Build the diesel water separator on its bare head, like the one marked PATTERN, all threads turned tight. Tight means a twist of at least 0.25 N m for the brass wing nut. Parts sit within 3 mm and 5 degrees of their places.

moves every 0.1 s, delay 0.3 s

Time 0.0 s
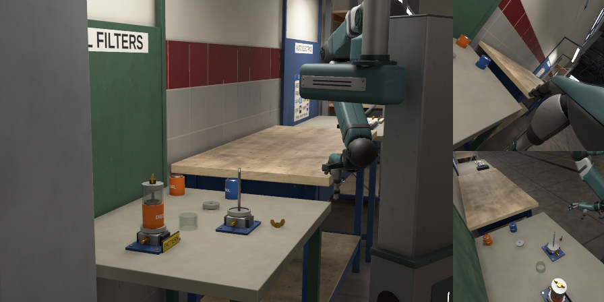C510 R580595654493588547496453588096t515488623i521606624m504606625e583499667

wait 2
B501500500
B502500500
B503500500
B504500500
B505500500
B506500500
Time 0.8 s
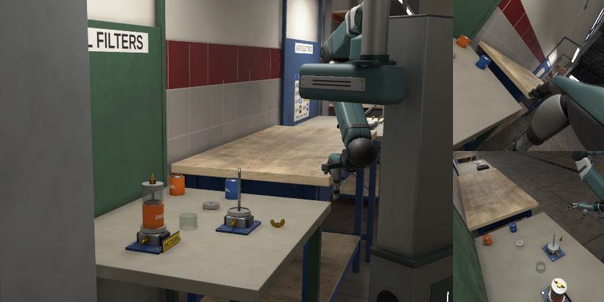C510 R579595655493588547496453588096t515488623i521606624m504606625e582499668

B507500500
B508500500
B508500500
B509500500
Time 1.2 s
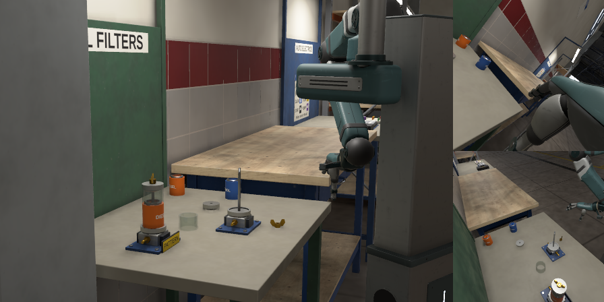C510 R578595657493588547496453588096t515488623i521606624m504606625e581499670

B509500500
B510500500
B510500500
B511500500
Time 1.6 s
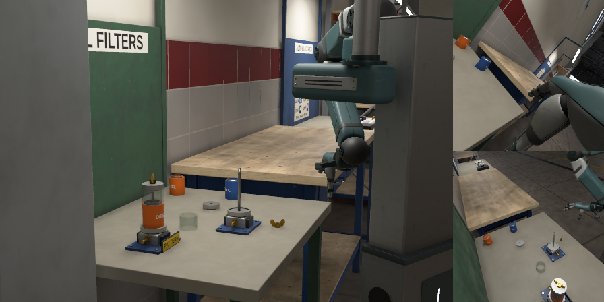C510 R575595660493588547496453588096t515488623i521606624m504606625e579499673

B511500500
B511500500
B510500500
B510500500
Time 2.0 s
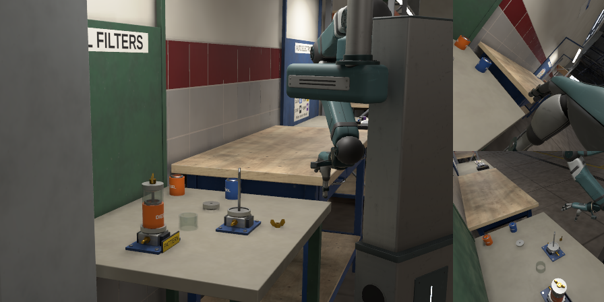C510 R573595664493588547496453588096t515488623i521606624m504606625e576499676

B510500500
B510500500
B510500500
B509500500
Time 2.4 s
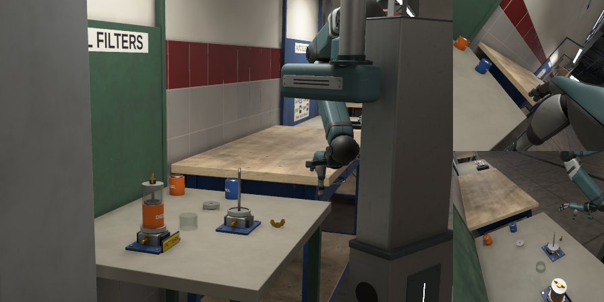C510 R570595667493588547496453588096t515488623i521606624m504606625e573499680

B509500500
B508500500
B507500500
B506500500
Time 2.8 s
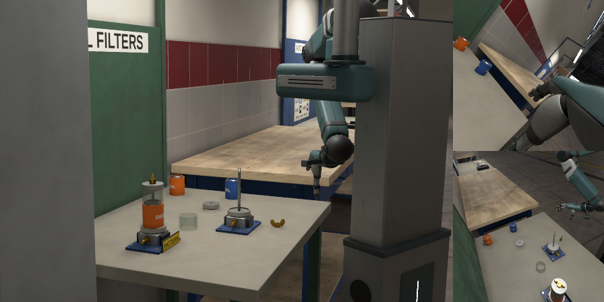C510 R567595670493588547496453588096t515488623i521606624m504606625e571499683

B506500500
B505500499
B504500499
hold
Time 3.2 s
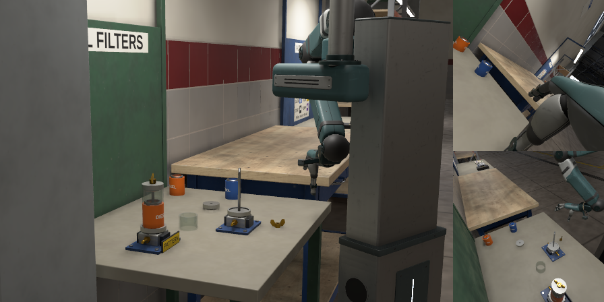C510 R566595673493588547496453588096t515488623i521606624m504606625e569499685

B501500500
hold
hold
hold
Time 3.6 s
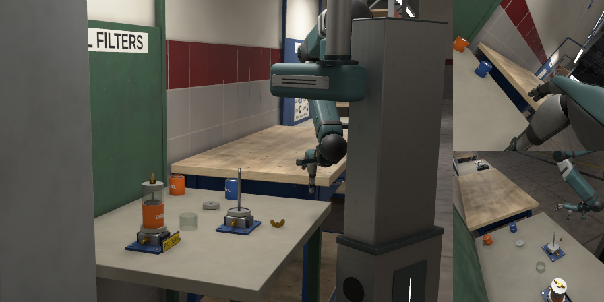C510 R565595674493588547496453588096t515488623i521606624m504606625e568499686

hold
hold
hold
hold
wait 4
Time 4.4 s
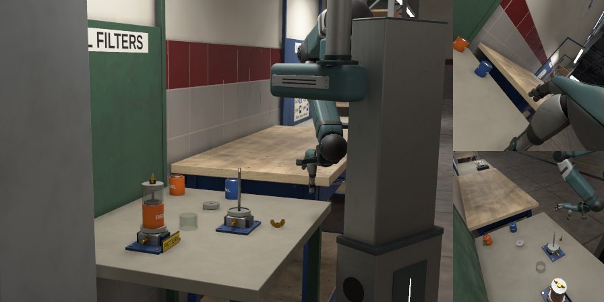C510 R565595674493588547496453588096t515488623i521606624m504606625e568499686

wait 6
R493497506499498501500t500505501i500495501m500494500
R485495513498496503500t500512501i500488501m500488500
R475493521497495505500t500513501i500487501m500488500
R468491527496493506500t500505501i500498500m500499500
R463489530495493506500t500518501i500490501m500495500
R461489532495494506500t500506500i500497500m500498500
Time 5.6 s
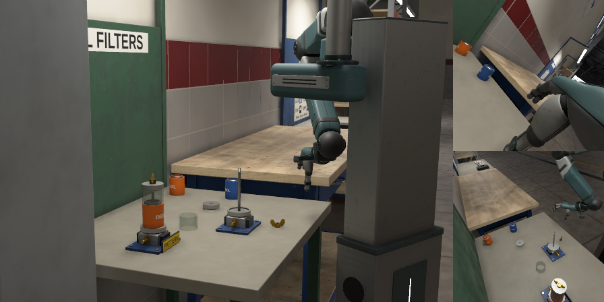C510 R559593679487589544494455589081t515499624i521594626m504596625e562492687

R460489532495495506500t501520499i500487500m500491500
R460489532494496506500t500494499i500502499m500498500
R460489532494497506500m500499500
R460489532494498506500
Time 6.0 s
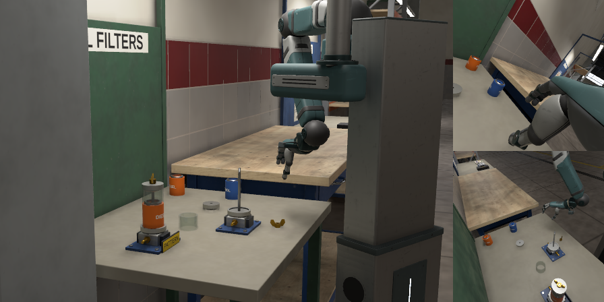C510 R542589692475590536490461591063t515511625i521587626m504592625e550474685

R460489532494498505500
R461489532494499505500t500498500
R461489532494499505500
R460489532494500504500
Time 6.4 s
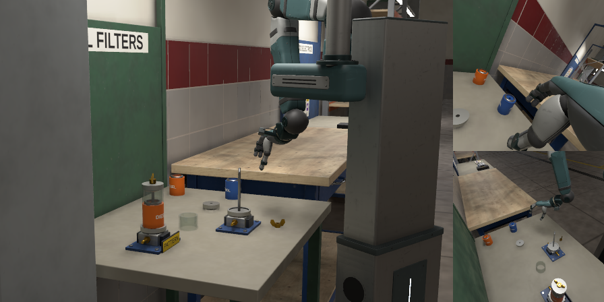C510 R525585706466590526489468594071t515504625i521590625m504590625e543460680

R460489532494500504500
R460489532494501504500
R461489532493501504500
R461489532494502504500
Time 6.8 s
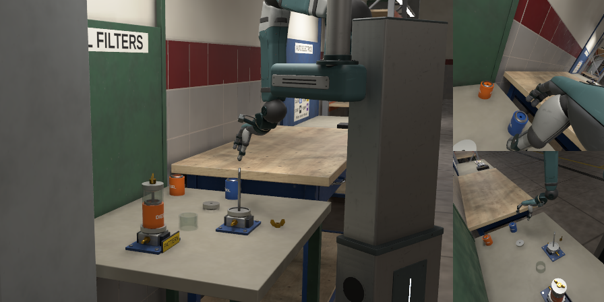C510 R507580720460590518491477597072t515503625i521590625m504590625e538453675

R461489532494502504500
R461490532494502504500
R461489532494503504500
R461489532494503504500
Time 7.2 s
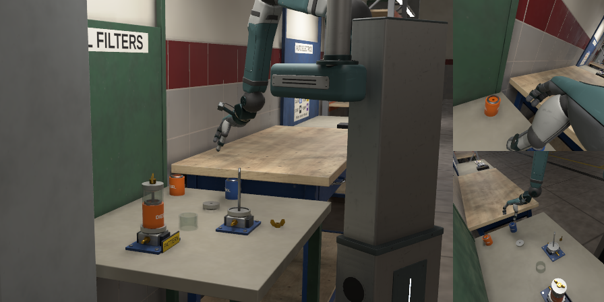C510 R490576734455589510494486599072t515503625i521590625m504590625e535452673

R461490532494503503500
R462491532494503503500
R463493531496502502500
R466495528498500501500
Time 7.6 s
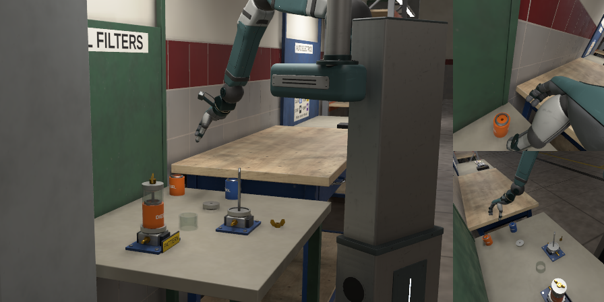C510 R472571748450587503499496600072t515503625i521590625m504590625e531458673

R474497522
R483499515
R492500508501500501500
hold
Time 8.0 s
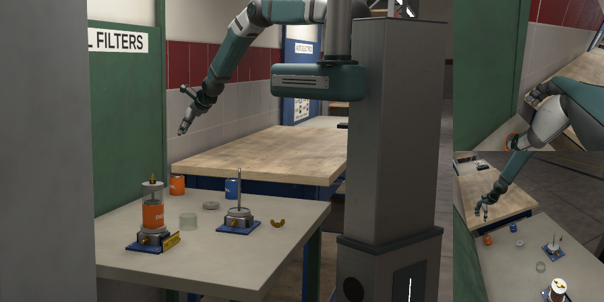C510 R457569759449586499500501600072t515503625i521590625m504590625e527471673

hold
hold
R500501500
R500504500e500504500
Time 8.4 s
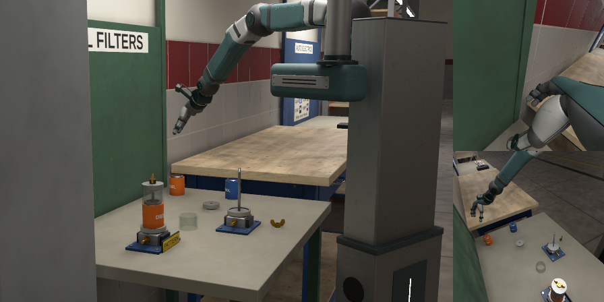C510 R455569761448586500500500600072t515503625i521590625m504590625e527475673

R500510500e500510500
R500516500e500516500
R500521500e500521500
R500526500e500526500
R500526500e500526500
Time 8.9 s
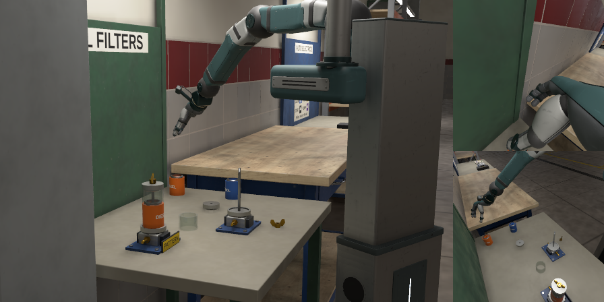C510 R455572761448586500500500600072t515503625i521590625m504590625e527479673

R500523500e500523500
R500521500e500521500
R500519500e500519500
R500515500e500516500
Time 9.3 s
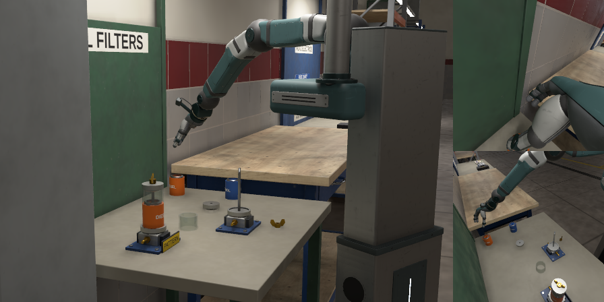C510 R455583761448586500500500600072t515503625i521590625m504590625e527490674

R500516500e500516500
R500517500e500518500
R500518500e500518500
R500517500e500517500
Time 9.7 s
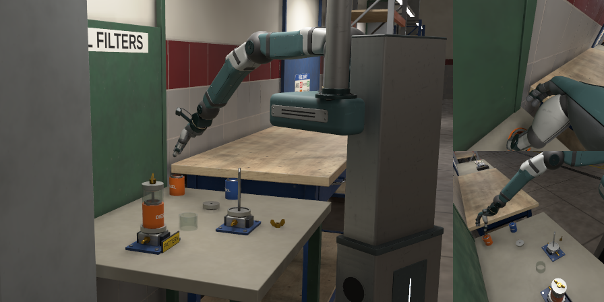C510 R455591762448586500500500600072t515503625i521590625m504590625e527498674

R501517500e500517500
R501517500e500517500
R500515500e500516500
R500509500e500510500
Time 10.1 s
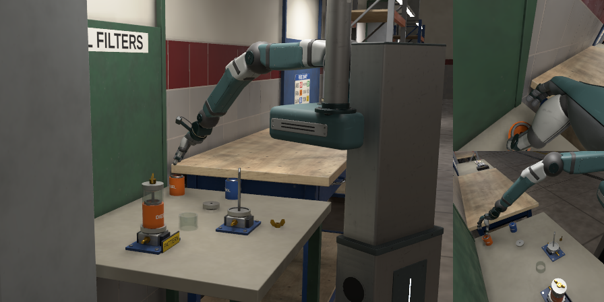C510 R455598762448586500500500600072t515503625i521590625m504590625e527506674

hold
R500500500
hold
hold
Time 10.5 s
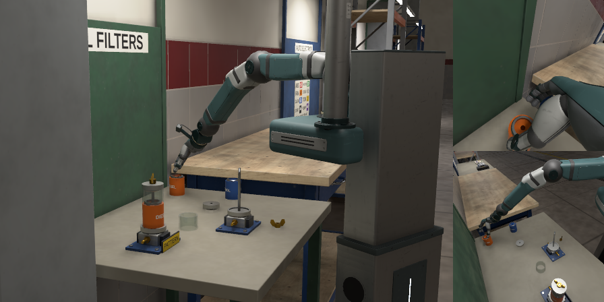C510 R455604762448585500500500600072t515503625i521590625m504590625e527510673

hold
R500506500
R500513500
R500519499
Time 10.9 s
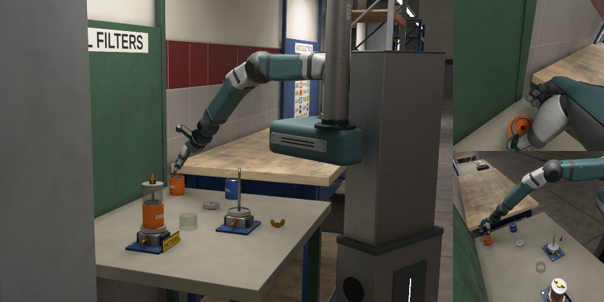C510 R455604762448586500500500600072t515503625i521590625m504590625e527510673

R500521499
R500518500
R501514500
R501508500
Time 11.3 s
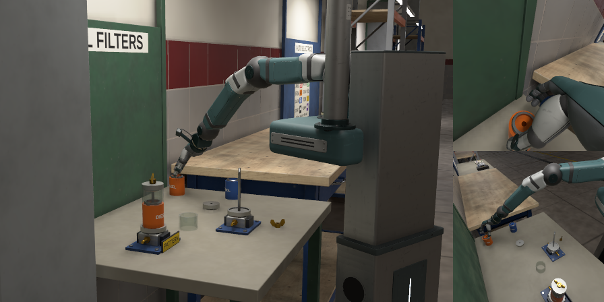C510 R455610761448586500500500600072t515503625i521590625m504590625e527517674

hold
hold
hold
Rt500511500i500488500m500488500
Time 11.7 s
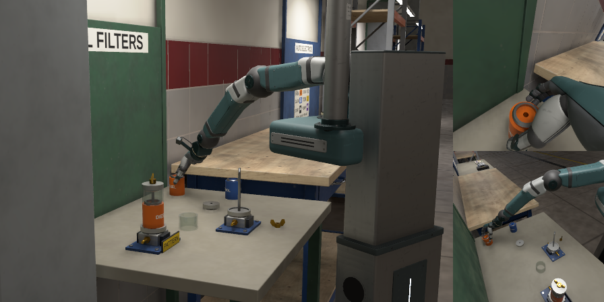C510 R455615761448586500500500600072t515503625i521590625m504590625e527521673

hold
Rt500510500i500488500m500488500
Rt500498500i500492500m500491500
Rt500505499i500498499m500499499
Rt501515498i500495499m500498498
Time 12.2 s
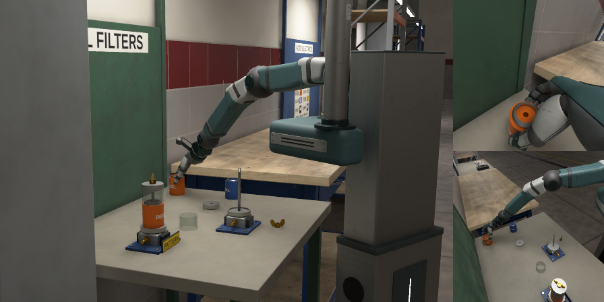C510 R455615761448586500500500600054t515511625i521580625m504581626e527521673

Rt501523497i500493499m500498498
Rt501519498m500495499
R500495499t501520497i499486498m500490499
R500486499
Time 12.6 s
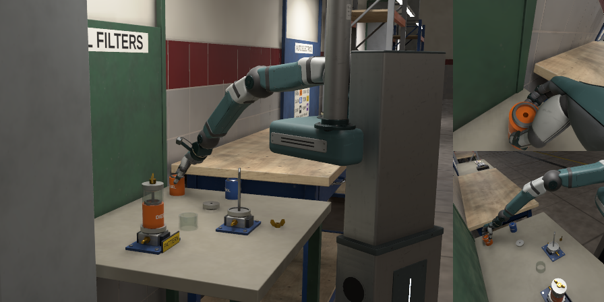C510 R455615761448586500500500600051t515512624i521577625m504580625e527521673

R503476494
R508468483500499500500t502520497
R512466472
R515470464500498499500
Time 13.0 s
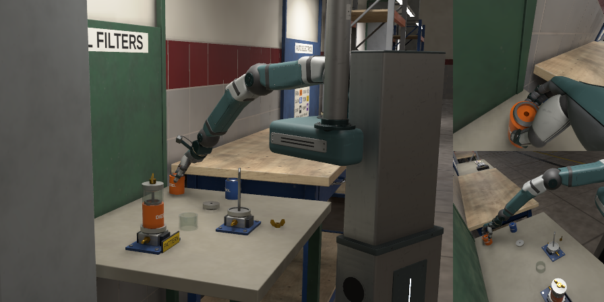C510 R455611761448585500500500600050t515513624i521577625m503579625e527513674

R517474460
R518475459499498500500
R517475459
R517475459499498500500
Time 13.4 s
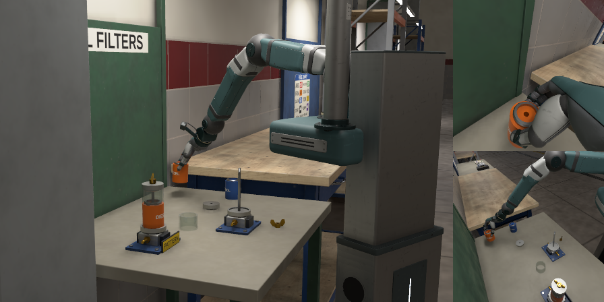C510 R461598748448586499498499600050t515513624i521577625m503579626e528489669

R517475458499498499500
R517475458499498499500
R517474458500498500500
R517474459500498500500
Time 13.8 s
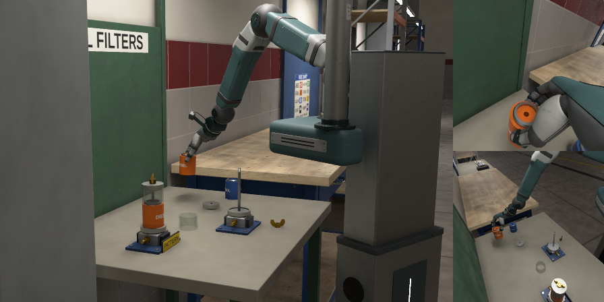C510 R469587731448585498496500600050t515513624i521577625m503579626e532470661

R517475459499497499500
R517475459499497499500
R516475458500497500500
R516475458500497500500
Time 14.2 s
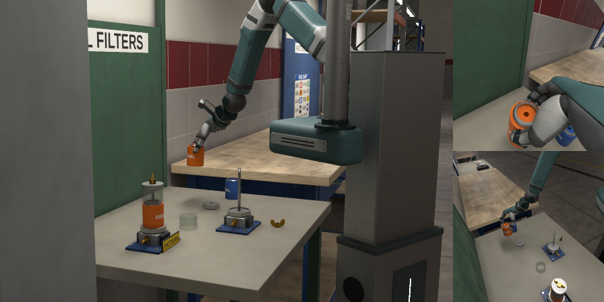C510 R477576713448585497493499600050t515513624i521577625m503579626e538455651

R517479458499497500500t500520497m501491498
R517486459499497500500
R514493464499497500500
R510498473499497499500
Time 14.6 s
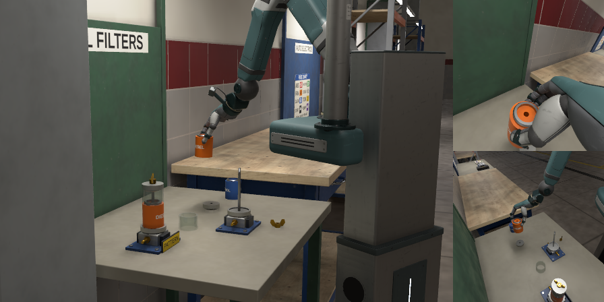C510 R485565696449586495489499599050t515513624i521577625m503579626e545443638

R505500484
R501500493500499500500
hold
hold
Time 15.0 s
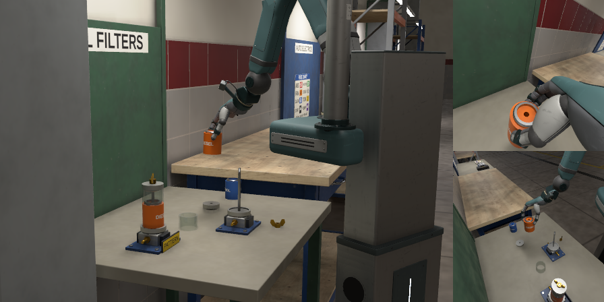C510 R491563682449586492485500599050t514513624i521577625m504579626e549439632

hold
B496500500
B484500500
B469500500
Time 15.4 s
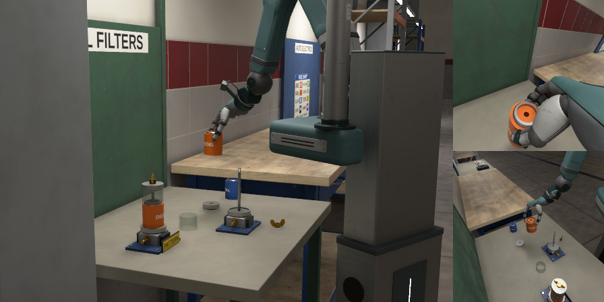C510 R491563681449586492485500599050t514513624i521577625m504579626e549439632

B456500500
B449500500
B448500500
B455500500
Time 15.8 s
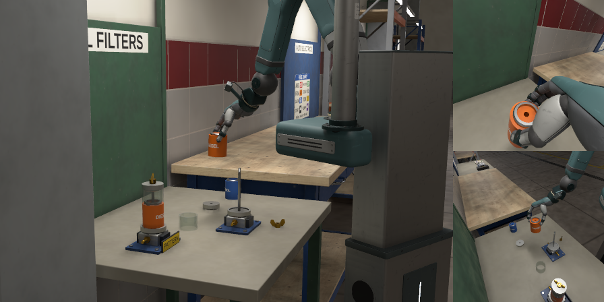C510 R498563672449586492485500599050t514513624i521577625m504579626e556439622

R500500501 B468500500
B484500500
hold
hold
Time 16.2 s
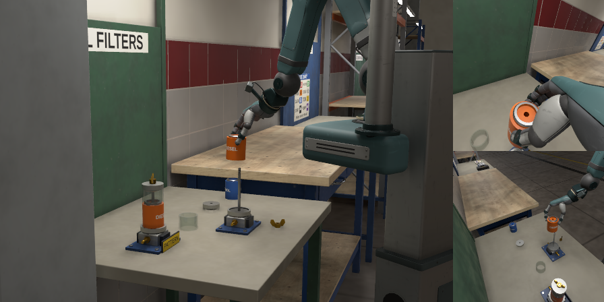C510 R510562656449586492485500599050t514513624i521577625m504579626e568439607

hold
hold
hold
hold
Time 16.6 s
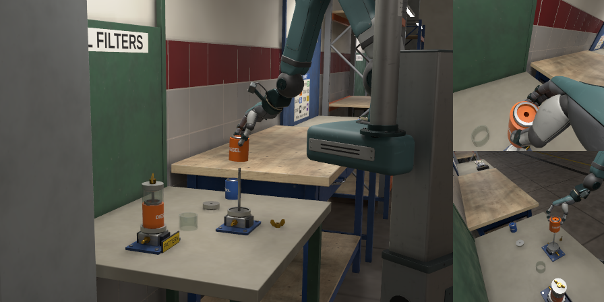C510 R510563656449586492485500599050t514513624i521577625m504579626e568439606

R500505501
R500509500
R500510500
R500508500
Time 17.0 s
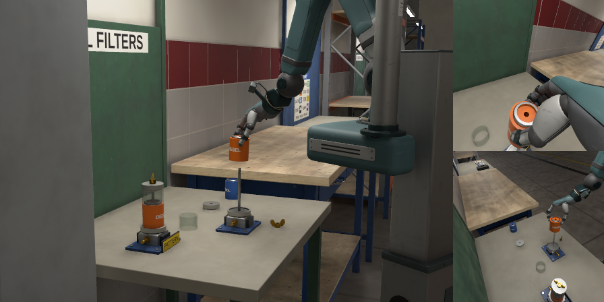C510 R510564656449586492485500599050t514513624i521577625m504579626e568439607

R500505500
hold
hold
hold
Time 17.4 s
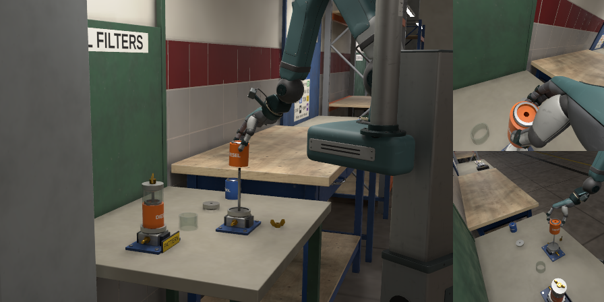C510 R510567656449586492485500599050t514513624i521577625m504579626e565441610

R502500500t502520497
R503501500500501500500
R503501500
hold
R500500499
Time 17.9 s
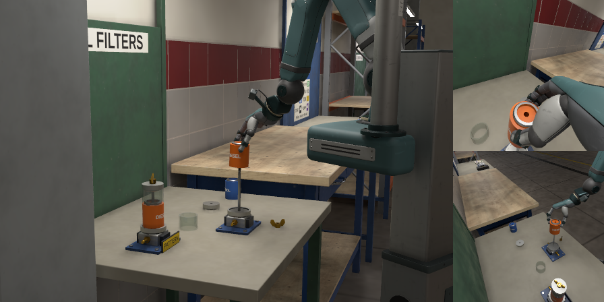C510 R511567656449586492485500599050t515513624i521577625m504579626e565441610

hold
hold
hold
R500503501
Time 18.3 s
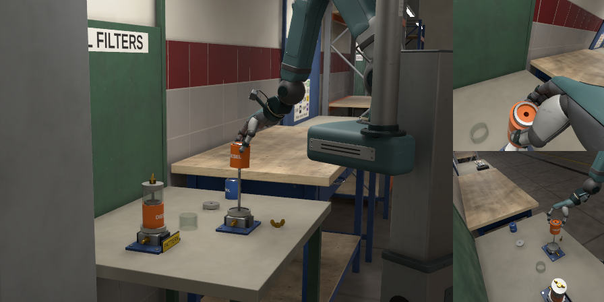C510 R511568655449586492485500599050t515513624i521577625m504579626e565441610

R500507501
R500511500
R500516500
R500525500
R500533500
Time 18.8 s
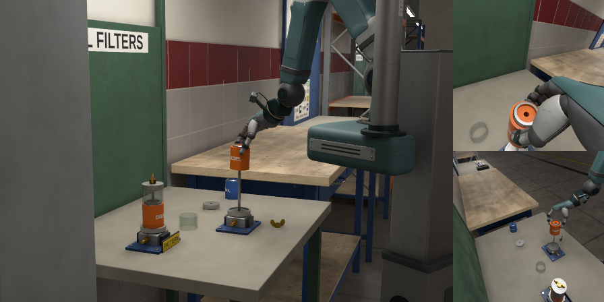C510 R511571656449586492485500599050t515513624i521577625m504579626e563443612

R500536500
R500536500
R501536500
R501534500
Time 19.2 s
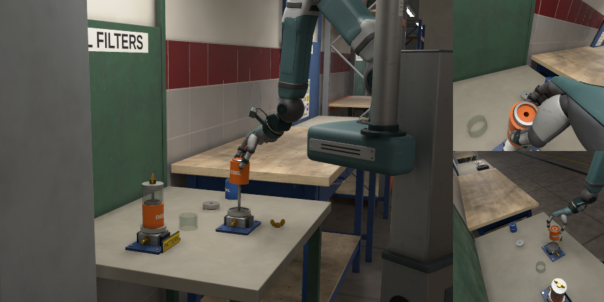C510 R511584656449586492485500599050t515513624i521577625m504579625e554453621

R501527500
R501519500
R501512500
R501507500
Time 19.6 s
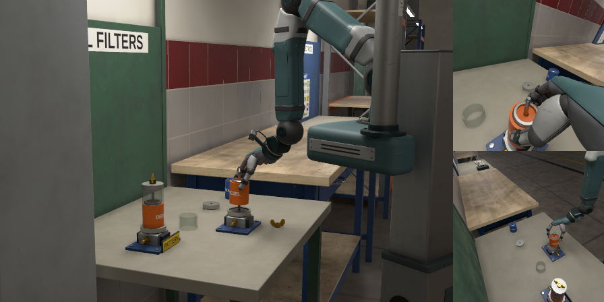C510 R511598655449586492485500599050t516513624i521577625m504579625e547467630

R501503500
hold
hold
R500501500t499516498i499490498m501494498
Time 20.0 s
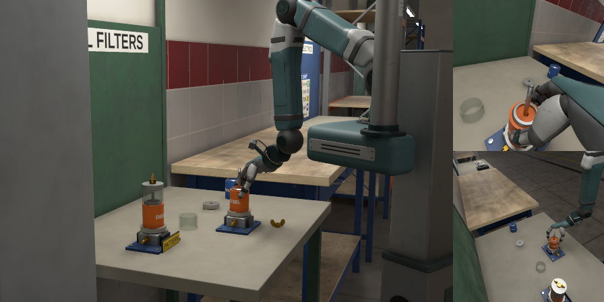C510 R511602655449586493485500599050t516513624i521577625m504578625e545470631

Rt500505500i500497500m500498500
Rt500499500i500501500m500501500
Rt500497500i500504500m500503500
Rt500496500i500505500m500505500
Rt499490500i500514500m500512500
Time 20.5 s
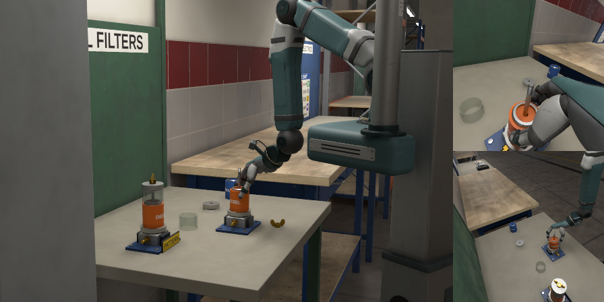C510 R511602656449586493485500599052t516511625i522577625m504579625e545471631

Rt499493500i500511500m500510500
Rt499496500m500506500
R500498500
R500490500t500501500
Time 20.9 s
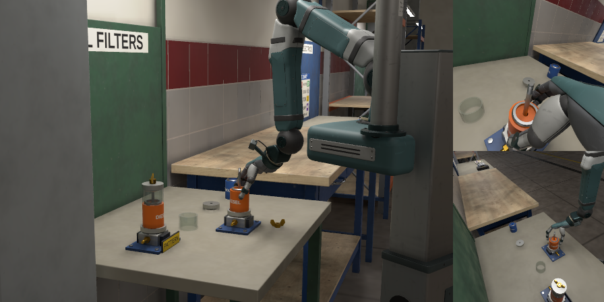C510 R511602656449586492485500599072t515503625i522589626m504589625e545471632

R500480500
R500467500
R500457500
R500454499500499499500
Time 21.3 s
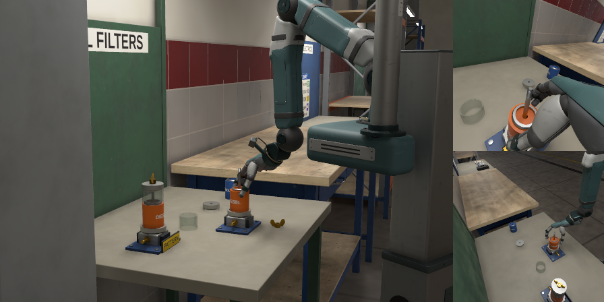C510 R511598656449586492485500599073t515503625i522591625m504591625e547466630

R499458499501498498500
R495470500502494495500
R492483500504490492500
R490492500505488491500
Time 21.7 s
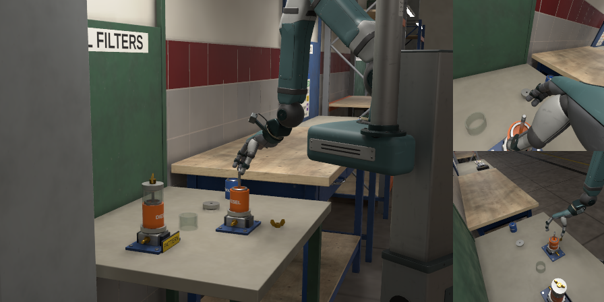C510 R511579655450586492484499599073t515503625i522591625m504591625e557450618

R489497499505487490500
R489499499505486490500
R490499499505486490500
R490499499505486490500
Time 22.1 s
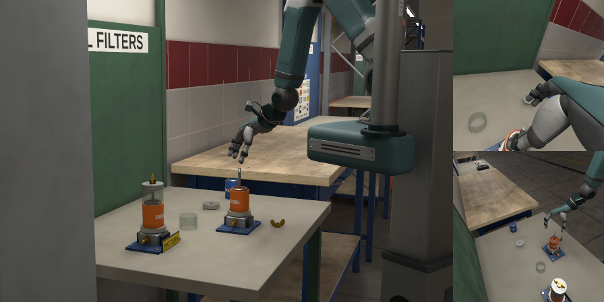C510 R508575655464593491467496594073t515503625i522591625m504591625e560445613

R490500499505486490500
R490500499506486491500
R489501498505486491500
R486505498505485491500
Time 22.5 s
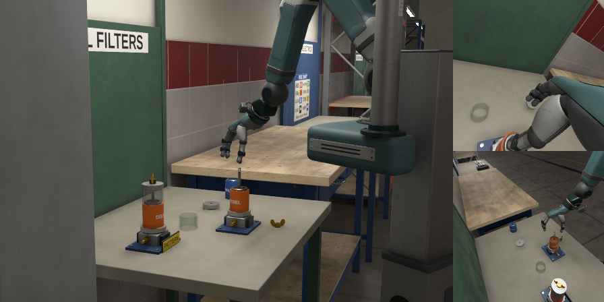C510 R504575655480598492447496585073t515503625i522591625m504591625e559445612

R482510498505485492500
R476518498504486494500
R471525497503488495500
R467532497502490497500
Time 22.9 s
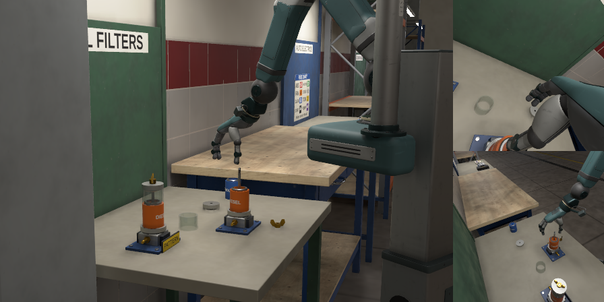C510 R499577655495600497429498571073t515503625i522591625m504591625e555447612

R465536497501493499500
R465537496500495500500
R466538496500496501500
R472539497500497501500
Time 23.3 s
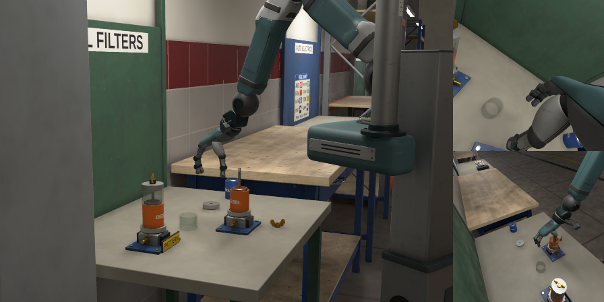C510 R485590654501600500419501559073t515503625i522591625m504591625e543459616

R479539498500498501500
R488532499
R496522499
R500511499
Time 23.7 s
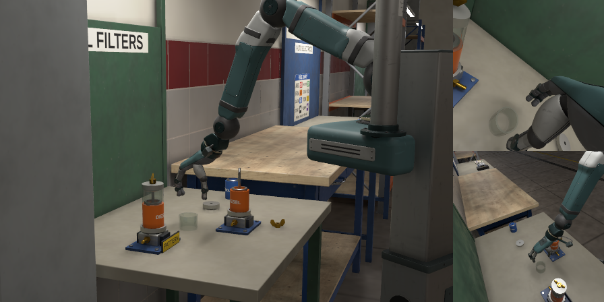C510 R473607653501600500416501555073t515503625i522591625m504591625e532475620

hold
hold
R500500500
R500501500
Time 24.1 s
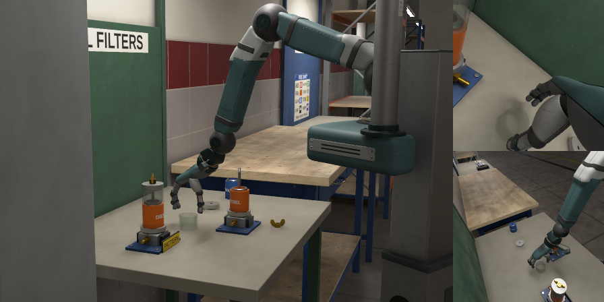C510 R472613653500600500416500555073t515503625i522591625m504591625e529481621

R500508500
R501516500
R501518500
R500516500
R500509500
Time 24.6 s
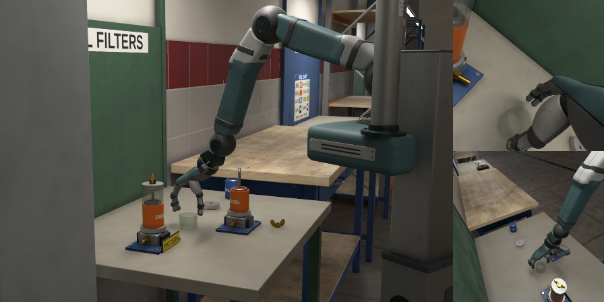C510 R472617653500600500416500555073t515503625i522591625m504591625e528484621

R500503500
R500500500
hold
Rt500505500i500494500m500494500
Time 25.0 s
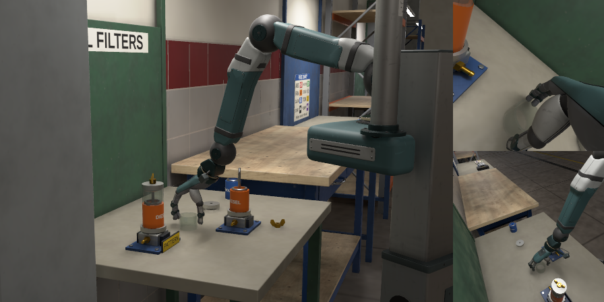C510 R472621653500600500416500555073t515503625i522591625m504591625e527487622

Rt500511500i500488500m500488500
Rt500511500i500488500m500488500
Rt500510500i500488500m500488500
Rt500505500i500496500m500489500
Rt500503500i499499500m500501500
Rt500510499i499497499m500501499
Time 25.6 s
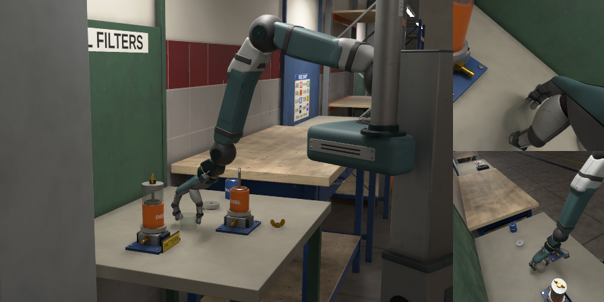C510 R472621653500600500416500555053t515512625i522580625m504580625e527487622

Rt500515498i499494499m500500498
R500498500t501513499i500493499m500497499
R501489500t501513499i500489499m500493499
R502478500
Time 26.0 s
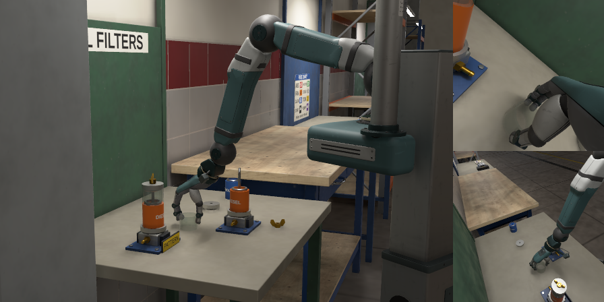C510 R472621653500600500416500555051t515513625i521579625m504579625e527487622

R509466501t501513498
R516456502500502500500t501514498i500491499m501495499
R523452502500503500500
R527453502500503500500
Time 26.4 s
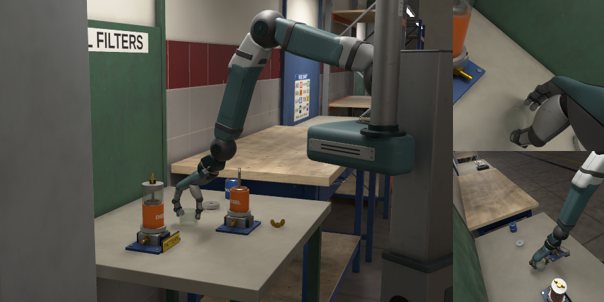C510 R473615653500600500416500555050t515513625i521578625m504578625e530479621

R528454502500504499500
R529454503499504499500
R529453503500504499500
R531454503500504500500
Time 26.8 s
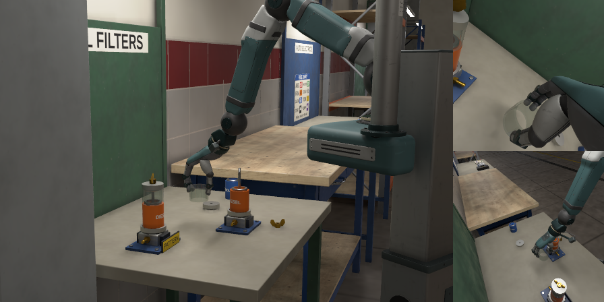C510 R483594654499600500419499558050t515512624i522578625m504578625e542460617

R536462504500506500500
R540473504499507499500
R536497504499506499500
R527519504500505499500
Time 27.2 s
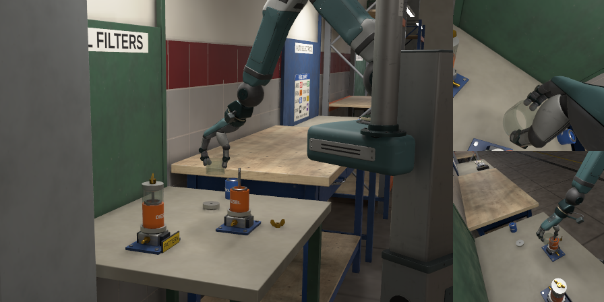C510 R496575654499600501423499564050t515513624i522578625m504578625e557445610

R514532503
R505535502
R501531501
R501523500
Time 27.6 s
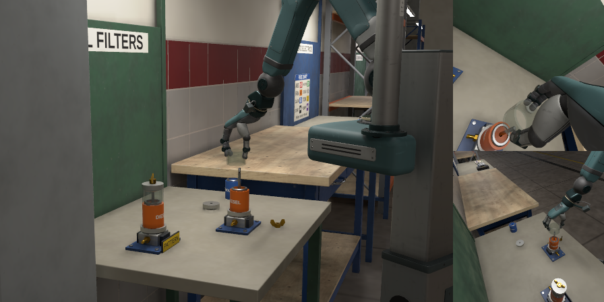C510 R509576655500600500428500570050t515513624i522578625m504578625e559445612

R501513500
hold
hold
hold
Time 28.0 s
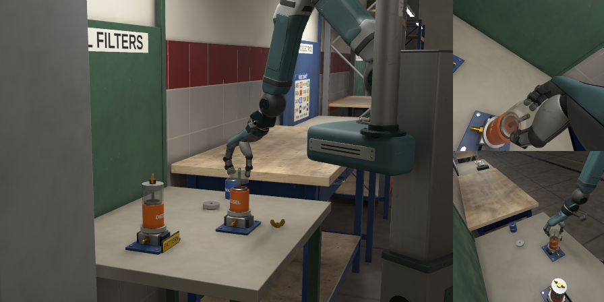C510 R510588655500600500429500570050t515513624i522578625m504578625e553452618

R500502499
R500505499
R500506500
R500506500
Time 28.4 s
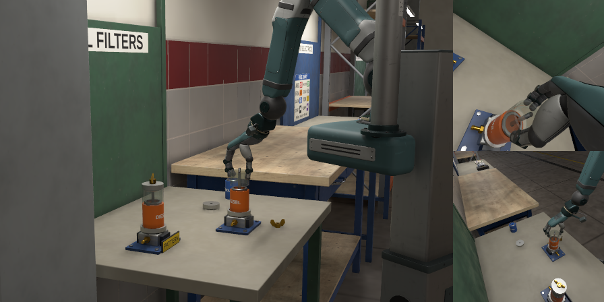C510 R510588655500600500428500570050t515513624i522578625m504578625e553452619

R500506500
R500505500
R500503500
hold
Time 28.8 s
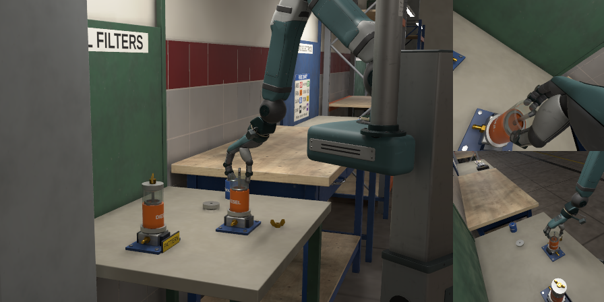C510 R510591655500600500428500570050t515512624i522578625m504578625e552454620

hold
Rt501509499i499494499m500497499
Rt500502500i500499500m500499500
Rt500499500i500502500m500502500
Rt500497500i500504500m500504500
Rt500494500i500508500m500508500
Rt500489500i500512500m500511500
Rt500494500i500509500
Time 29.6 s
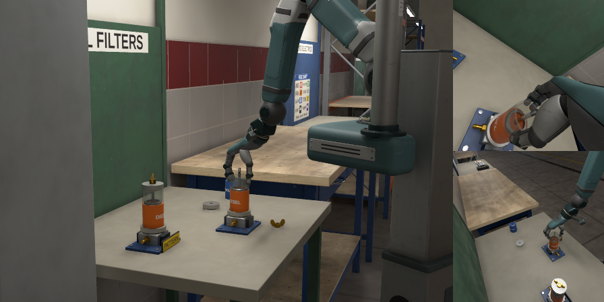C510 R510592655500600500428500570053t515510624i522579625m504579625e551455620

hold
R500497500
R500489500
R501479500
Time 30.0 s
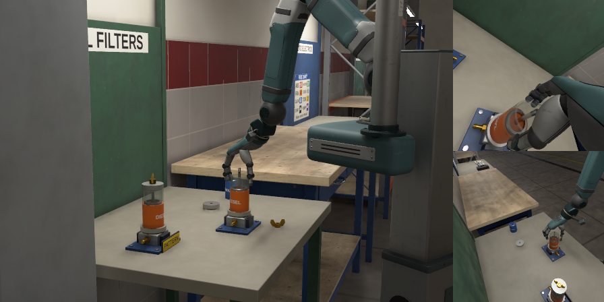C510 R510592655500600500428500570073t515502624i522591626m504590625e551455621

R500466500
R497462507500501500500
R491473522500502500500
R486490536500504500500
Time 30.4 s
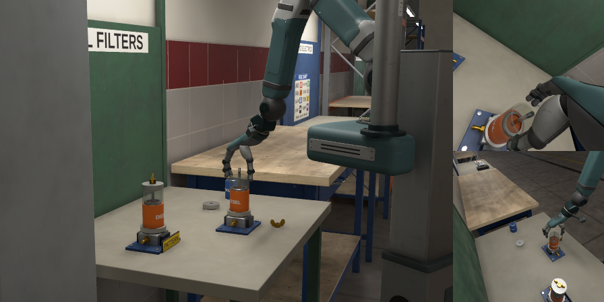C510 R510586655500600500429500570073t515503624i522591625m504591625e556449616

R484509542500504500500
R484521541500503500500
R485527539500503500500
R485529538501503500500
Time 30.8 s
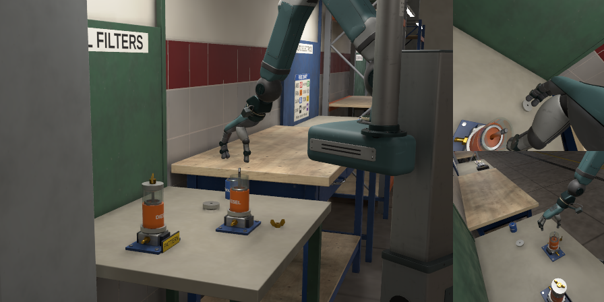C510 R506577666500600500431500573073t515503624i522591625m504591625e557449618

R486531538501503501500
R486531538501503501500
R486531538501502500500
R486531538500502500500
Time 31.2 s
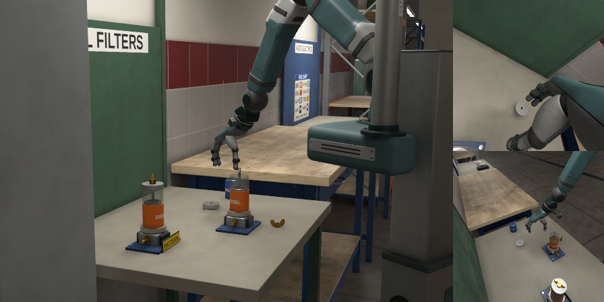C510 R499588683501600499435501576073t515503624i522591625m504591625e551463630

R486531538500503501500
R486531535501502501500
R489534528
R493535520501501501500
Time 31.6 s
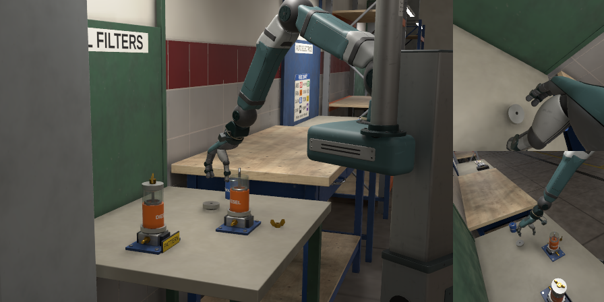C510 R493601699501600499438501578073t515503624i522591625m504591625e546481639

R497529510
R499520503
R500509500
hold
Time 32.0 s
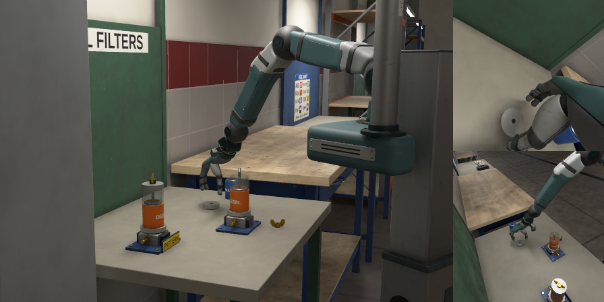C510 R488616710500600499439501579073t515503624i522591625m504591625e544498644

hold
R500506500
R500513500
R500514500
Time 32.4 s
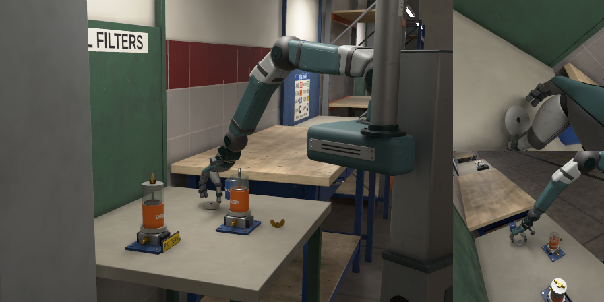C510 R488619710500600500439500579073t515503624i522591625m504591625e544500645

R500512500
R500507500
hold
hold
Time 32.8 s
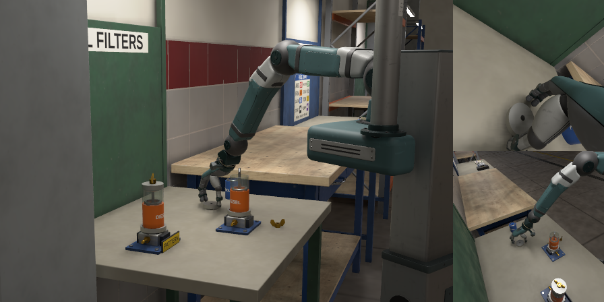C510 R488624710500600500439500579073t515503624i522591625m504591625e543504645

hold
Rt500512500i499488500m500488500
hold
Rt500512500i500489500m500488500
Rt500510500i500488500m500488500
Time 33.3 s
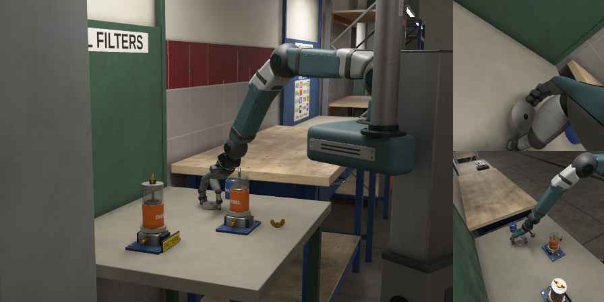C510 R488625710500600500439500579068t515505624i521588626m504588625e543505645

Rt501500500i500499500m500499500
Rt501507499i500497499m500500499
Rt501515498i500494499m500499499
Rt501516498i500492499m500497499
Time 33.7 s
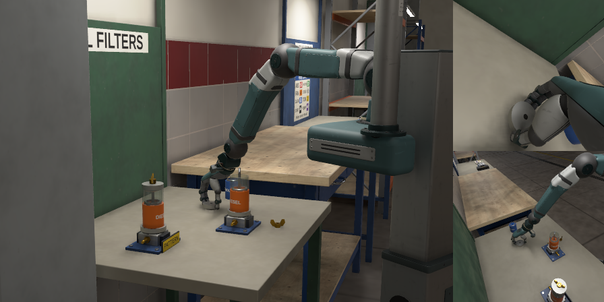C510 R488625710500600500439500579050t515512625i521577626m504577626e543505645

R500495500t500516498i500488499m500493499
R501485499i499488498m500492499
R503474494t501516498
R506465485500499500500
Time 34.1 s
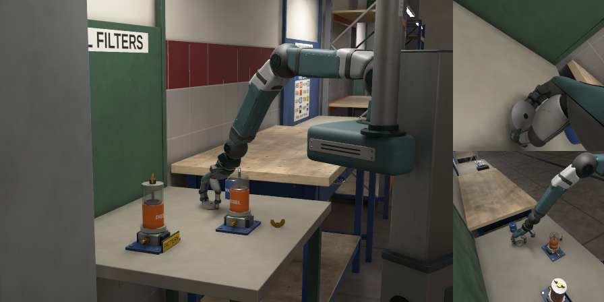C510 R488625710500600500439500579049t515515624i521578626m504579625e543504645

R509461476
R513462469500498499500
R514464465499498499500
R514465464499498499500
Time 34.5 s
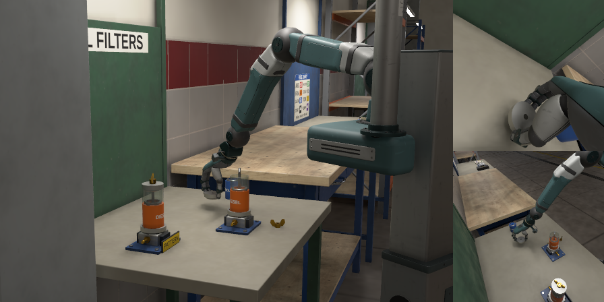C510 R490611705499600501439499579048t515514625i521577625m504577626e545489642

R514465463500498500500
R514464463500497500500
R514464463499497499500
R514465463499497499500
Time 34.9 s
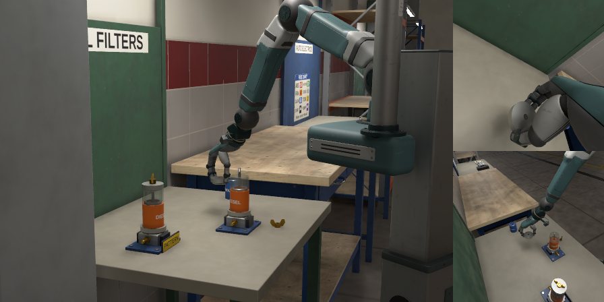C510 R497596689499600501436499577048t515514625i521577625m504577626e549469633

R514466463499497499500
R515467462499497500500
R516475460499497500500
R516487458499496500500
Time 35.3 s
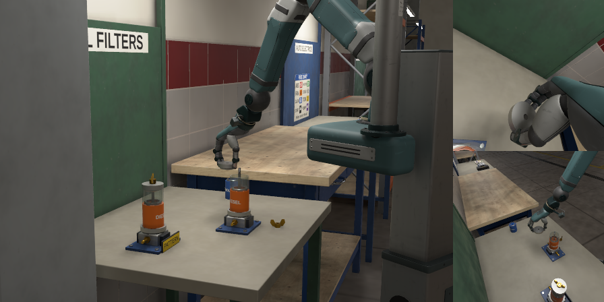C510 R503580674500600501433499574048t515514625i521577625m504577626e556452621

R512500467499496499500
R506511482
R501513494
R500508498
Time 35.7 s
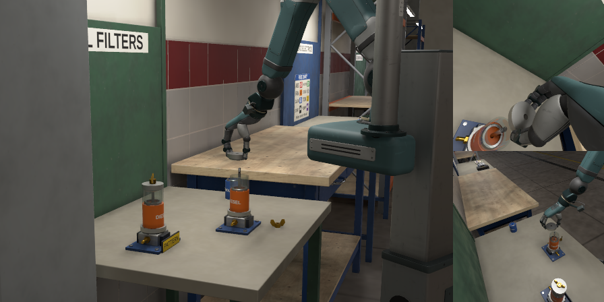C510 R510574657500600500429500570048t515514625i521577625m504577626e561444611

hold
hold
Rt500517497m500494498
R500501500
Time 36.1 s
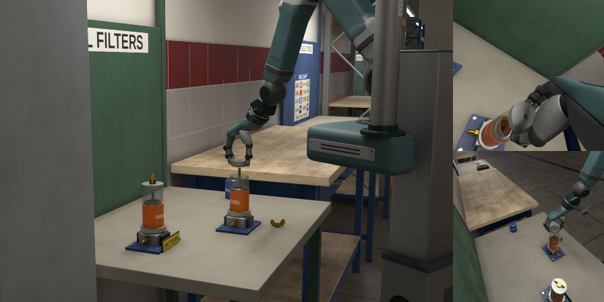C510 R510578656500600500429500570048t515514625i521577625m504577626e559445613

R500504499
R501508499
R500510500
R500512500
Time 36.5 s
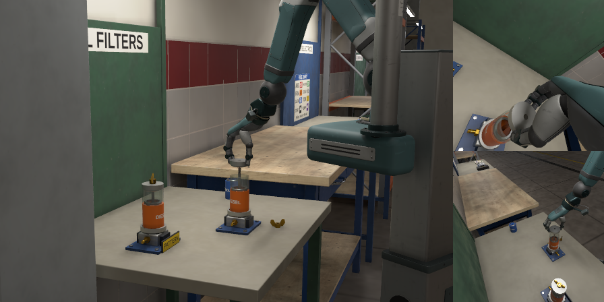C510 R510579655500600500429500570048t515514624i521577625m504577625e559446613

R500514500
R500513500
R500510500
R500505500
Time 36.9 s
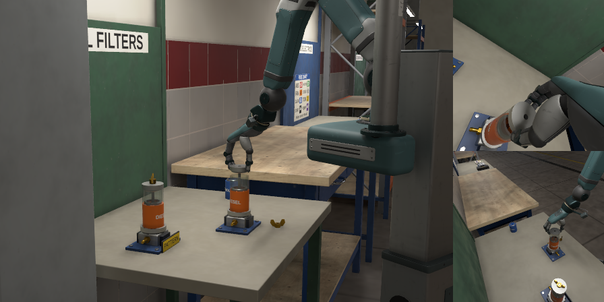C510 R510584655500600500429501570048t514514624i521577625m504577625e556449616

R501502500
hold
R500500500
hold
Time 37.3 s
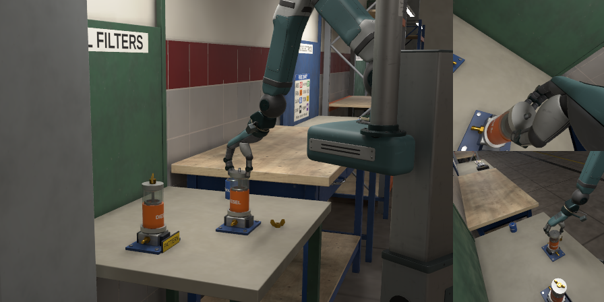C510 R510587655500600500429500570048t514514624i521577625m504577625e554451618

Rt500509499i500495499m500497499
Rt501500500i500499500m500499500
Rt500498500i500502500m500502500
Rt500496500i500504500m500504500
Rt500493500i500509500m500510500
Ri500508500m500508500
Rt500497500
hold
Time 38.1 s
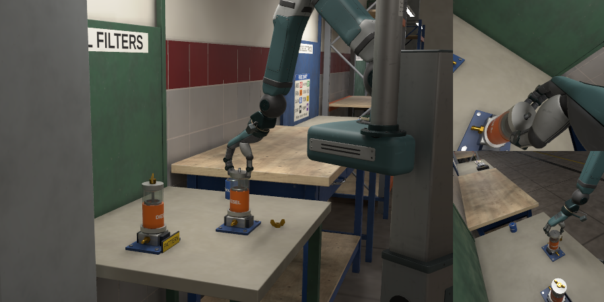C510 R510587655500600500429500570055t514510624i521580625m504580625e554451618

R500495500t501501500
R500487500
R505478500
R513470500500502500500
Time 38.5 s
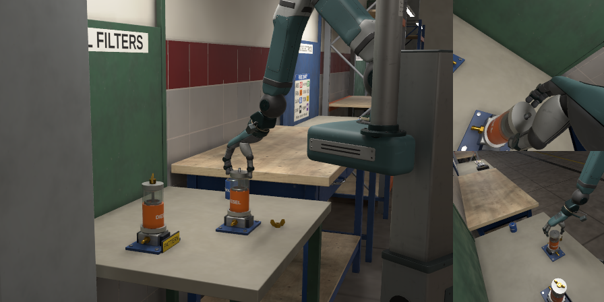C510 R510587655500600500429501570066t515506624i521587625m504587625e554451617

R525476501500505500500
R538492503500508500500
R542511504500509500500
R538526503500508500500
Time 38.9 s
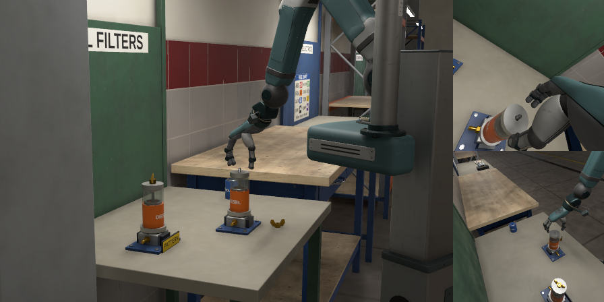C510 R514576655500600500430500572066t515506624i521587625m504587625e563443611

R530537502500506500500
R523543502500505499500
R518546503500504500500
R516547502500504500500
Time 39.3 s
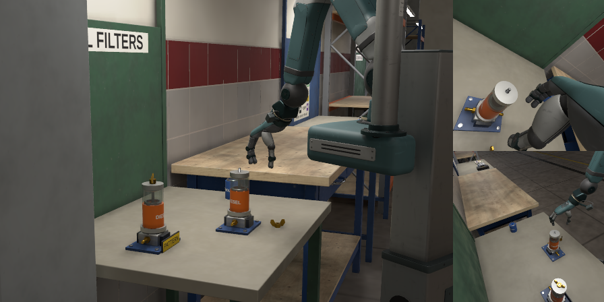C510 R530583656500600500439500580066t515506624i521587625m504587625e563447619

R513546501500503500500
R510544501500502500500
R507537501
R503526500
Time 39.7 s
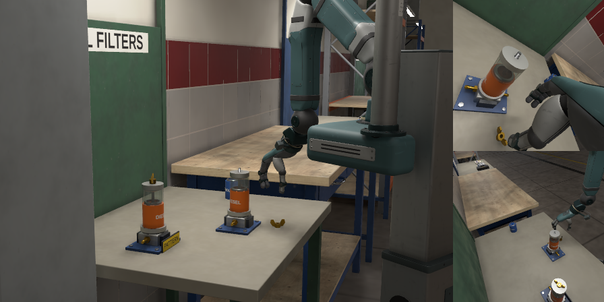C510 R537603656500600499444500583066t515506624i521587625m504587625e556465635

R501515500
hold
hold
R501500500500500500500
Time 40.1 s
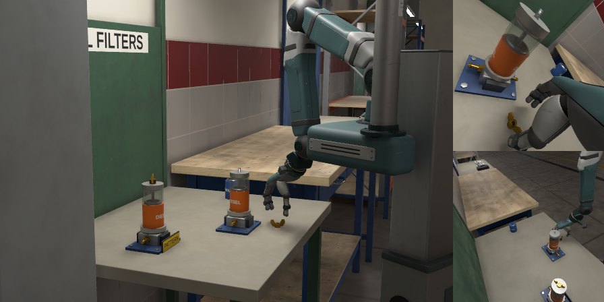C510 R539617657500600500446500584066t515506624i521587625m504587625e553477642

R500500500
R500504500
R500513500
R500519500
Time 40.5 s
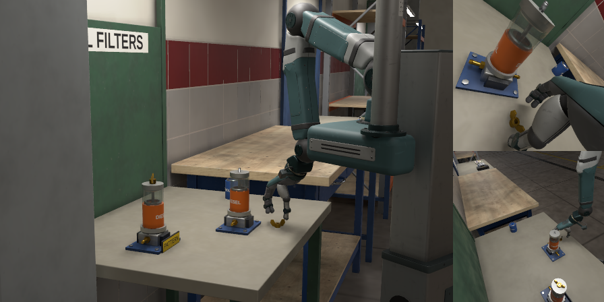C510 R539618657500600500446500584066t515506624i521587625m504587625e553478642

R500519501
R500514500
hold
hold
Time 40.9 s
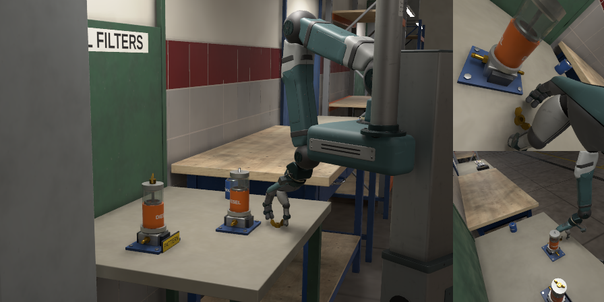C510 R539625657500600500446500584066t515506624i521587625m504587625e551485645

hold
R500501500t500507500i500493500m500494500
Rt500513500i500487500m500488500
Ri500488500
Rt500511500i500488500m500488500
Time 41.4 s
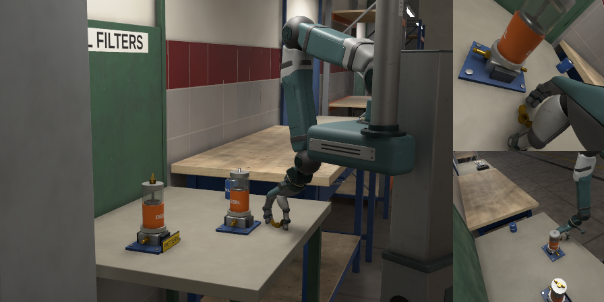C510 R539626657500600500446500584063t515508624i521586625m504587625e551486646

Rt500510500i500488500m500489500
Rt500510500i500488500m500489500
Rt500510500i500488500m500488500
Rt500511500i500494500m500490500
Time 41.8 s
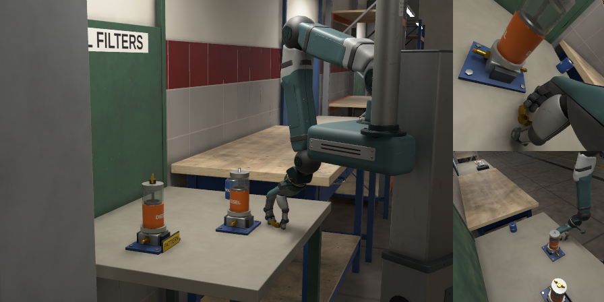C510 R539626657500600500446500584036t515520625i521571625m504571625e551486645

Rt500512500i500494500m500495500
Rt500503499i500497499m501500500
Rt500508497i500492498m500497499
Rt501512496i500490497m500495498
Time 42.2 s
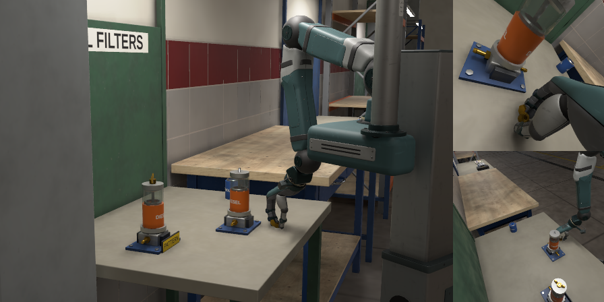C510 R539626656500600500446501584015t515529625i521560626m504559625e551486645

R500500500t501515496m500494498
R500492500t502513496
R500481500i499491497
R497467500
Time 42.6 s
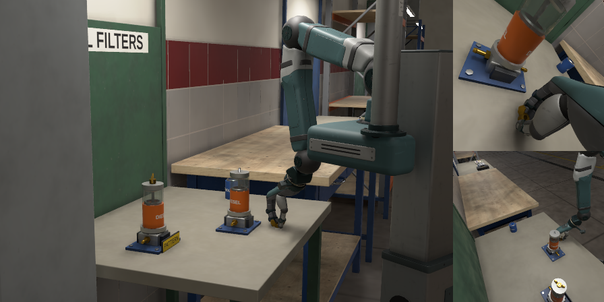C510 R539626657500600500446500584009t515532624i521557625m504556624e551486645

R494457500500498500500
R491452499500497500500
R488451499500497500500
R487451499500497500500
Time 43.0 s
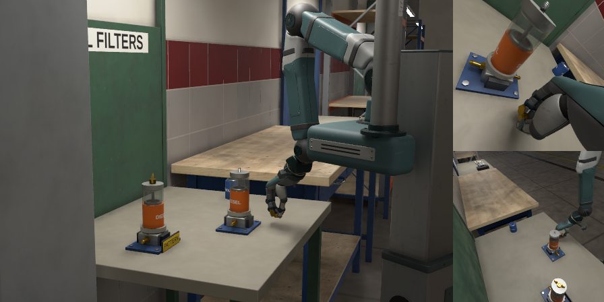C510 R538613657500600500445500583009t515533624i521557625m504556625e554472640

R487451499500497500500
R486451499500497500500
R483453499500496500500
R472462498500494500500
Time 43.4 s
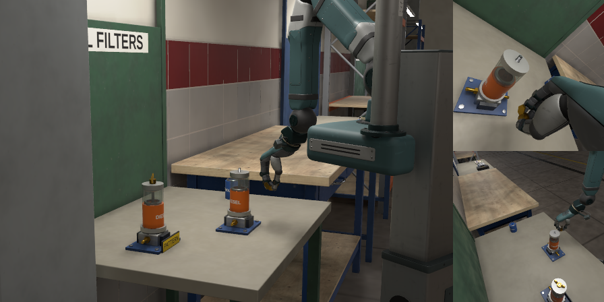C510 R533592656500600500441500581009t515533624i521557625m504556625e561452625

R462473498499492500500
R456488497499491500500
R458500497500492500500
R472510497500495500500
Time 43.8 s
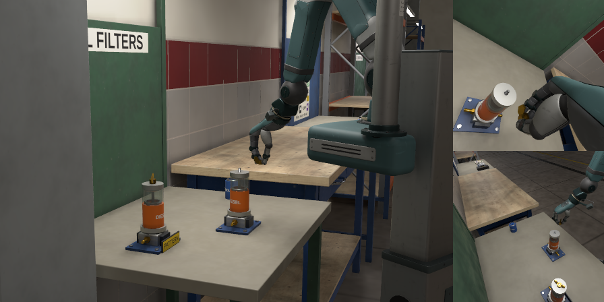C510 R522575656500600500434500575009t515533624i521557625m504556625e566441611

R488514498
R497510499
R499503499
Rt502511497
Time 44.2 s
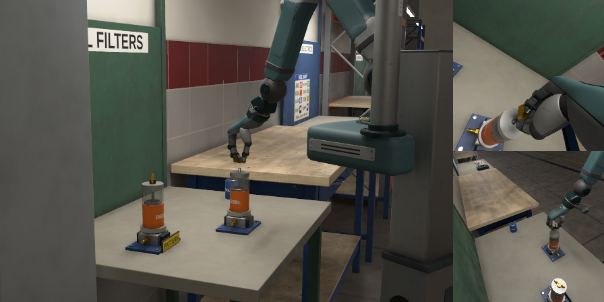C510 R510578655501600500428501570009t515533624i521557625m504556625e559445612

hold
R500500500500500500500
R500501499
R501502499
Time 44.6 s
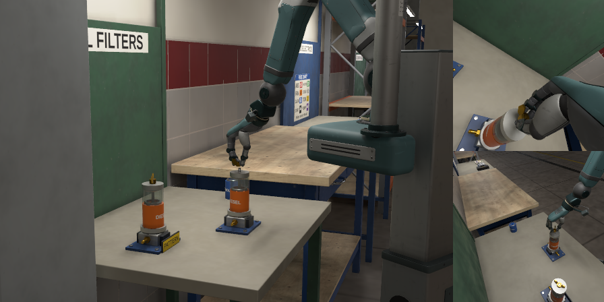C510 R509579655500600500428500570009t515532624i521557625m504556624e559446613

R501502499
hold
hold
hold
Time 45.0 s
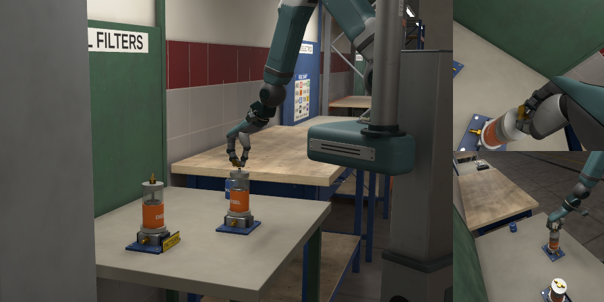C510 R510579655500600500428500570009t515532624i521557625m504556624e558446613

R500500501
R500500502
hold
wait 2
R500502500
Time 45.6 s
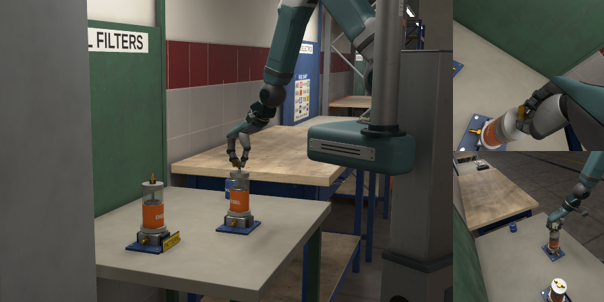C510 R510579655500600500428500570009t515532624i521557625m504556624e558446613

R500505500
R500507500
R501507500
hold
hold
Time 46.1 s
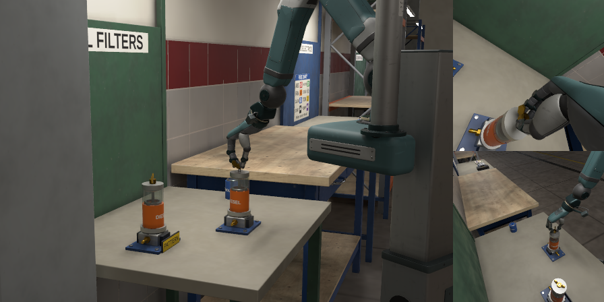C510 R510581655500600500428500570009t515532624i521557625m504556624e557447614

Rt501509498i500493498
Rt500503499i500498499m500499499
Rt500499500i500501500m500501500
Rt500497500i500503500m500504500
Rt500495500i500505500m500505500
Rt500484500i500521500m500521501
Rt500474500i500531499m500527501
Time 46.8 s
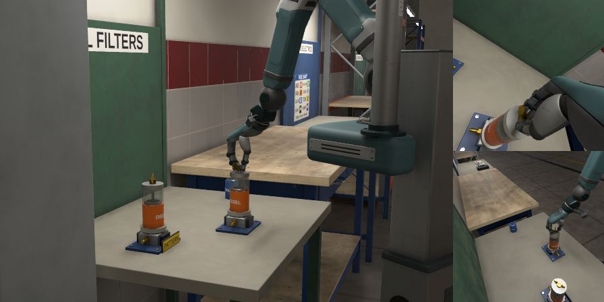C510 R510582655500600500428500570013t515530624i521558625m504557624e557448615

Rt500473500i500531500m500529501
Rt500483500i500518500m500519500
hold
Rm500504500
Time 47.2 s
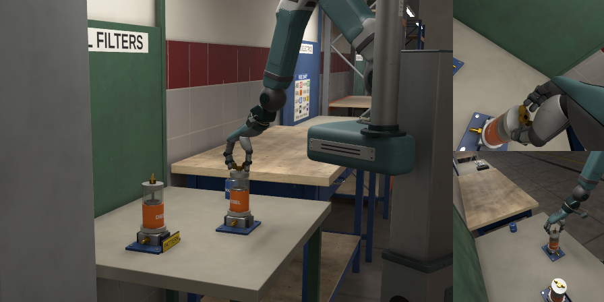C510 R510582655500600500428500570065t515506625i521588626m504584626e557448615

hold
R498500501
R492499502500499500500
R485498504500498500500
R480497506500498500500
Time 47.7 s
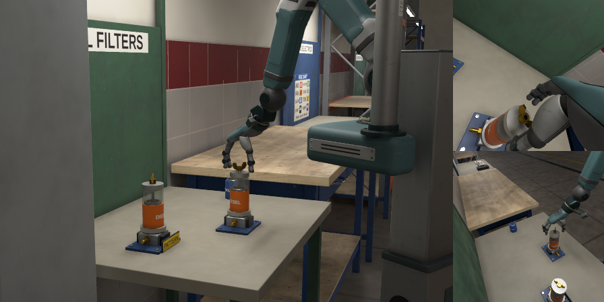C510 R510582655500600500428500570081t515498625i521595626m504595626e557448615

R479497506500498500500
R480498507500498500500
R481499510
R487499515
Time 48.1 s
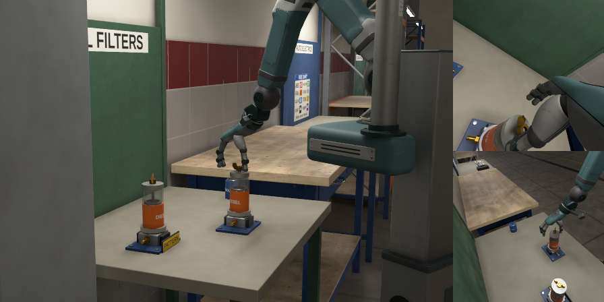C510 R503581657500600500427500568081t515498625i521595626m504595626e554449615

R494500519500502500500
R503500521500504501500
R511500520500505501500t498504501
R518500513500504500500t497505501
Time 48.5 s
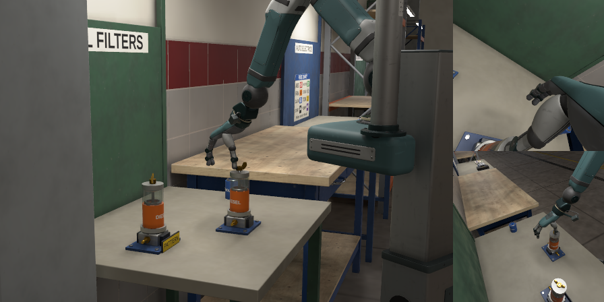C510 R497581662501600500426501567084t516495624i521595626m504595626e552452617

R522500505500503500500t495504500
R521501495500502500500
R516500487t495499499
R508500481500498500500t496496499
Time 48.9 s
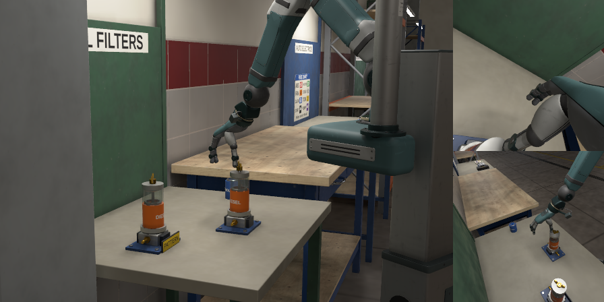C510 R502581669500600500431500572079t518501625i521595626m504595626e555452620

R499501478500496500500t498494499
R490501479500495500500t500493499
R483500484500495500500t502494499
R479500494500496500500t504495499
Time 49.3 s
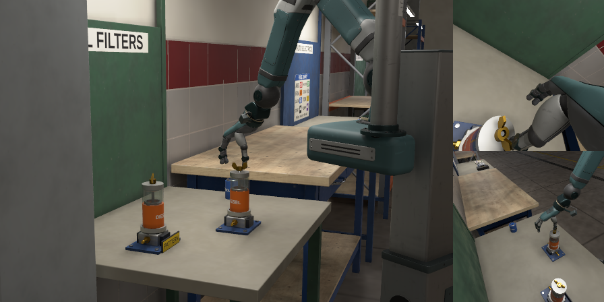C510 R507581664500600500431500572076t512504625i521595626m504595626e556449617

R479500503500497500500t506498500
R483500512500500500500
R490500519t505502501
R499500522500503500500t503503501
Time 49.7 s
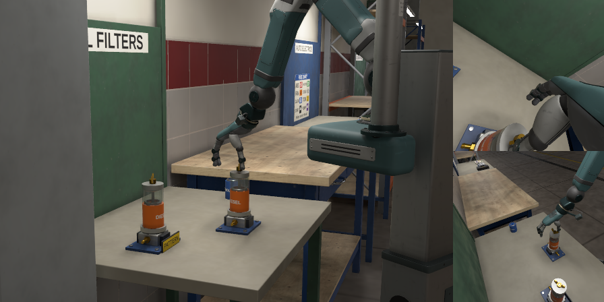C510 R500581659500600500426500567084t510496623i521595626m504595626e553451616

R508500521500505501500t501505501
R516500515500505501500t498506501
R521500508500504500500t496506501
R522500499t494503500
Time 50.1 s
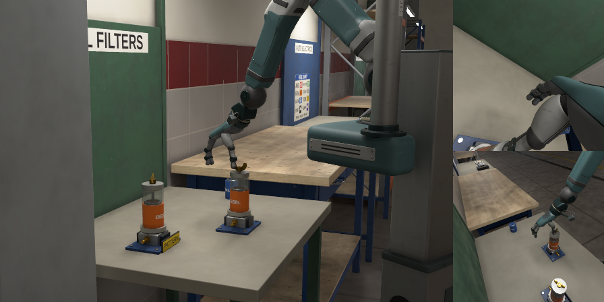C510 R497581666500600500428500569086t519494624i521595626m504595626e553453619

R518500490500501500500t493500500
R511501482500499500500t494498499
R503501478500496500500t495496499
R493501478500495500500t498494499
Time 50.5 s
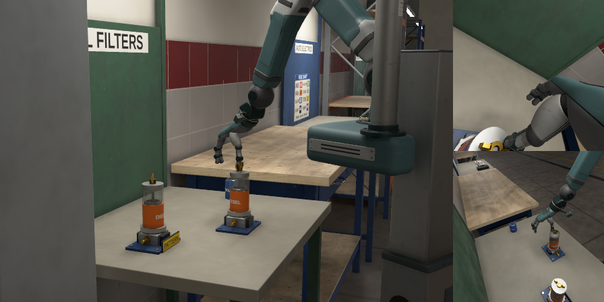C510 R505581668500600500432500573076t518503625i521595626m504595626e556451619

R485500482500495500500t500493499
R481500490500495500500t503494500
R478500499t505496500
R481500509t507500501
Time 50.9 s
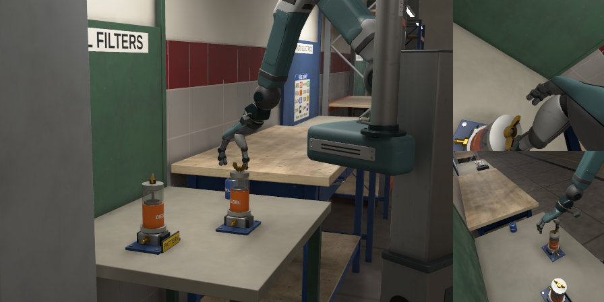C510 R505582660500600500428500570078t509501624i521595626m504595626e555450616

R487500516500501500500t507503501
R497500521500503500500t505506501
R506500522500504500500t502507501
R514500518500505500500t500508501
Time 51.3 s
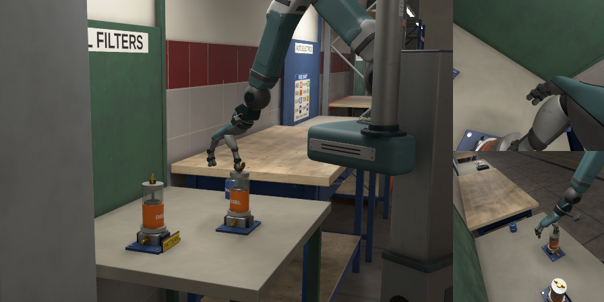C510 R497582661500600500426500567087t514492623i521595626m504595626e552452617

R519500511500505500500t497507501
R521500501t495504501
R520501492500501500500t493501500
R513501484500499500500t493498500
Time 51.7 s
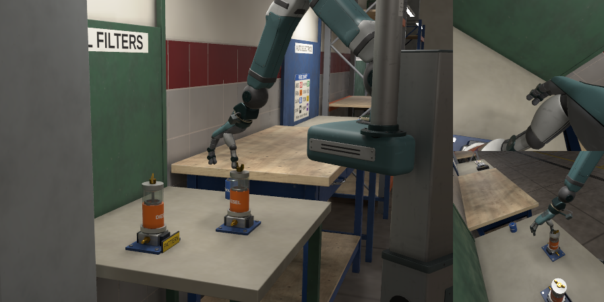C510 R500582669500600500430500572080t521499624i521595626m504595626e554452620

R505501479500497500500t494496499
R496501478500495500500t497494499
R487500480500495500500t500493499
R481500488500495500500t503493499
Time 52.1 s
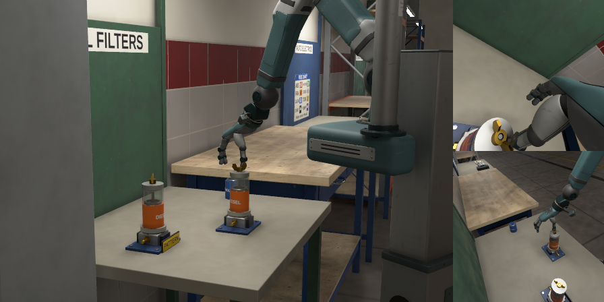C510 R506582665500600500431500573074t514505625i521595626m504595626e556450618

R478500497500496500500t505495500
R481500507t507498500
R486500515500501500500t507502501
R495500521500503500500t505504501
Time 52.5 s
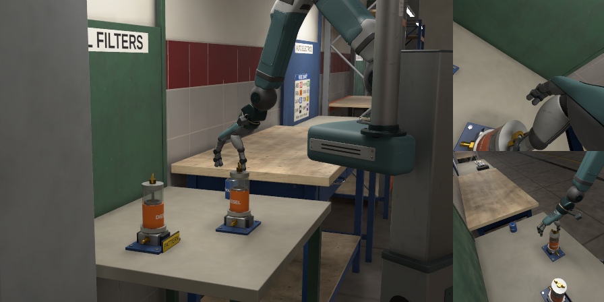C510 R501582659500600500426500567083t509496623i521595626m504595626e553451616

R503500522500505500500t502506501
R512500518500505501500t500507501
R519500512500505500500t497507501
R521500503500503500500t495505501
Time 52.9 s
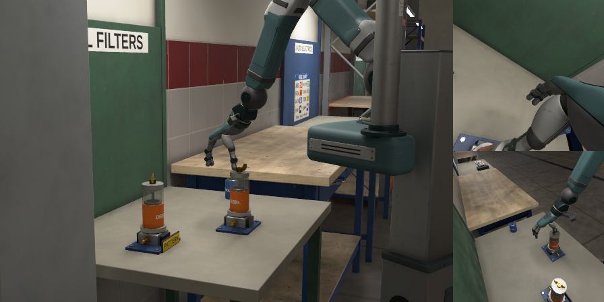C510 R497582665500600500427500569086t519493623i521595626m504595626e552453619

R520501494t492502500
R514501485t492499500
R507500479500498500500t494496499
R497500478500496500500t497494499
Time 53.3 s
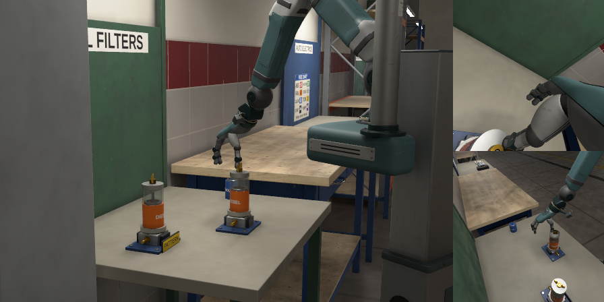C510 R504582669500600500432500573076t520503625i521595626m504595626e556451620

R488501480500494500500t500493499
R482501487500495500500t503493499
R480500495500496500500t505495500
R482500503t507498501
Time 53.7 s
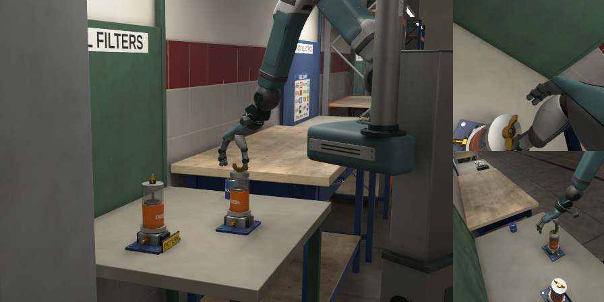C510 R505582661500600500429500570077t509502624i521595626m504595626e555450617

R485500509t507502501
R490500512500501500500t506505501
R495499514500502500500t504507501
R500500513500502500500t501507501
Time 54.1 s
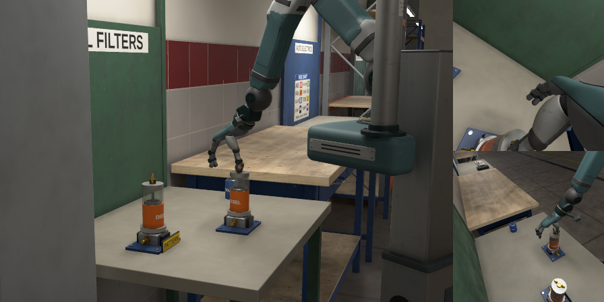C510 R498582660500600500425500567088t513492623i521595626m504595626e552452617

R502500513500502500500t499508501
R504500513500503500500t497509501
R506500512t494510501
R508499511501502500500t491510501
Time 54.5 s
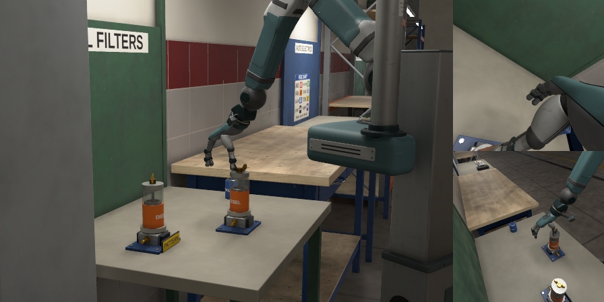C510 R496582664500600500427500568086t521494624i521595626m504595626e552453619

R509499510501502500500
R509500508500502500500t484509502
R509500506500501500500t480508502
R506500503t475508502
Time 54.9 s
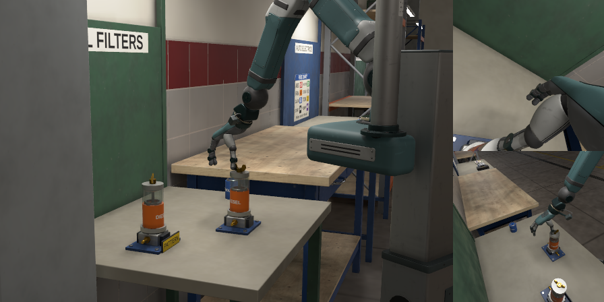C510 R500582669500600500430500572083t530497623i521595626m504595626e554453620

Rt468507501
R498501499t462506500
Rt459505500
R496502497t457505499
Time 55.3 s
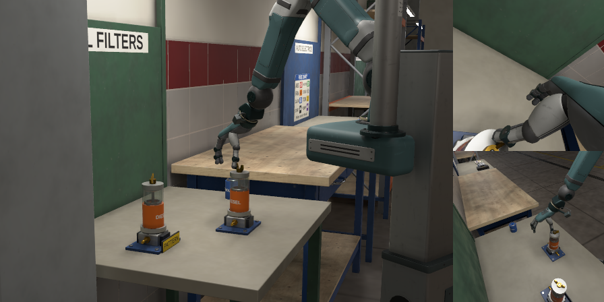C510 R503582671500600500433500574079t540501623i521595626m504595626e555453621

R490502493501495500500t455504498
R484502489501494500500t456503497
R481501485501493500500t467498495
R478496484501494500500t507494501
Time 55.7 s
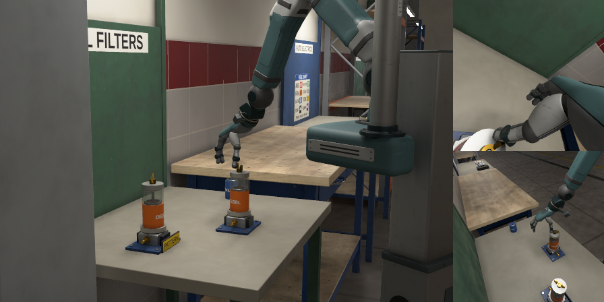C510 R503582672500600499434500575075t534505624i521595626m504595626e555453621

R483485488500496499500t518494503
R494472494500498500500t518496503
R505464492
R513463487t504499500
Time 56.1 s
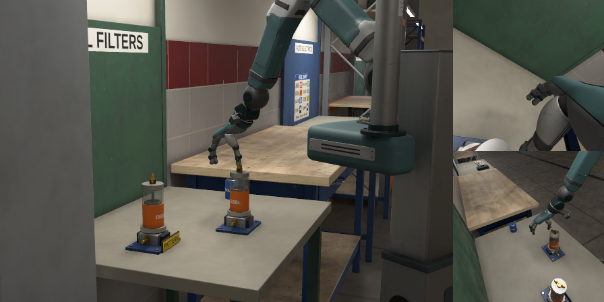C510 R497581668500600500429500570078t501502623i521595626m504595626e553452618

R523470479
R531479473
R534485471
R532488473
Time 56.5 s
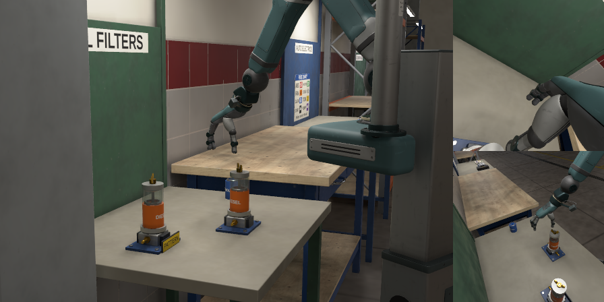C510 R499566663499600500428499569081t515499624i521595626m504595626e563442608

R524491479
R516494486
R508498493499500499500
hold
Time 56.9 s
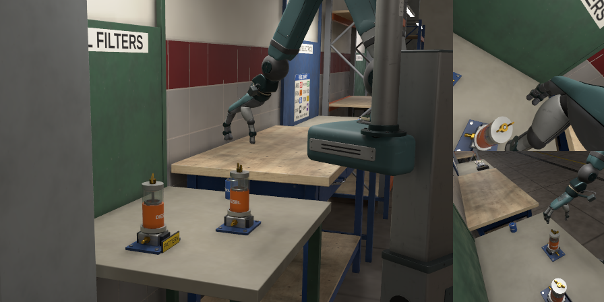C510 R513560651499600501428499569081t515498624i521595626m504595626e574434598

hold
hold
hold
hold
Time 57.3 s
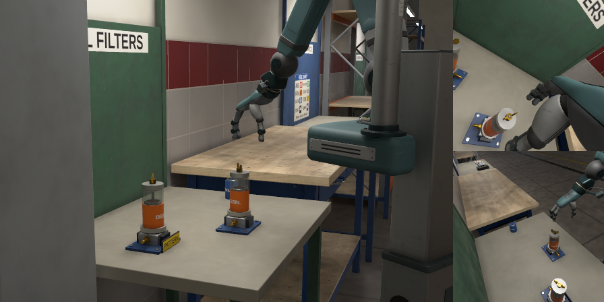C510 R516559648500600500428500569081t515498624i521595626m504595626e575434596

hold
hold
hold
hold
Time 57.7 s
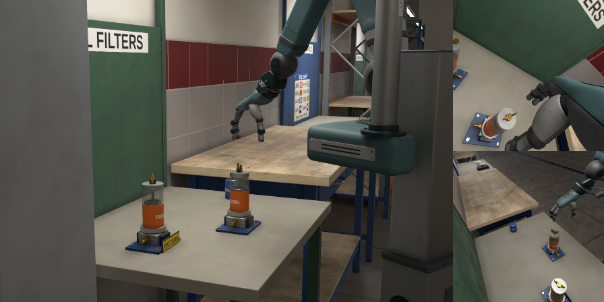C510 R516559648500600500428500569081t515498624i521595626m504595626e575434596

hold
hold
hold
hold
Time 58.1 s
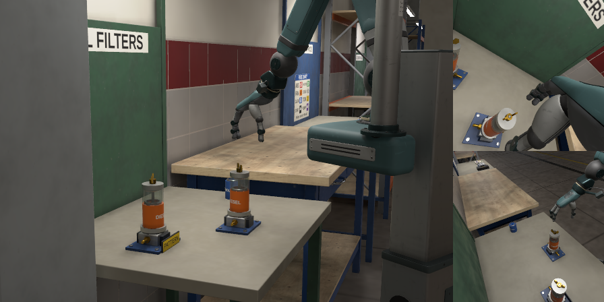C510 R516559649500600500428500569081t515498624i521595626m504595626e575434597

done
